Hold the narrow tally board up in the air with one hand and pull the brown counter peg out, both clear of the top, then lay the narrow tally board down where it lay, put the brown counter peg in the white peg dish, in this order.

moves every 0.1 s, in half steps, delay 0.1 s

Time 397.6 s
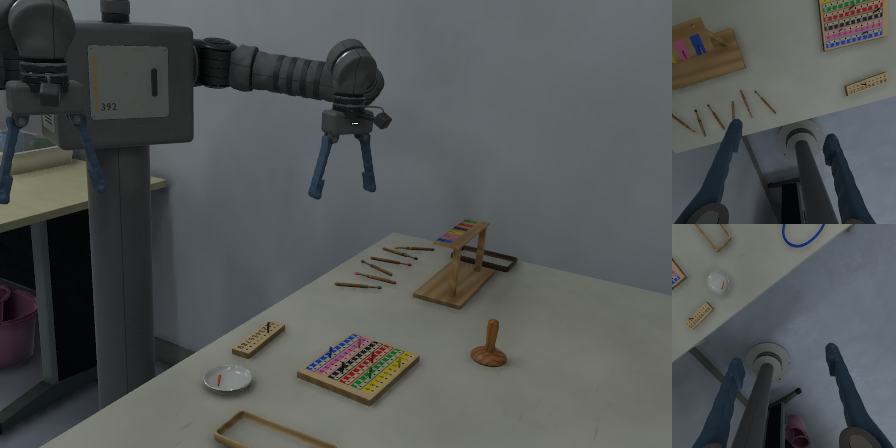C518 R396573497499600500419499442124e317523522 L508589584500600500418500442124e516543665

hold
R506504501500502500500 L500500496499498502500
R518510504500506500494 L500500491497492505491
R532518508500512500500 L498500481493486510500
R546524510500516500492 L498500472491478514488
R558532514499522497500 L496500465490472517500
R570538515499526497491 L497500459488468521487
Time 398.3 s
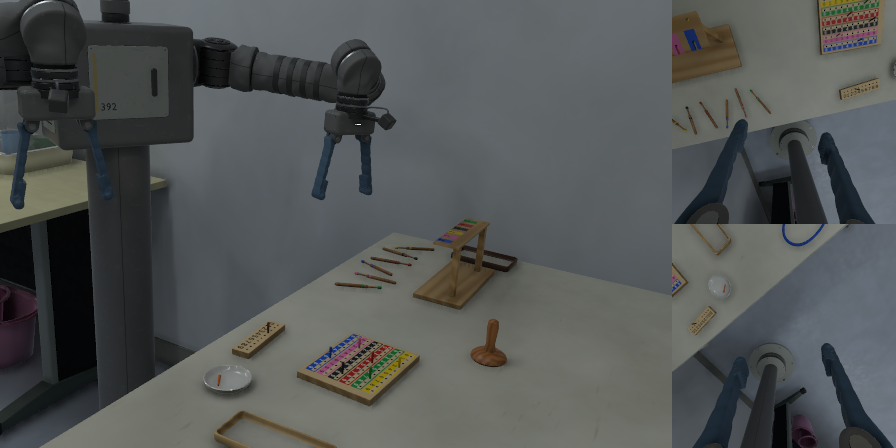C518 R402576499499600500415499448110e323524522 L508589580494600496424493435103e516544664

R579544519499528497500 L496500456486466525500
R586546520499530497492 L496500456488466525488
R586546520499530497500 L494500455487466527500
R586546520499532497491 L495500454489466528487
R586548520499532497500 L497500454491466529500
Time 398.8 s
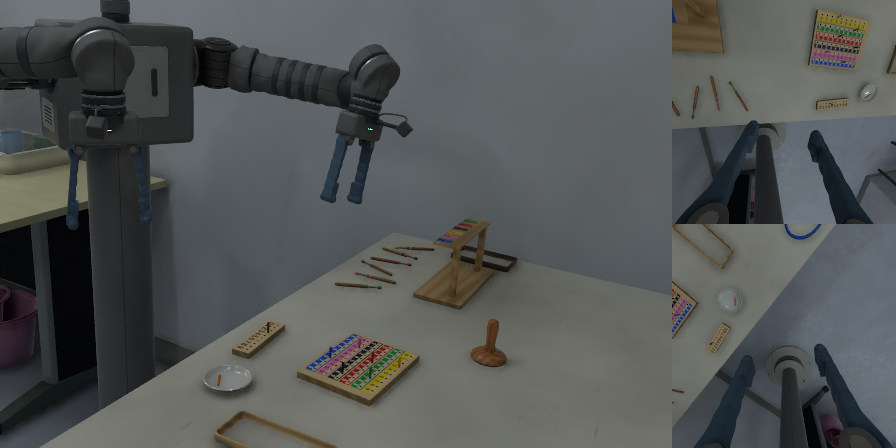C518 R421587504501600500405500470084e338526522 L507589570477596483449473419064e515547662

R588548519499532497492 L497500454493468530488
R586548520499530497500 L496498456493468530500
R586548520499530497492 L494498455495468531487
R586550520499532497500 L496498456496468531500
R586552520499532497491 L497500454496470531488
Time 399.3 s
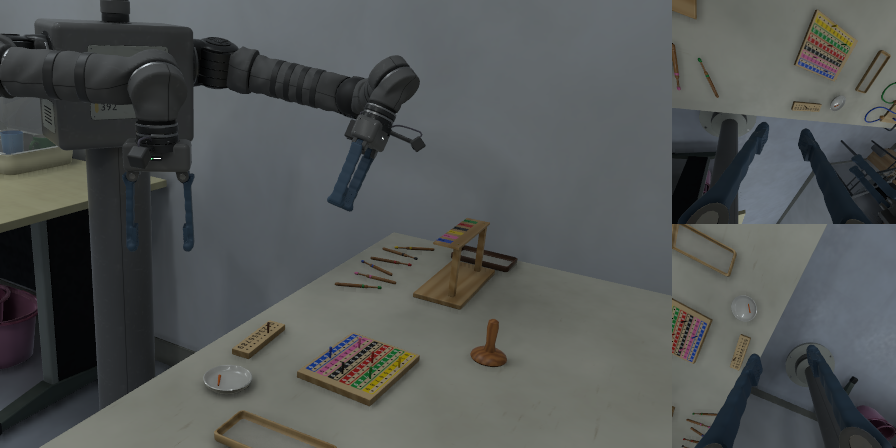C518 R438596508501600499400501491068e357530525 L506589561462588472474461411039e514550659

R584556519500532496500 L497498454498470532500
R582556518500530496500 L496498456498470532500
R578560517499530497500 L496498456500470533500
R576564518499532497500 L496498456501472536500
R570570515499532497500 L497498454501474536500
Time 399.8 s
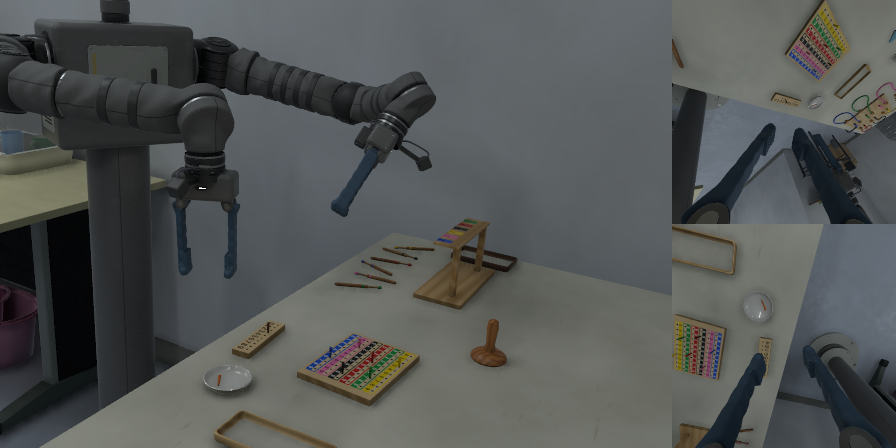C518 R455609512502600499401502515059e375537533 L506588551449577462505458409027e512553654

R560574513499530497500 L497498454503474537500
R549574510499528497500 L496498456504476535500
R532570506499524497500 L496498461503478532500
R518562504499520497500 L497498468502482528500
R508550502499516497500 L497500474502486523500
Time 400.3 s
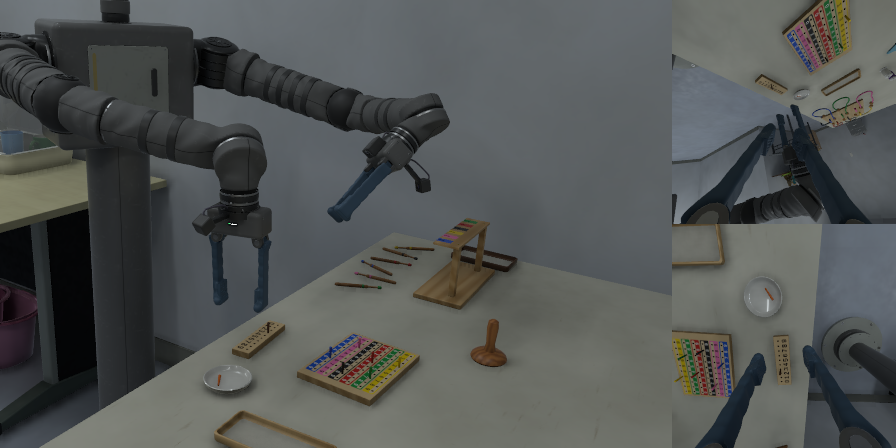C518 R467624515503600499407503536059e387547543 L505588542438563453531465412027e509556647

R503534499499512497500 L500500482
L500500491501496507500
hold
hold
R500504500
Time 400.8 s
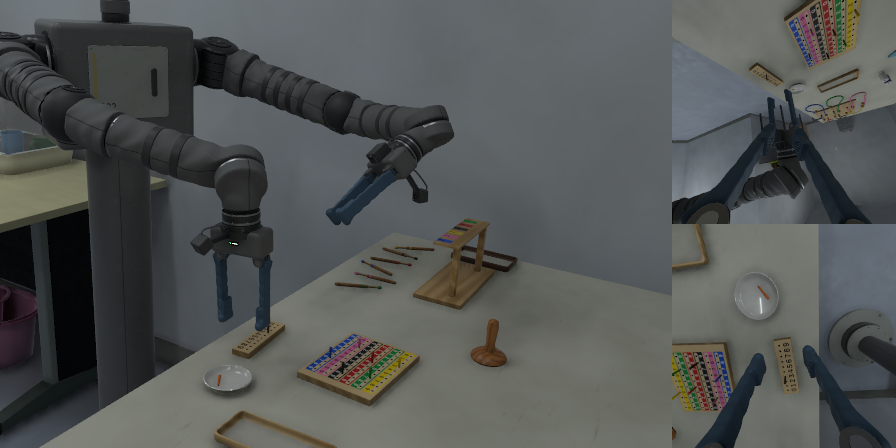C518 R467630515504600499409504542059e387549543 L505588539435558451538469413027e508556645

R503522499 L500500500
R504544500
R504558500
R503560499
R503548499
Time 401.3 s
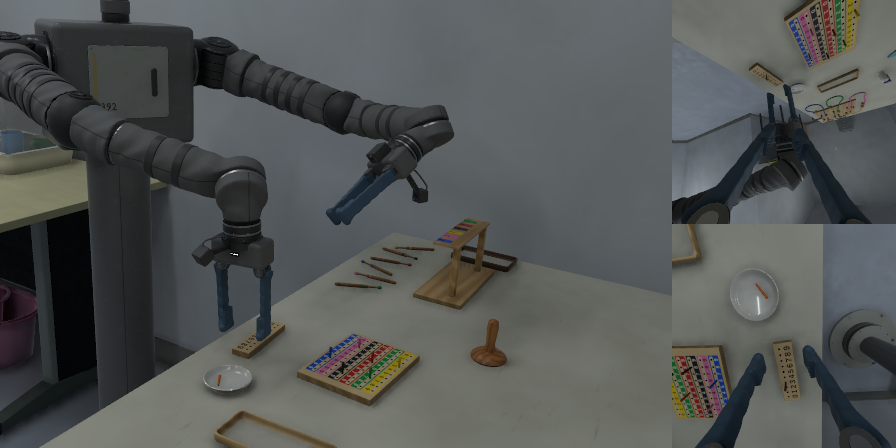C518 R468638515504600499409504542059e390554547 L505588539435558451538469413027e508556645

R503536499498500499460
R503520499498500499460
R501512498498500499460
R501506498
R500504500500500500460
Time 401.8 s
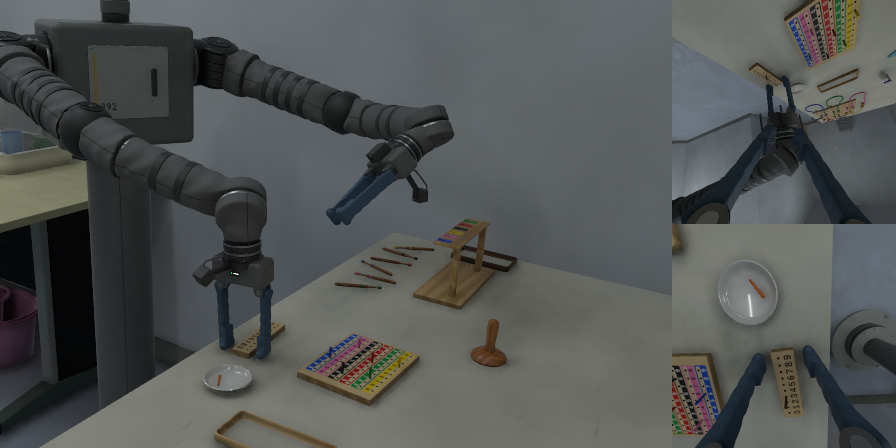C518 R468643515504600498409505542043e392557550 L505588539435558451538469413027e508556645

R500502500500500500466
hold
hold
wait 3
R500482500
R502464501
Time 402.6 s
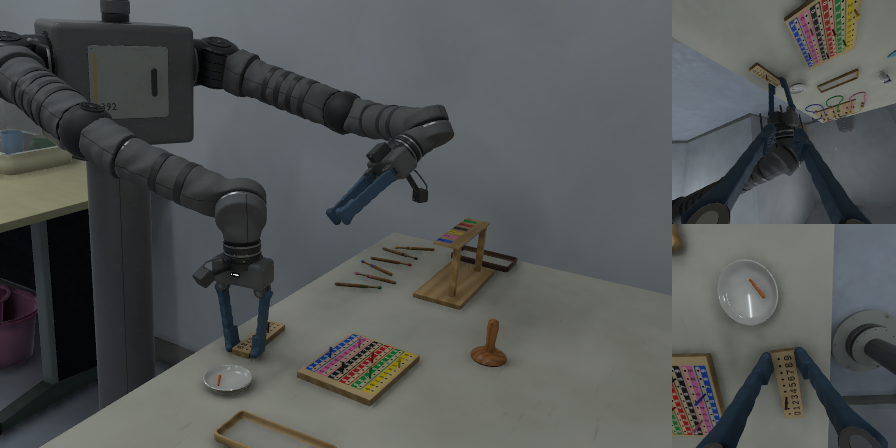C518 R468643515504600498409505542033e391557549 L505588539435558451538469413027e508556645

R507440499498504490500 L494504495
R515428501496510480500e434452434 L489510490
R524418500495516469500e421446428 L481516484
R533414505495518464500 L477520483
R543414507495518460500 L475520484
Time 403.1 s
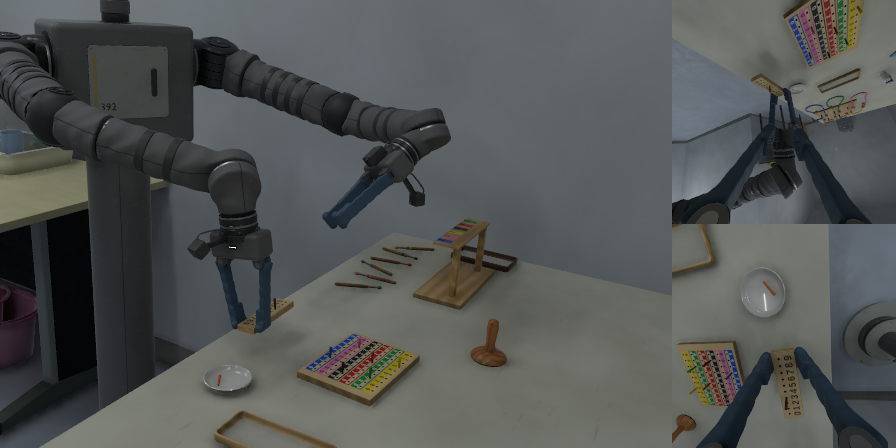C518 R472628515519598493415520548033e379548537 L502590537435558451538469413027e507558644

R550416506495518460500 L475520482
R550422506495516463500 L478518485
R547432504497514468500 L480516486
R537448502499510473500 L485514489
R527462504500508480500 L489510490
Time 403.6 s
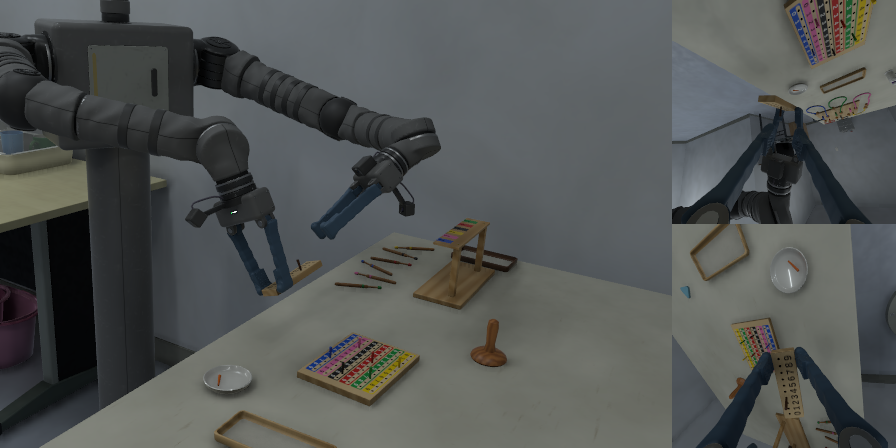C518 R482612516542590486429542557033e372542532 L497594534435558451538469413027e506560642

R515478501 L494506495
R506488501499502493500
hold
hold
hold
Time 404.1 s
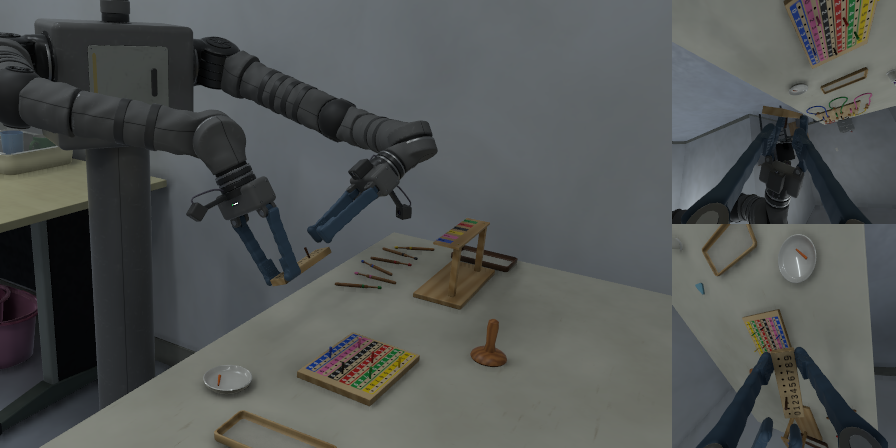C518 R484609516547587485433546558033e370541531 L497595533435558451538469413027e505560642

hold
L489506490
L478512481502500501500
L470518475
L469522477503498499500
L477520483
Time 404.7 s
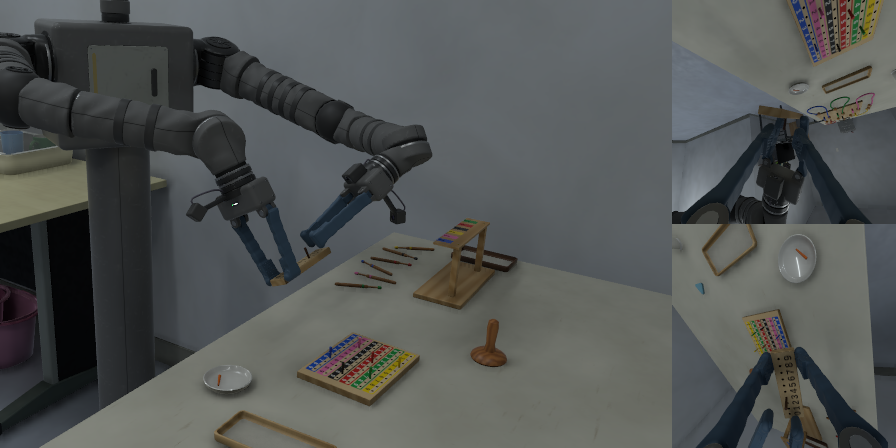C518 R484609516547587485433546558033e370541531 L492597530435558451539470413027e503561639

L482516487502498501472
L490510493500500500500
L494506495
hold
hold
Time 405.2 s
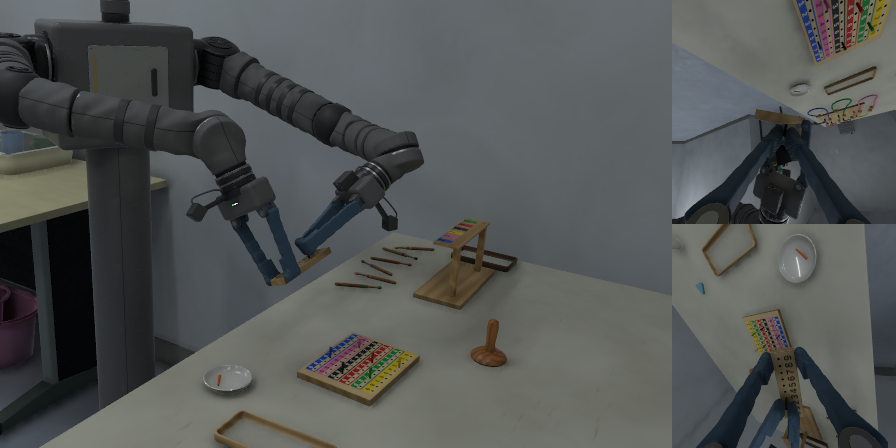C518 R484609516547587485433546558033e370541531 L490599528435559451539470413003e502563638

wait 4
L498500499
L498498499
L496494500
L496492500
L494490499
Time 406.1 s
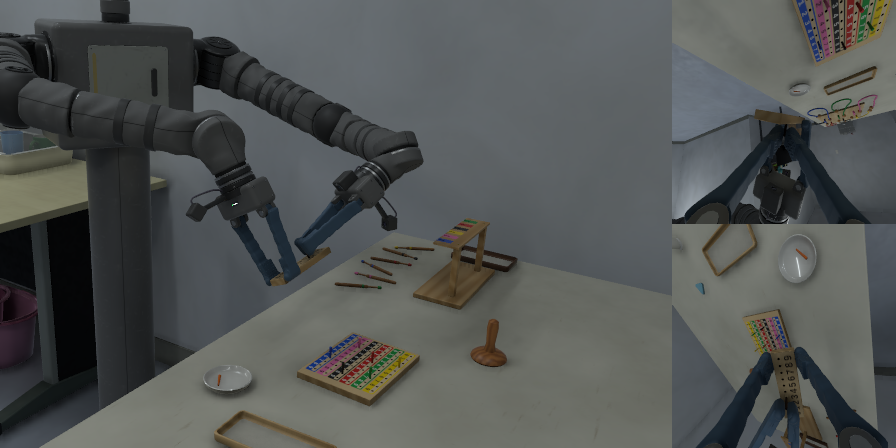C518 R484609516547587486433546558033e370541531 L490599528436559451539470413003e503562638

L493488501
L493486501
L493486501
hold
hold
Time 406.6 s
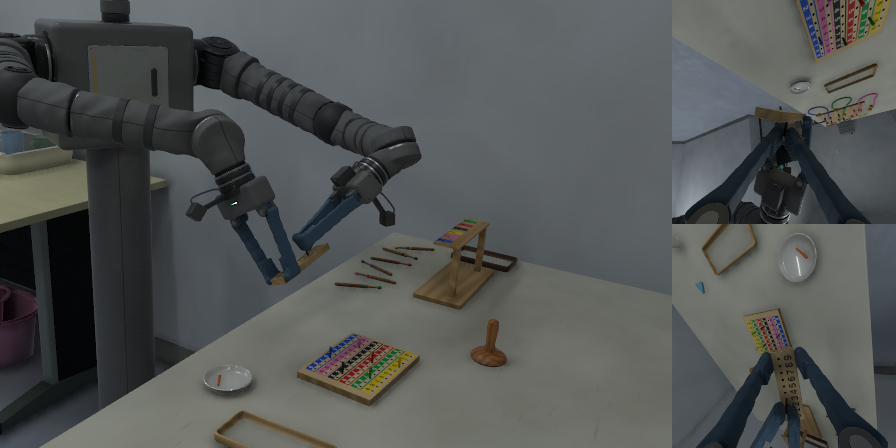C518 R484609516547587486433546558033e370541531 L488597528435559451539470413000e503562639

hold
L500500500
hold
hold
hold
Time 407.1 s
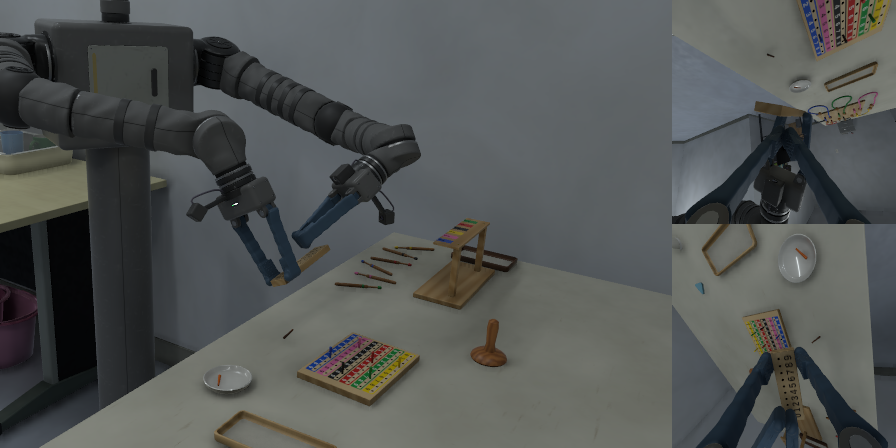C518 R484609516547587485433546558033e370541531 L488596528435559451539470413000e503562639

hold
hold
hold
hold
L506486507
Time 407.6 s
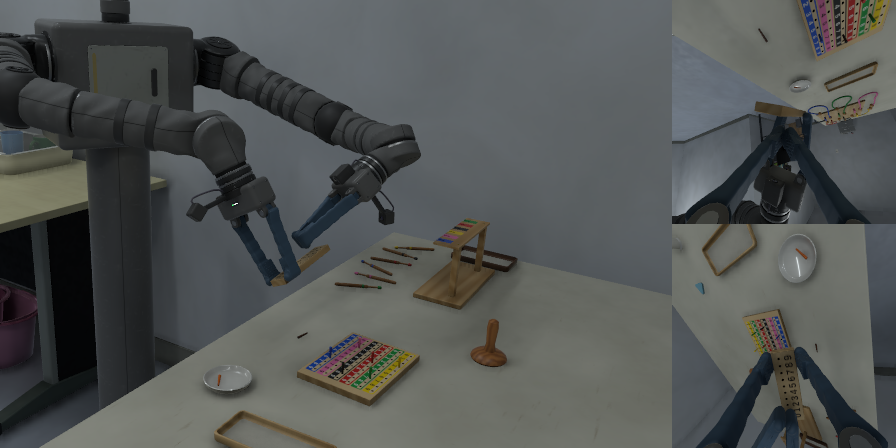C518 R484609516547587485433546558033e370541531 L488596528435559451539470413000e503562639

L512472517497504496500
L518464524493510488500
R499502502 L520464529488516479510
R494510499500498504500 L521470536484520473507
R485522499501496512500 L519476544481524469514
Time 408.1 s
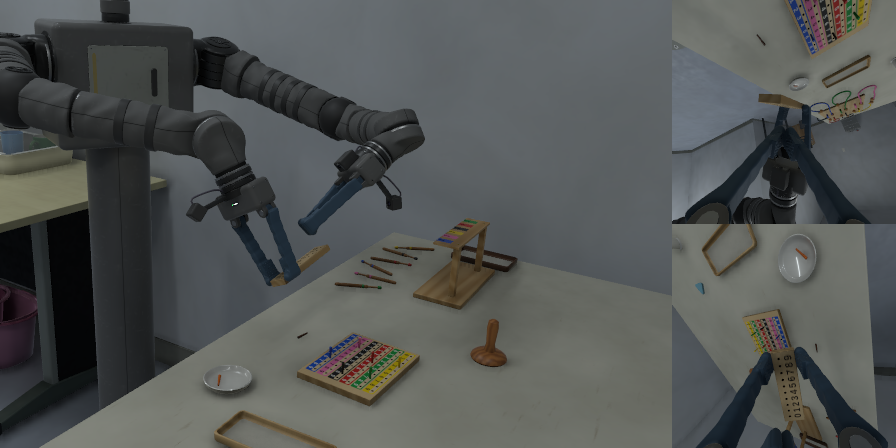C518 R483610516547587485433546558033e370541531 L492590533438562452528461412000e506559643

R474538499502492519500 L521486550482526467500
R466552497503488526500 L517496552484528468520
R456564495503486530500 L517506554484530468500
R452572495504484535500 L514514555483530470524
R453576498505484536500 L512520554485530471500
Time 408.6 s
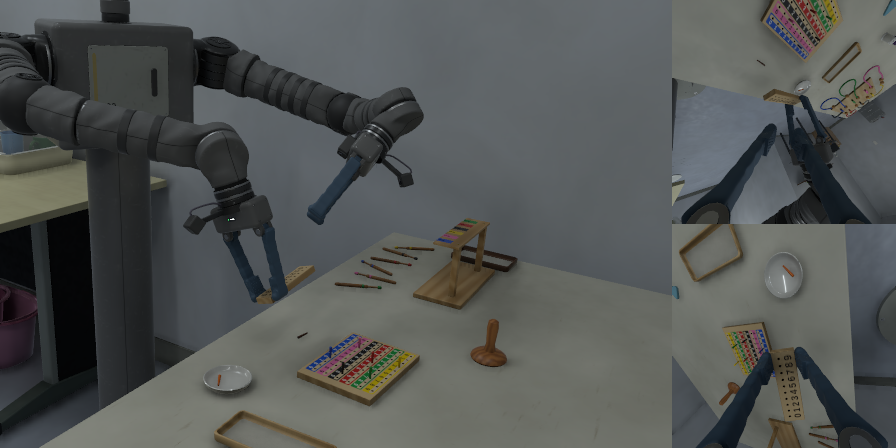C518 R476621515531595491420531552033e374545534 L495589544445571456499446416035e511558653

R457578498505484536500 L510522553486530469511
R466574497506484534500 L508526553488532470500
R474568499506486529500 L508526553488532470511
R485560499505488522500 L509526551487532472500
R489554499502492514500 L508524548488530474500
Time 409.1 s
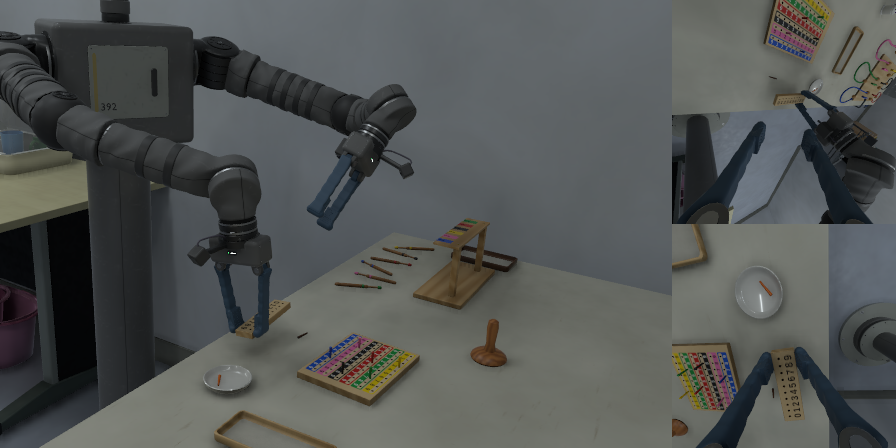C518 R469636515508600498410509543033e386553544 L497595556452578460467442426057e513560663

R494542499500496509500 L507520541490526478500
R498532499498498504525 L505516531495522482500
R500520500 L504510520
R500514500 L501504507498506495500
L499502502
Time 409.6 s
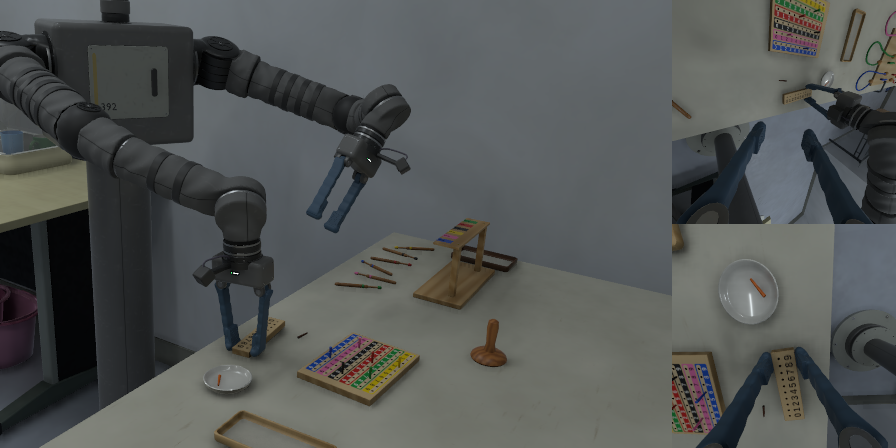C518 R468643515505600498409505541058e391557549 L498598562457582462450443434057e514561668

hold
hold
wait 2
R498482499 L493508490498508495500
R498460499 L486514478496514489500
R498448499496490494500 L475522464493524481500
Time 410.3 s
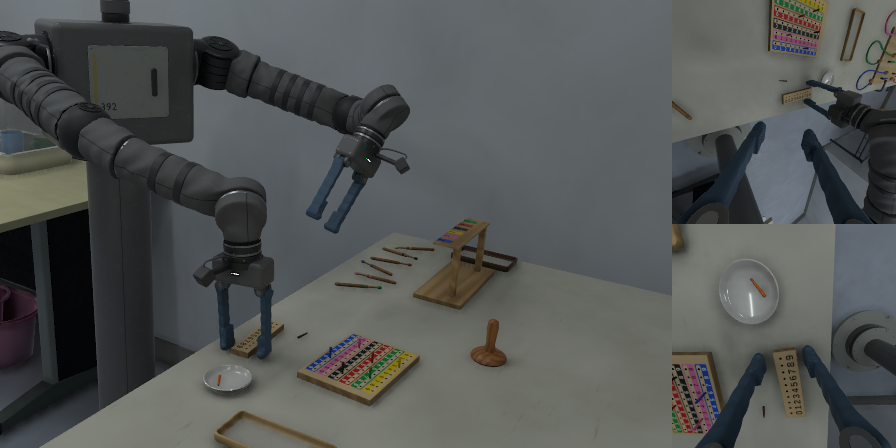C518 R468642515505600498409505541059e390556548 L498598561457582463448444436057e513562666

R495452502491478487500e433462435 L471526458493528477500
R488462501486468482500 L467530453492532474500
R483466503484464482500 L466530451492534474500
R480470504484462482500 L466532451492536474500
R478474505484464482500 L466532451492536474500
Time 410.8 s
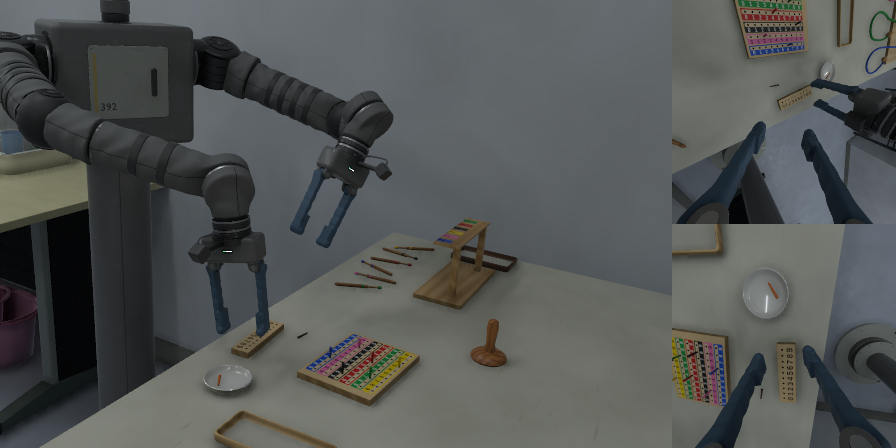C518 R466632515516598491404518523059e374549534 L491604552464587467426451453057e509565654

R473480505482464483500 L464532450492536474500
R471484506479464484500 L466532449492536474500
R468488507476464484500 L466532449494536475500
R466490506476466484494 L466532451497536474500
R466494506475466486500 L466532451497536474500
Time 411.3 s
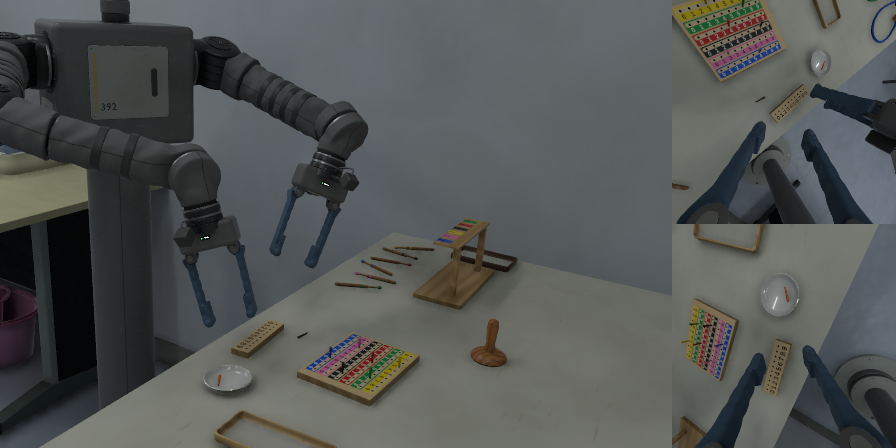C518 R460628516532593482405531492059e356548526 L484611541472592472409465478057e502567640

R466498506475466486488 L466532451496538476500
R468500507473466487500 L467532452498538477500
R468500507473468487486 L467532452499538478500
R468502507471468486500 L467534452499538478500
R466502506470468488495e436514494 L467536452499538478500
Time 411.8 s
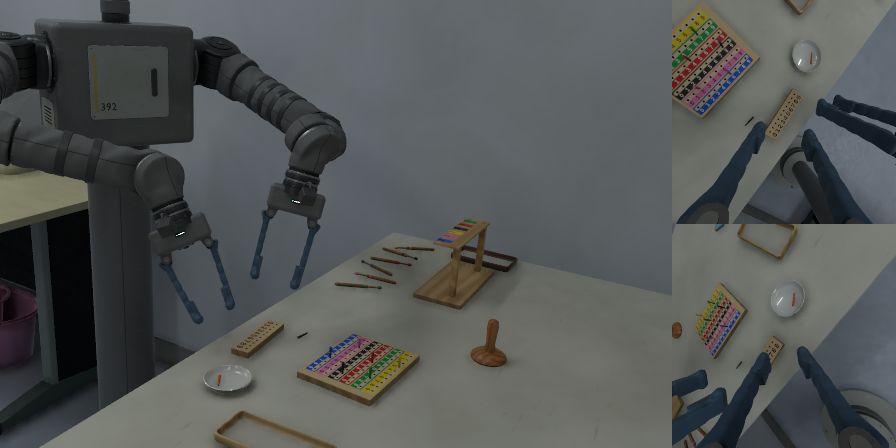C518 R453628517547585474414536463041e341551523 L477619530481596478402482507057e492567626

R466502506468470489500e437514497 L468536454499538478500
R466504506468470489494 L472536456500536480500
R468504507468472489500 L476534462501532483500
R466502506467472491495 L480530467501528485500
R466504506464474492500 L485524475501522487500
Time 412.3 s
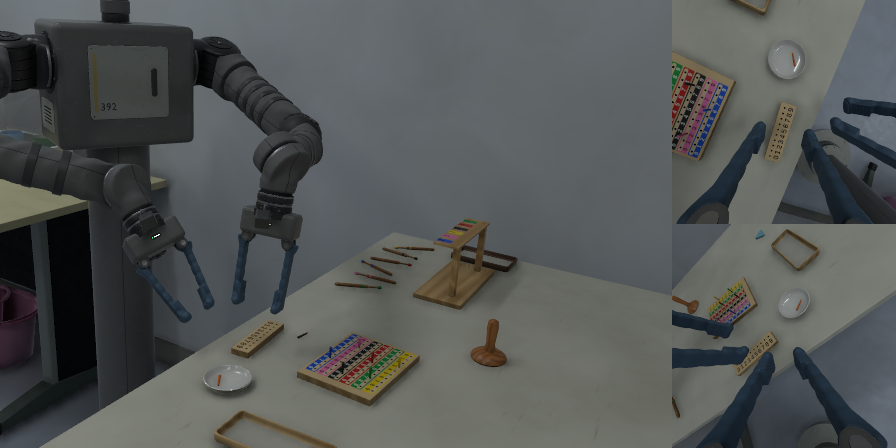C518 R446629518560573467429530436026e327555523 L471626520489598483406495533057e480567614

R466502506462476491494 L491520482500516491500
R466504506462476491500 L496512489501510494500
R468502507462478491497
R468502507463480494500e452520513
R472502507468482494500
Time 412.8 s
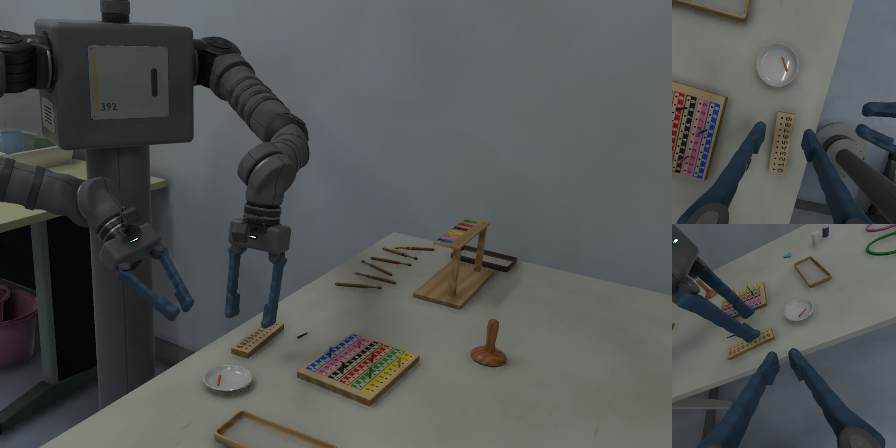C518 R438629519571559461444513419016e315562525 L469630517493599484409500542057e476566611

R476502504473486496500
R482502505479488497500
hold
hold
R499500502498500499500
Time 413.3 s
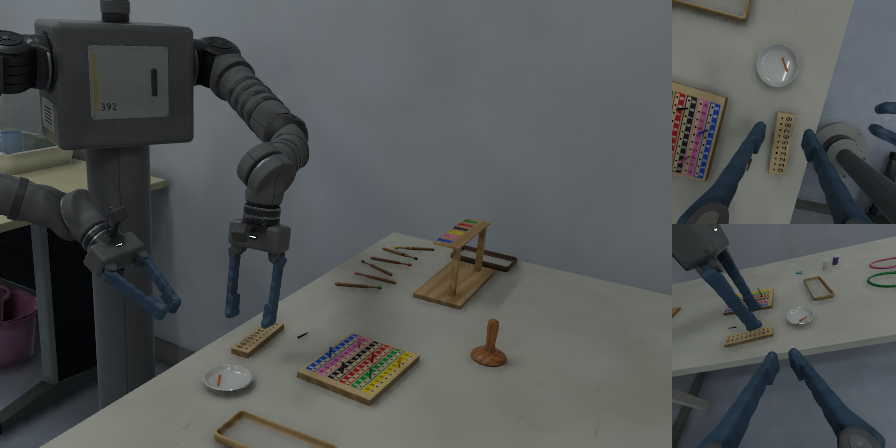C518 R434629520576550458452500412016e310564527 L469630517493599484409500542057e476566611

R500500500
hold
hold
hold
L497522496
L494542493
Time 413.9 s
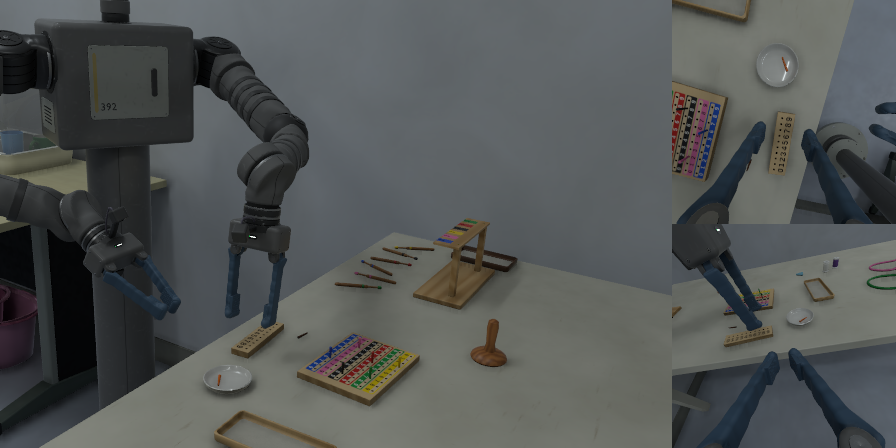C518 R434629520576550458452500413016e310564527 L469630517493599484409500542057e476566611

L491558491
L493558490
L496548494
L496534494500500500460
L500520496498498499460
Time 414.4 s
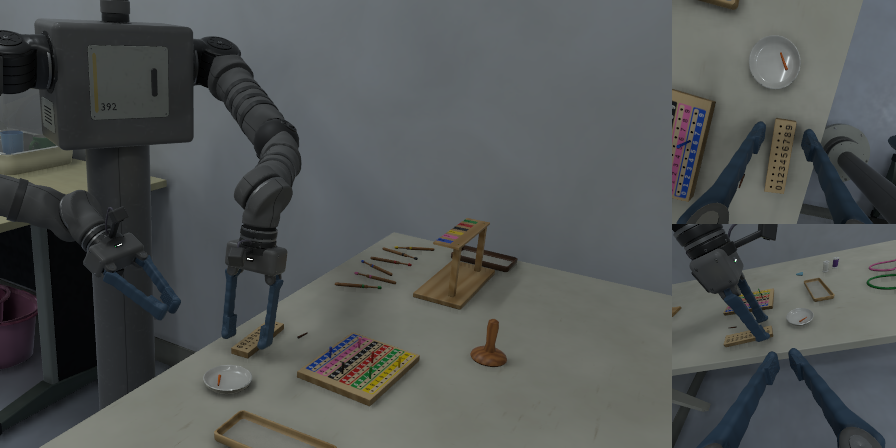C518 R434629520576550458451500413016e310564527 L468641516493599485409500542057e470570609

L499512497498500499460
hold
L500502500500500500460
L500500500500500500490
L500500500500500500490
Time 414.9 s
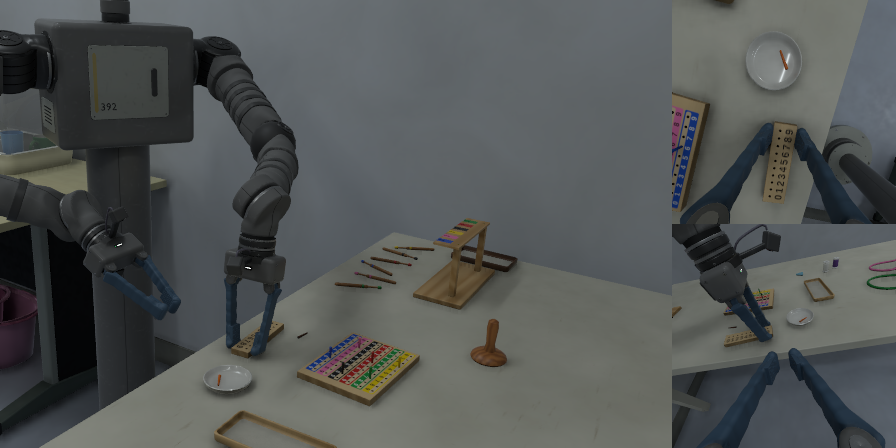C518 R434629520576550458452500413016e310564527 L468643515493599484409500542033e470570609

L500500500500500500490
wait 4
L500488500
L499478502500502500500
L501474503500510500500
L500482504503520499500
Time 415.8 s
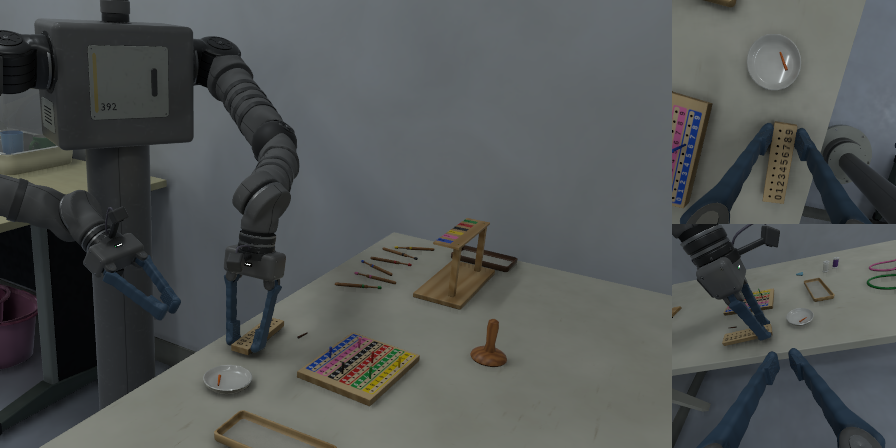C518 R434629520576550458452500413016e310564527 L468640516493598484411501545033e471570609

L501486507504530497500
L501488512504536497500
L501488516502542496500
L501490516504544497500
L502492519504546497500
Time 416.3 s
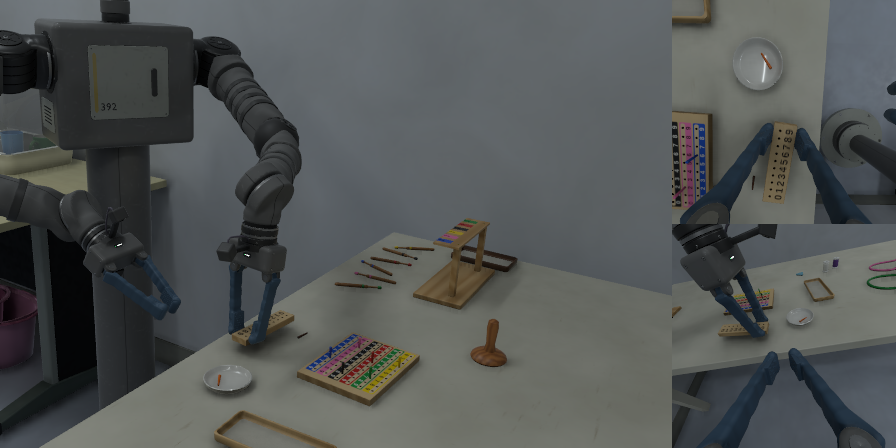C518 R434629520576550458452500413016e310564527 L468637518491599488425501566033e472568609

L502494519504546497500
L503496521504546497500
L503500521504546497500
L501500521503546499500
L501500521503546499500
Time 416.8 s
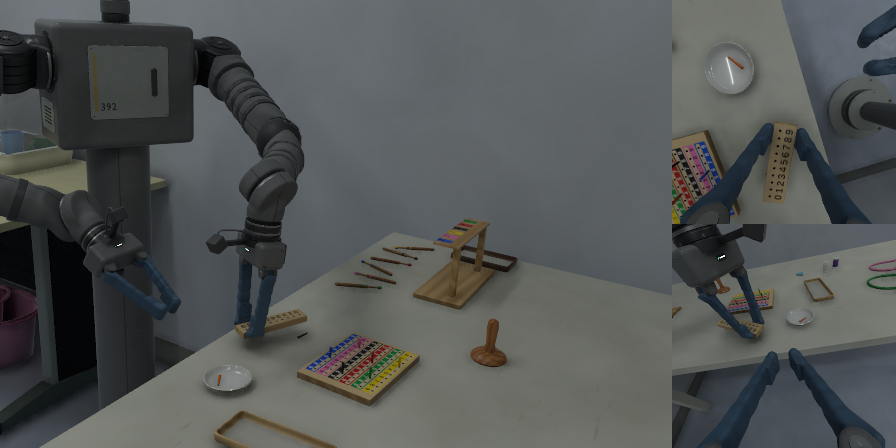C518 R434629520576550458452500413016e310564527 L468637523490599494455501590033e473569610

L501500521503546499500
L501502521502546501500
L501502521502544501500
L503502521502544501500
L503502521502546501500
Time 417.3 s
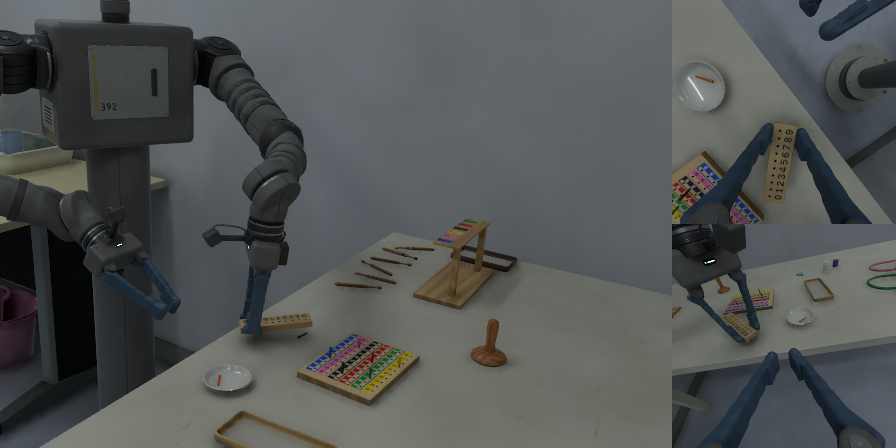C518 R434629520576550458452500413016e310564527 L469637527489599499485500599033e474570611

L501504521502546501500
L501504521501546503500
L501504521501546503500
L504504520501544503500
L502506519503544504500
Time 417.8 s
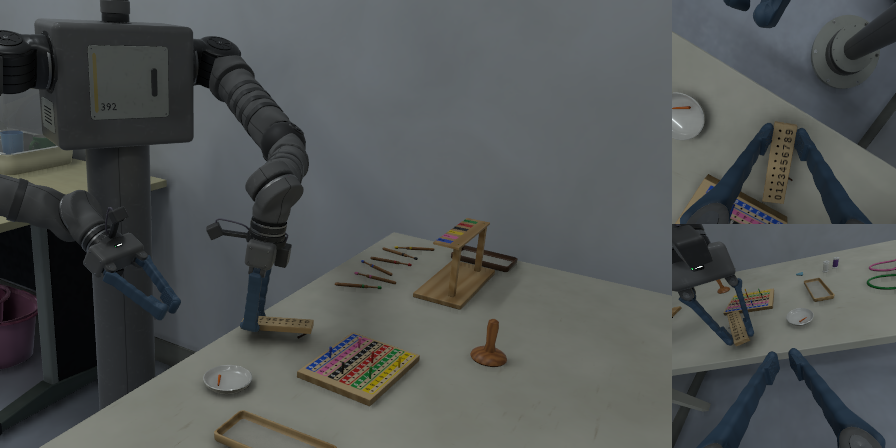C518 R434629520576550458452500413016e310564527 L469638531488599503520499598033e475571613

L502506519503542504500
L501506516500538504500
L502506514500534504500
L503506512500532504500
L501506512501528503500e504498502
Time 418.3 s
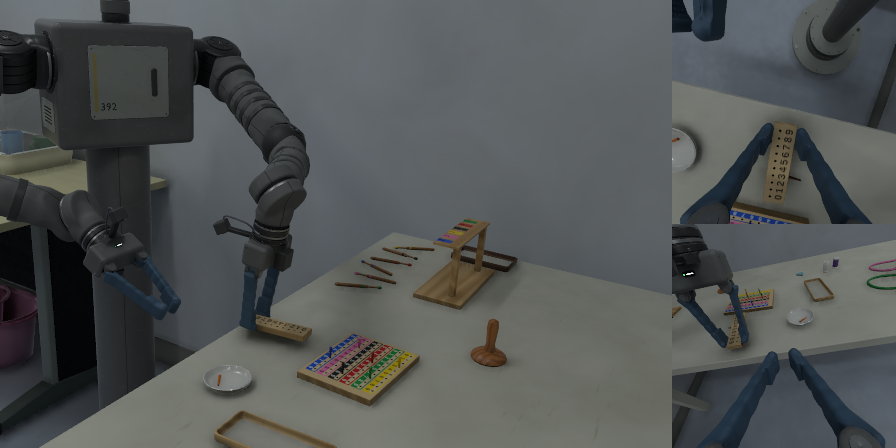C518 R434629520576550458452500413016e310564527 L470639535486599508547500588033e475572613

L502506510501524503500
L504506511499518502500
L504510511499514502500
L504514511
L503516508
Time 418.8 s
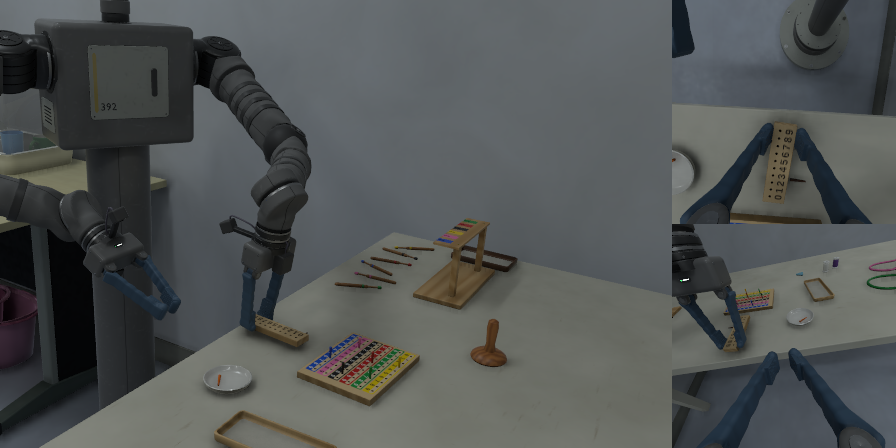C518 R434629520576550458452500413016e310564527 L470641537486599510559500581033e476573614

L505512509
L507506510
L509502504500490500500
L507500499500480500500
L509500495500472500500
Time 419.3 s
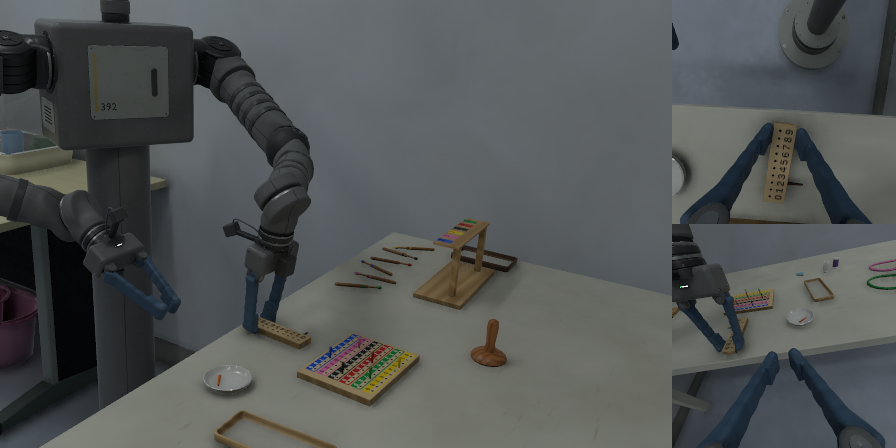C518 R434629520576550458452500413016e310564527 L472643538485599509555500584033e477574616

L509500495500470500500
L509500495500468500500
L509500495500468500500
L509500495500470500500
L508500497500472500500
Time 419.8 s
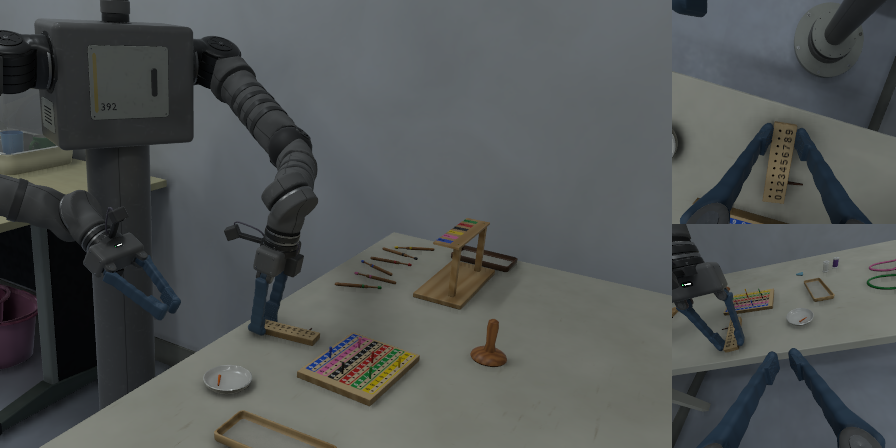C518 R434629520576550458452500413016e310564527 L474643537484598506534500594033e479574617

L505500498500480500500
hold
hold
hold
R503502508 L503500499500486500500
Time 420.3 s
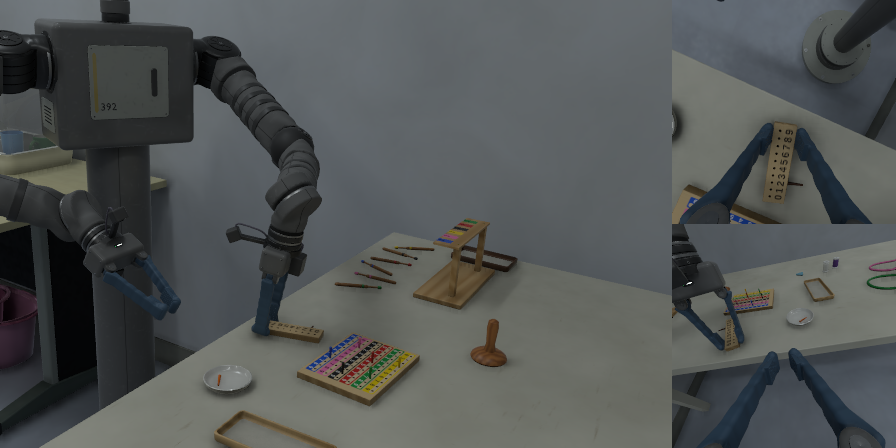C518 R434629520576550458451500413016e310564527 L474643537483598504525500597033e480574618

R508502517 L508500497500472500500
R515504529 L512500497500460500500
R521504536 L514500498500458500500
R526506548 L514500498500458500500
R529506556e540526503 L513500500500458500500
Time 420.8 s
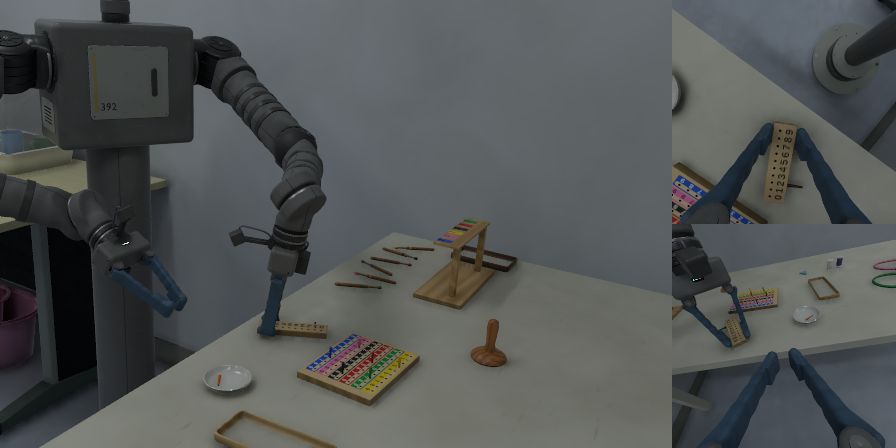C518 R438630528576550458452500412016e314567527 L477643537483598499496500600033e482575620

R535508563e548530505 L513500500500456500500
R537510568e554534508 L513500501500456500500
R539510571e556540513 L513500501500458500500
R539508573e557542516 L514500504500458500500
R539510573e557542520 L514500504500458500500
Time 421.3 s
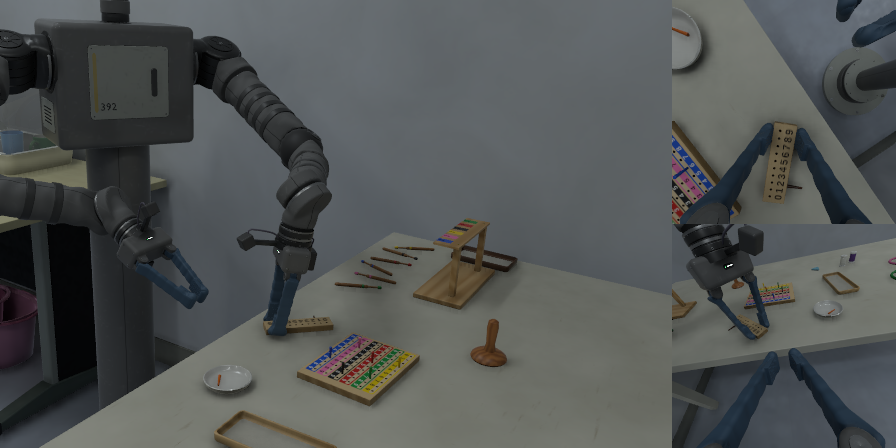C518 R446632543576550458452500413016e325575529 L480643537484599494464500593033e485576624

R539510573e558544523 L513500506500458500500
R539510571e559544525 L513500506500458500500
R541510572e559544530 L511500505500458500500
R541510572e560544532 L511498505500456500500
R542510571e558542536 L510500507500456500500
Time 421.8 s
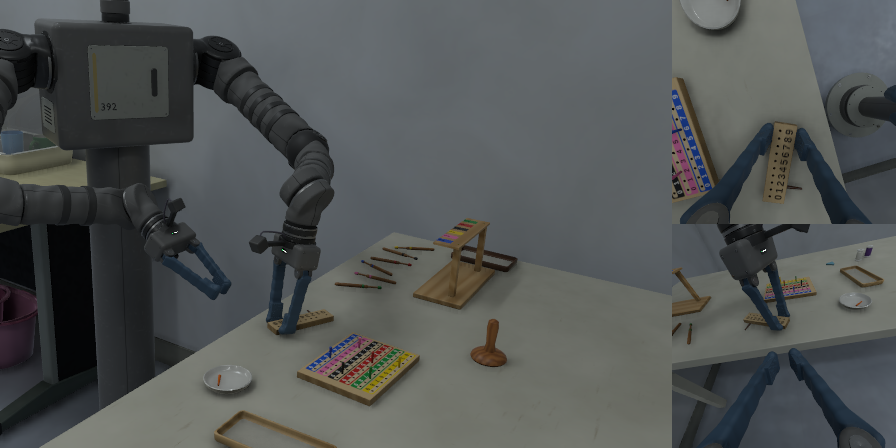C518 R454634557576550458452500413016e338585535 L482643538487599489439500579033e489577629

R539510567e556540537 L511500510500458500500
R539510563e554536536 L511500510500458500500
R535512556e547530535 L509500509500458500500
R534510549e545526532 L507500510500460500500
R531512539 L497500512500470500500
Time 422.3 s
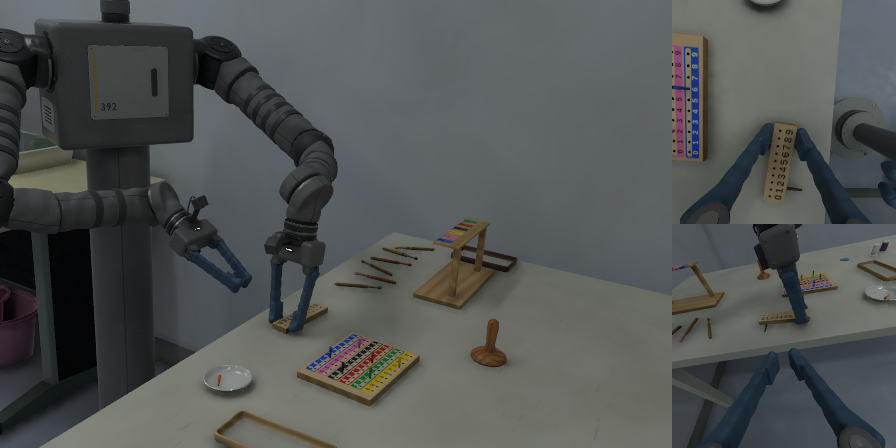C518 R463637571576550458452500413016e350592543 L484643540491599485415500553033e492578633

R528510529 L487498514
R525510516 L480500515
R520510505 L478500514
R513508500 L482500509
hold
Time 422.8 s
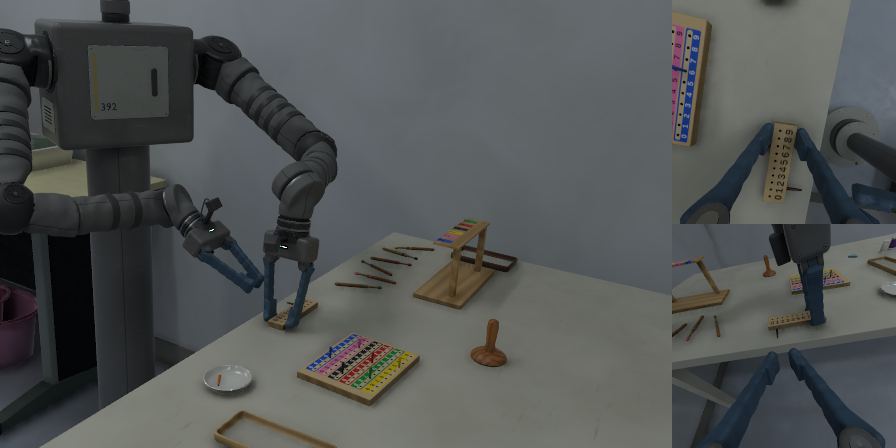C518 R467639574576550458451500413016e355594547 L481643543492599485413501549033e493579636

L496500503
hold
hold
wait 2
R503502499 L501500498
R505504498 L504500500
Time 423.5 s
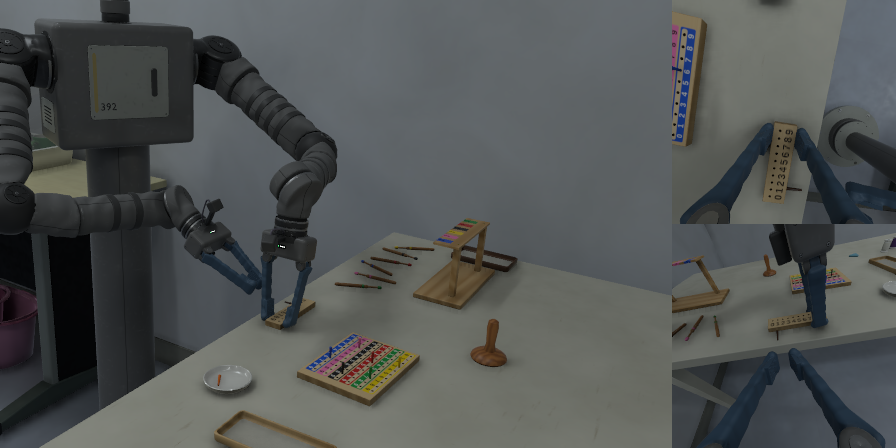C518 R467639574576550458452500413016e355594547 L480643543492599485413500550033e493580636

R511504496 L510498511
R514506498 L516498523
R517508497 L513500524
R517510497 L507500514
R517508497e517494501 L497500505
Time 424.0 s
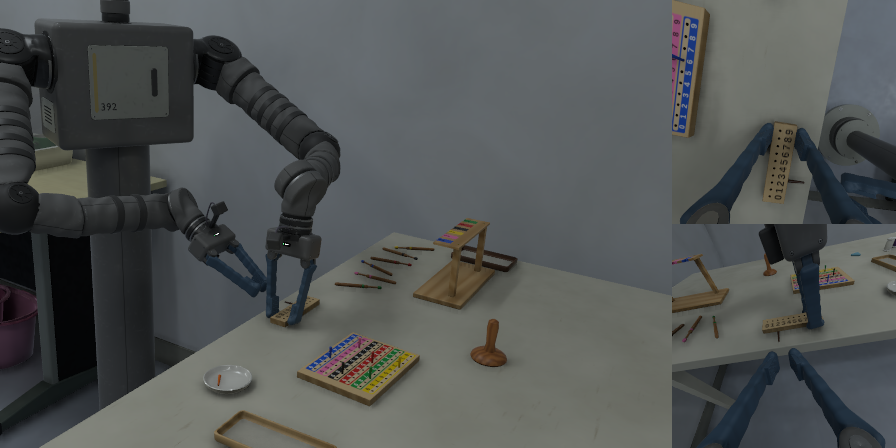C518 R470640573576550458452500413016e357594548 L482643546492598485413501550033e495580640

R517508497 L494500504
R517508497 L489500506
R514508498 L485500508
R512506497 L484500510
R510506498 L484500510
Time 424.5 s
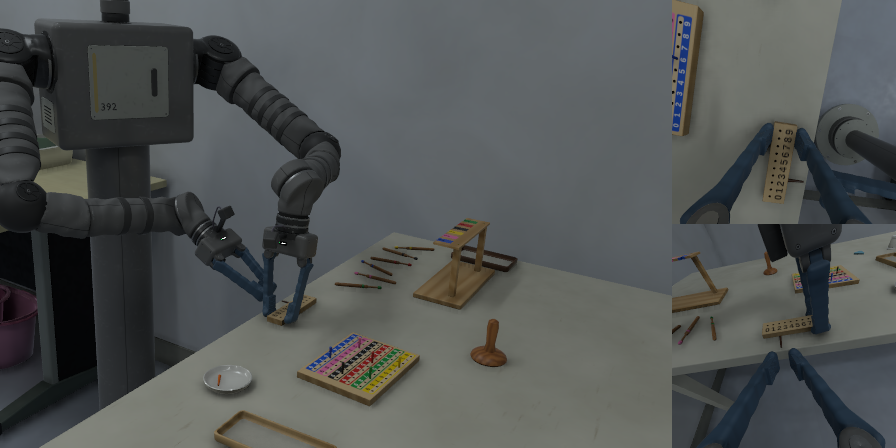C518 R474642573576550458451500413016e360594549 L480643548492599485413501550033e495580641

R508504497 L485500508
R507504499 L486500507
R507502499 L489500506
R505502498 L491500505
R503502499 L494500504
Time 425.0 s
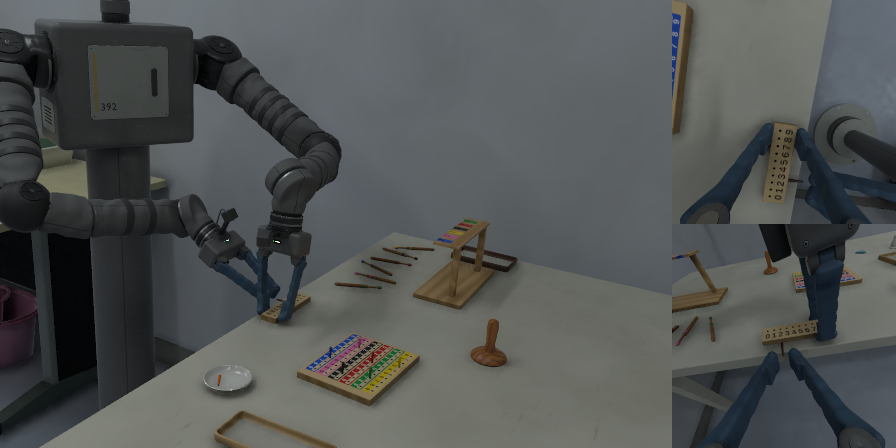C518 R475643572576550458452500413016e361594549 L477643549492599485413501550033e496581642

hold
hold
hold
L503500499
hold
L503496499
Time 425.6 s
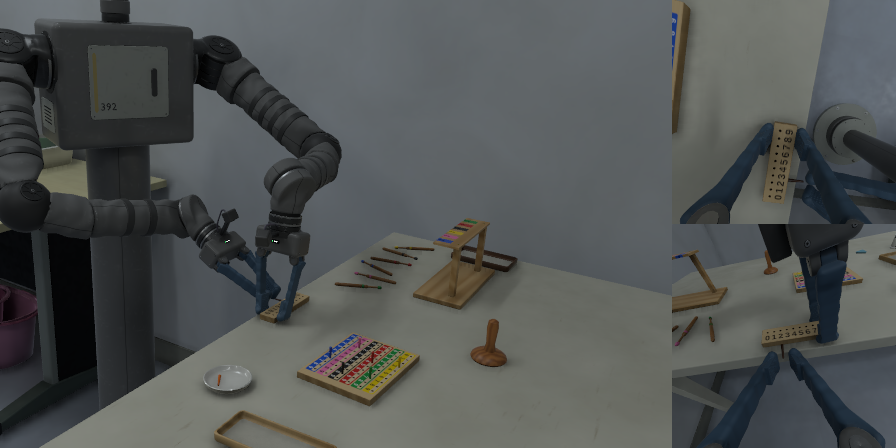C518 R475643572576550458452500413016e361594549 L477643549492599485413500550033e496581642

R502500501 L501492498
R504504500 L500490500
R510508498 L497492501
R511510496 L494494504
R511508496 L489498506
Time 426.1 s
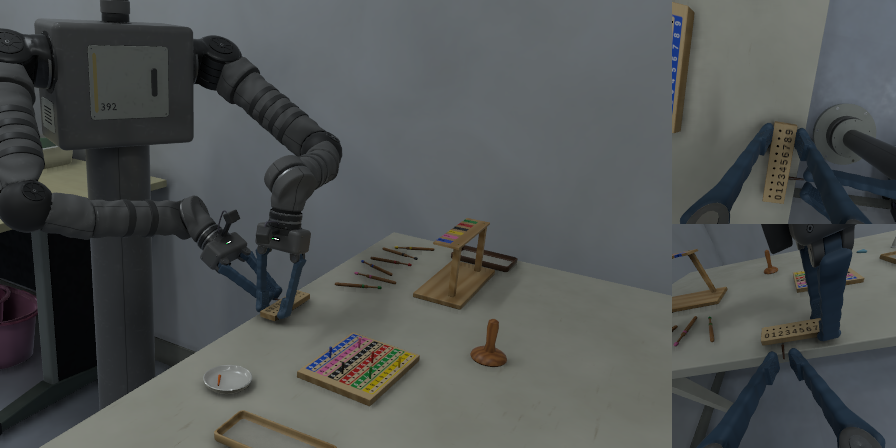C518 R477644572576550458451500413016e362594550 L477641549492599485413501550033e496580642

R509508495 L490502507
R509506495
R507506494 L499504502
R506502496 L500504500
R504502497
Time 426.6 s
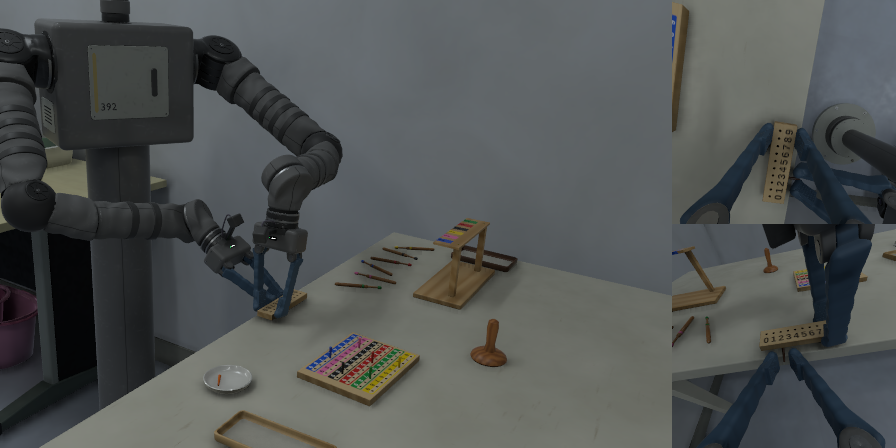C518 R478645571576550458452500413016e363594550 L475642550492599485413500550033e496580642

hold
hold
hold
R504502497500500500484
hold
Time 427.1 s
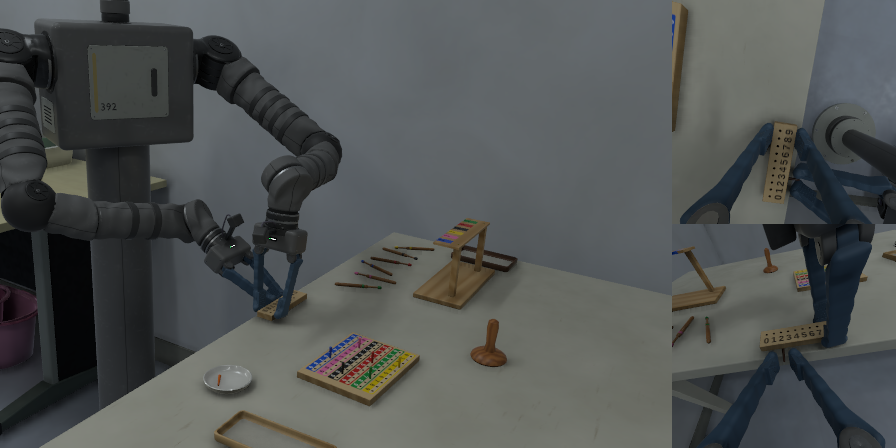C518 R478645571576550458451500413016e363594551 L475642550492599485413500550033e496581642

hold
hold
hold
hold
hold
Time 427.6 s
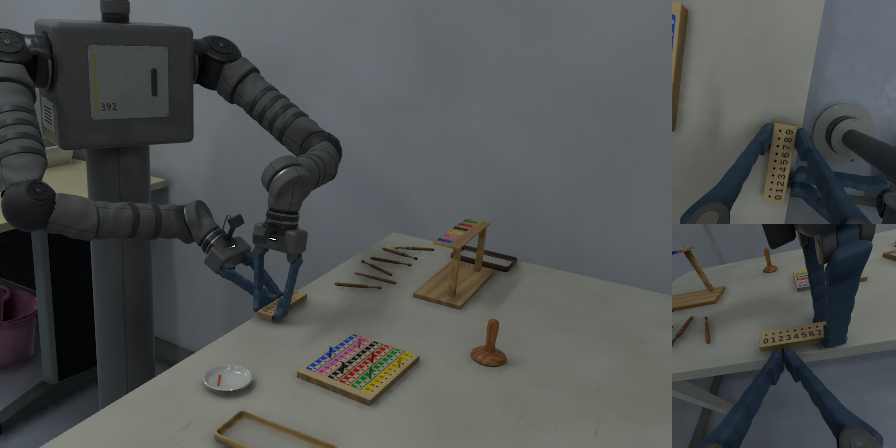C518 R478645571576550458451500413002e363594551 L475642550492599485413500550033e496581642

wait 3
L500496500
L501492498
L510486493500498500500
L519482483
R500498500 L522476462500498500500
R500494500 L517474440500496500500
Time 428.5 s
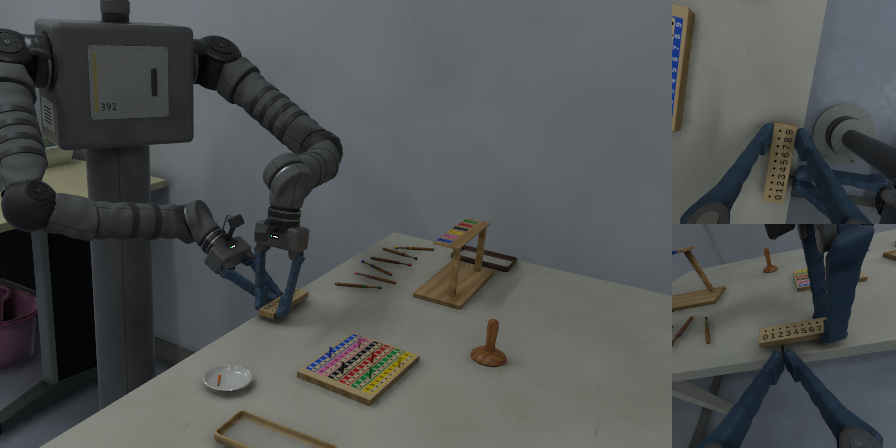C518 R478645571576550458451500413002e363594551 L477639549492599485413500549033e496579640

R500488500e503490493 L499474418500494500500
R500484500 L480480402498494499500
R503480499501500503500 L462488396499494497500
R505480498504500506500 L455496402499494497500
R511482494507500510500 L457504412499494497500
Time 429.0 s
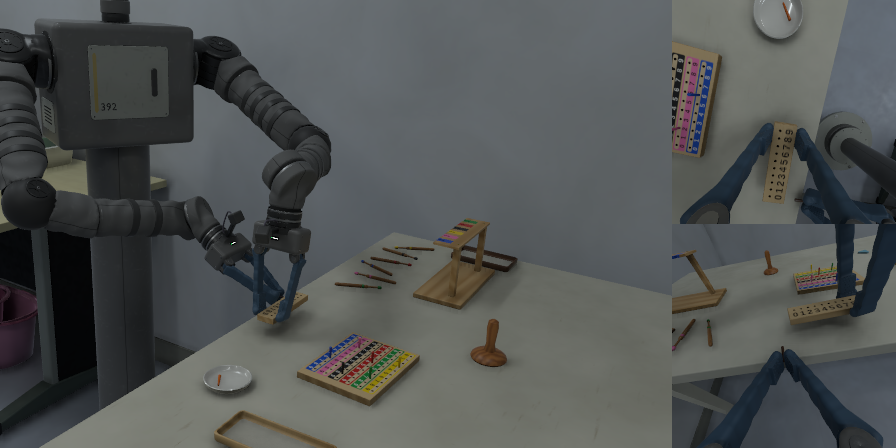C518 R479642571575551458451500413002e364592549 L474635528492599486411499545033e484573621

R518486491507500512500 L462514425496494498500
R520490490508500515500 L472524443
R519496489508500515500 L479534459
R518496491507500512500 L489532477498498499500
R513498491507500510500 L494528489498498499525
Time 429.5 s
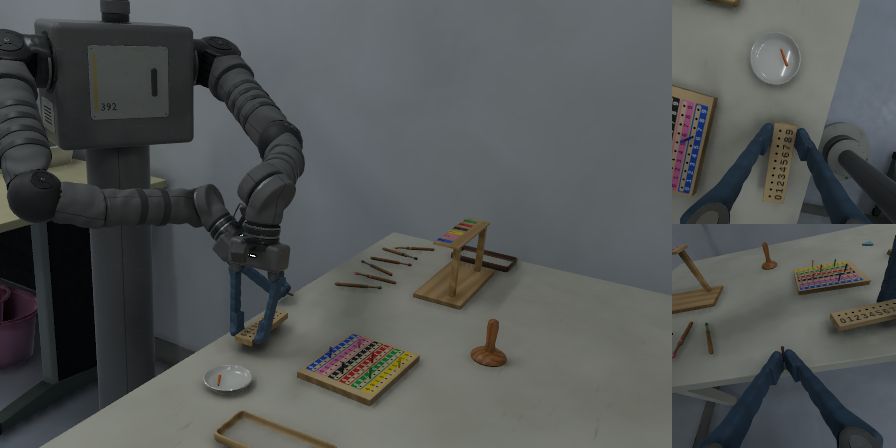C518 R483640569570560461451500413002e368587548 L468640516493599484410500543033e471570609

R511498494506500507500 L499518497
R509498495504500506500 L500512500500500500500
R505500498 L500506500
hold
hold
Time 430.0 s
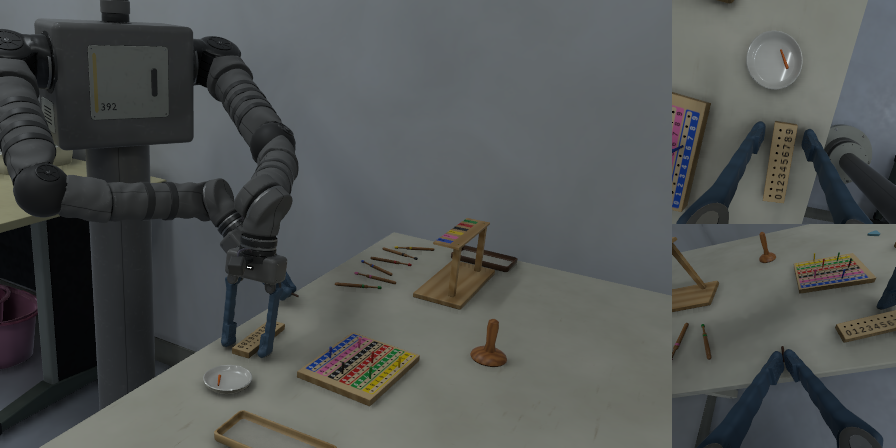C518 R484640568567564463451500413002e371585548 L468643515493598484409500542058e469571609

hold
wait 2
R491498487501500503500e493486486 L503480499
R483496470504500506500 L505456498
R473492450505500509500 L509424500
R465490433507498512500 L515404505
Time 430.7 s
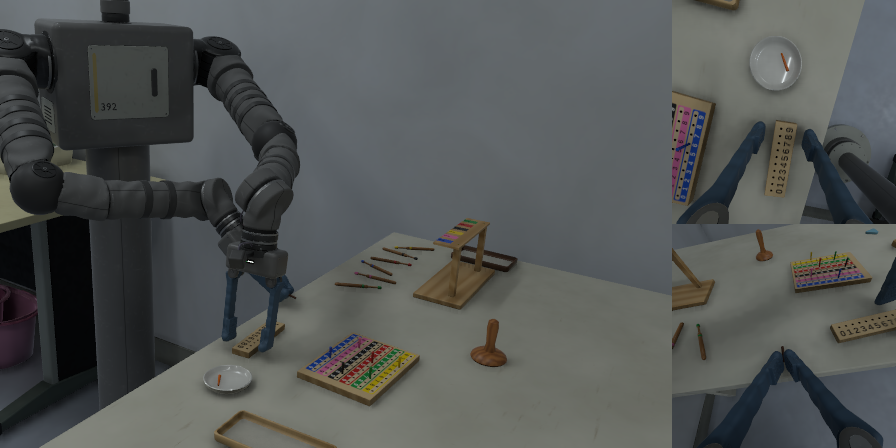C518 R481639562565567464451500413002e369582545 L469634515493598484409500542058e471569609

R458488416508498515500e457450447 L526394519e553460518
R452486405510500516500e453440445 L538396536
R451484397511500519500 L552412558
R451484393511500519500 L562430575
R457484389510500520500 L568454590
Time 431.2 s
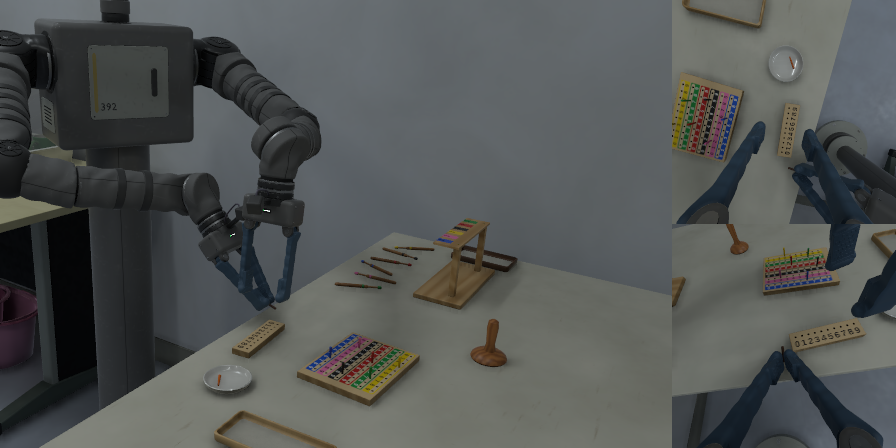C518 R472637543557576469452500412002e358571533 L477616524493598483409501542058e486563618

R461486389510500520500 L572470596
R467486387510500520500 L569482592
R472486385511500519500 L564488585
R479486384511500519500 L552492568
R488488384511502519500 L539494554
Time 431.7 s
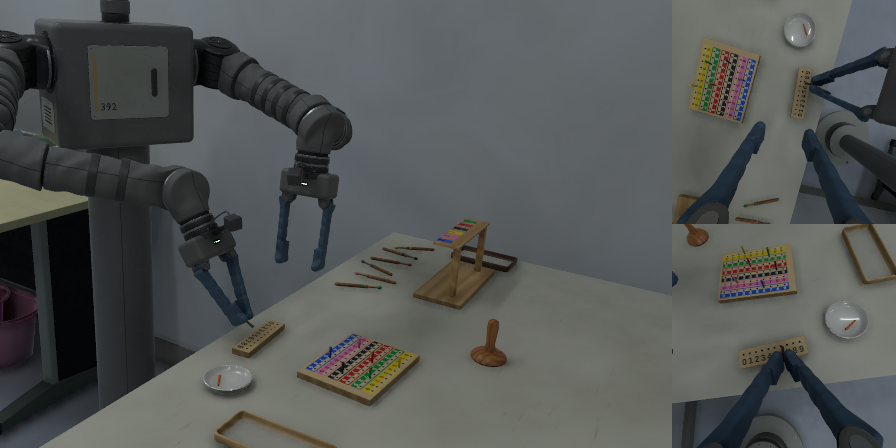C518 R465634519545586476452500412002e354560528 L491611543493598483409501542058e501563635

R495488387511502519500 L522496533
R500490392509500518500
R500490405508500515500
R500494420506500511500
R500494438504500511500
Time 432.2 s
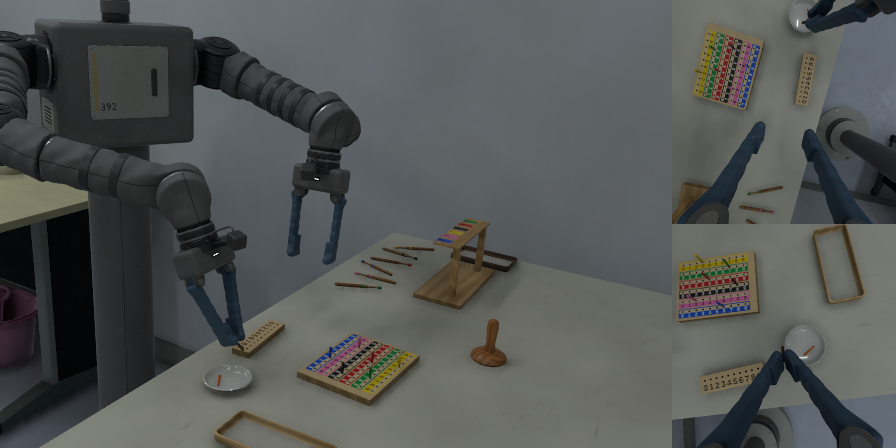C518 R465632496534593483452501412002e364557531 L494610547493598484409500543058e503563639

R500496453
R500496471500500504500
hold
hold
R502500501
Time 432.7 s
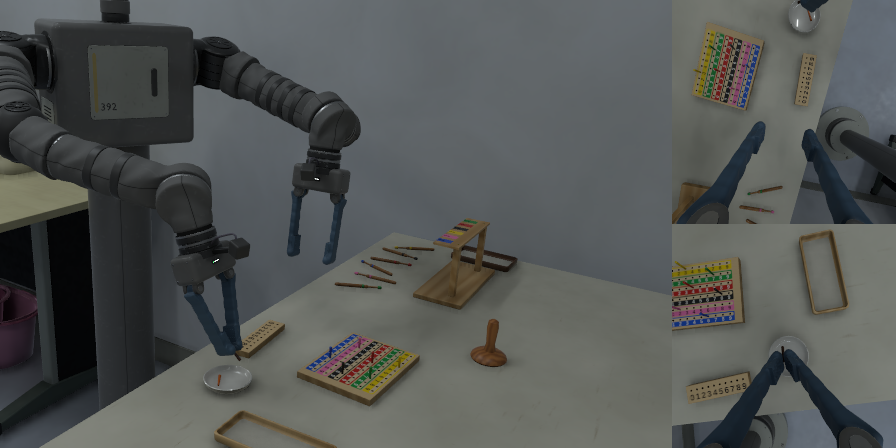C518 R465631490531594484452500412002e369556533 L494610547493598484409500543058e503563639

hold
hold
hold
R497514501
R496526503500502500500
R495536502
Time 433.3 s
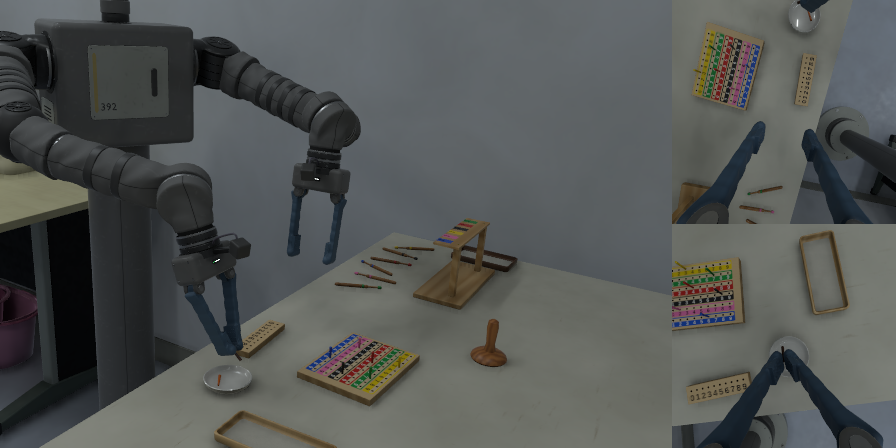C518 R465633490530594483452500412002e369557533 L494610547493598484409500542058e503563639

R497538501
R497536501
R500530500
R498522499
R500516500
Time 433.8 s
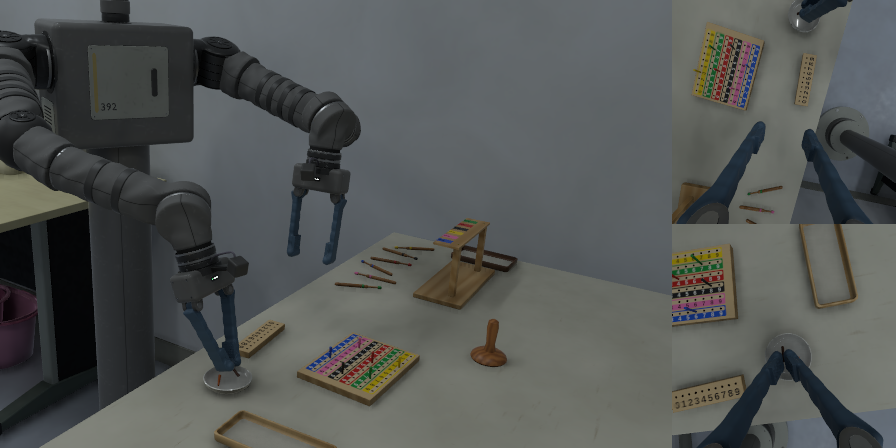C518 R465640491530594483451500413002e370561535 L494610547493598484409500542058e503563639

R500510500
hold
hold
hold
R500500500501500503510
R500500500501500503509
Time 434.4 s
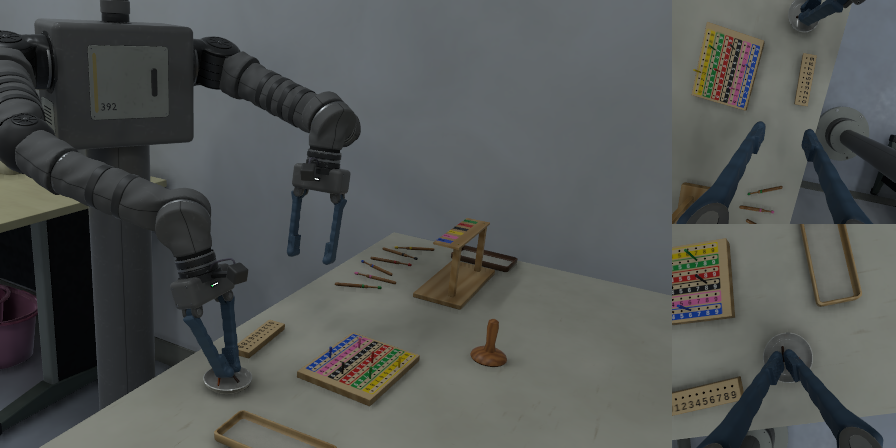C518 R465641491530594483451500413002e371561535 L494610547493598484409500542058e503563639

hold
hold
hold
hold
R500490500
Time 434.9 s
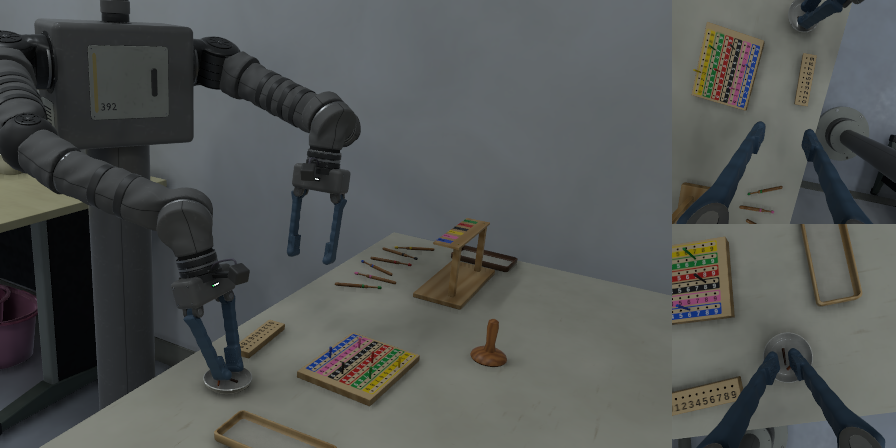C518 R465641491529594484451500413015e371561536 L494610547493598484409500542058e503563639

R500472500e488478488
R497446501501500498506
R493420506
R486402507500500500520
R481392511
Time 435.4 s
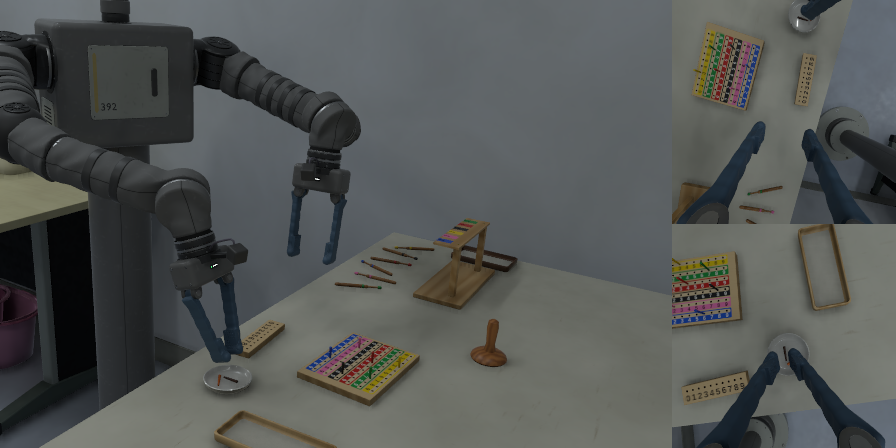C518 R464629491530594483451500413015e366554531 L494610547493598484409500543058e503563639

R479400512502500501535
R481416511502500501500
R486442507
hold
R497488501
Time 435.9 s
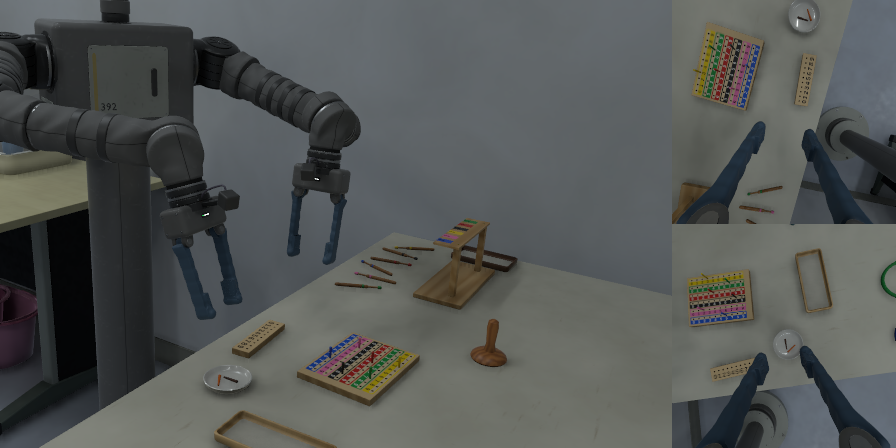C518 R460612493530594483451500413050e360546527 L494610547493598484409500543058e503563639

hold
hold
hold
hold
hold
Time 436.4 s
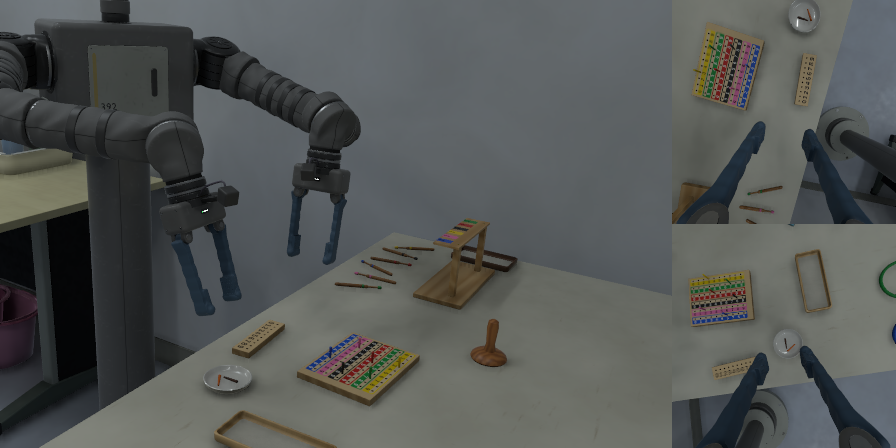C518 R460612493530594483451500413050e360546527 L494610547493598484409500542058e503563639

hold
hold
hold
hold
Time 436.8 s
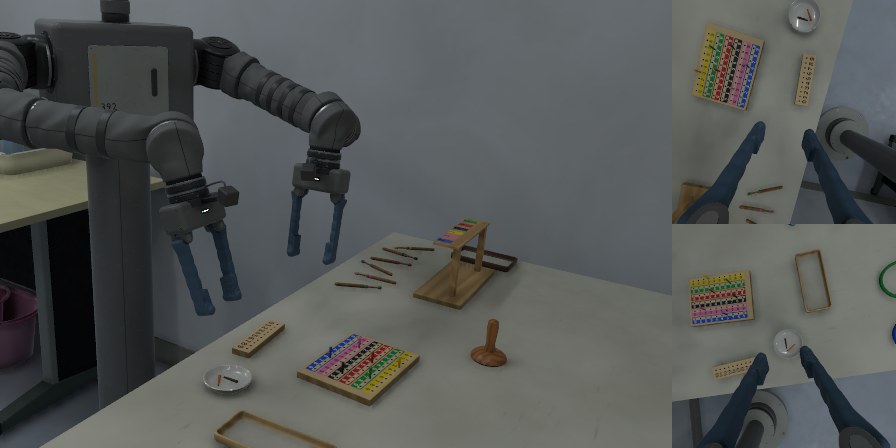C518 R460612493530594484451500413050e360546527 L494610547493598484409500542058e503563639

hold
hold
hold
hold
hold
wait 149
done
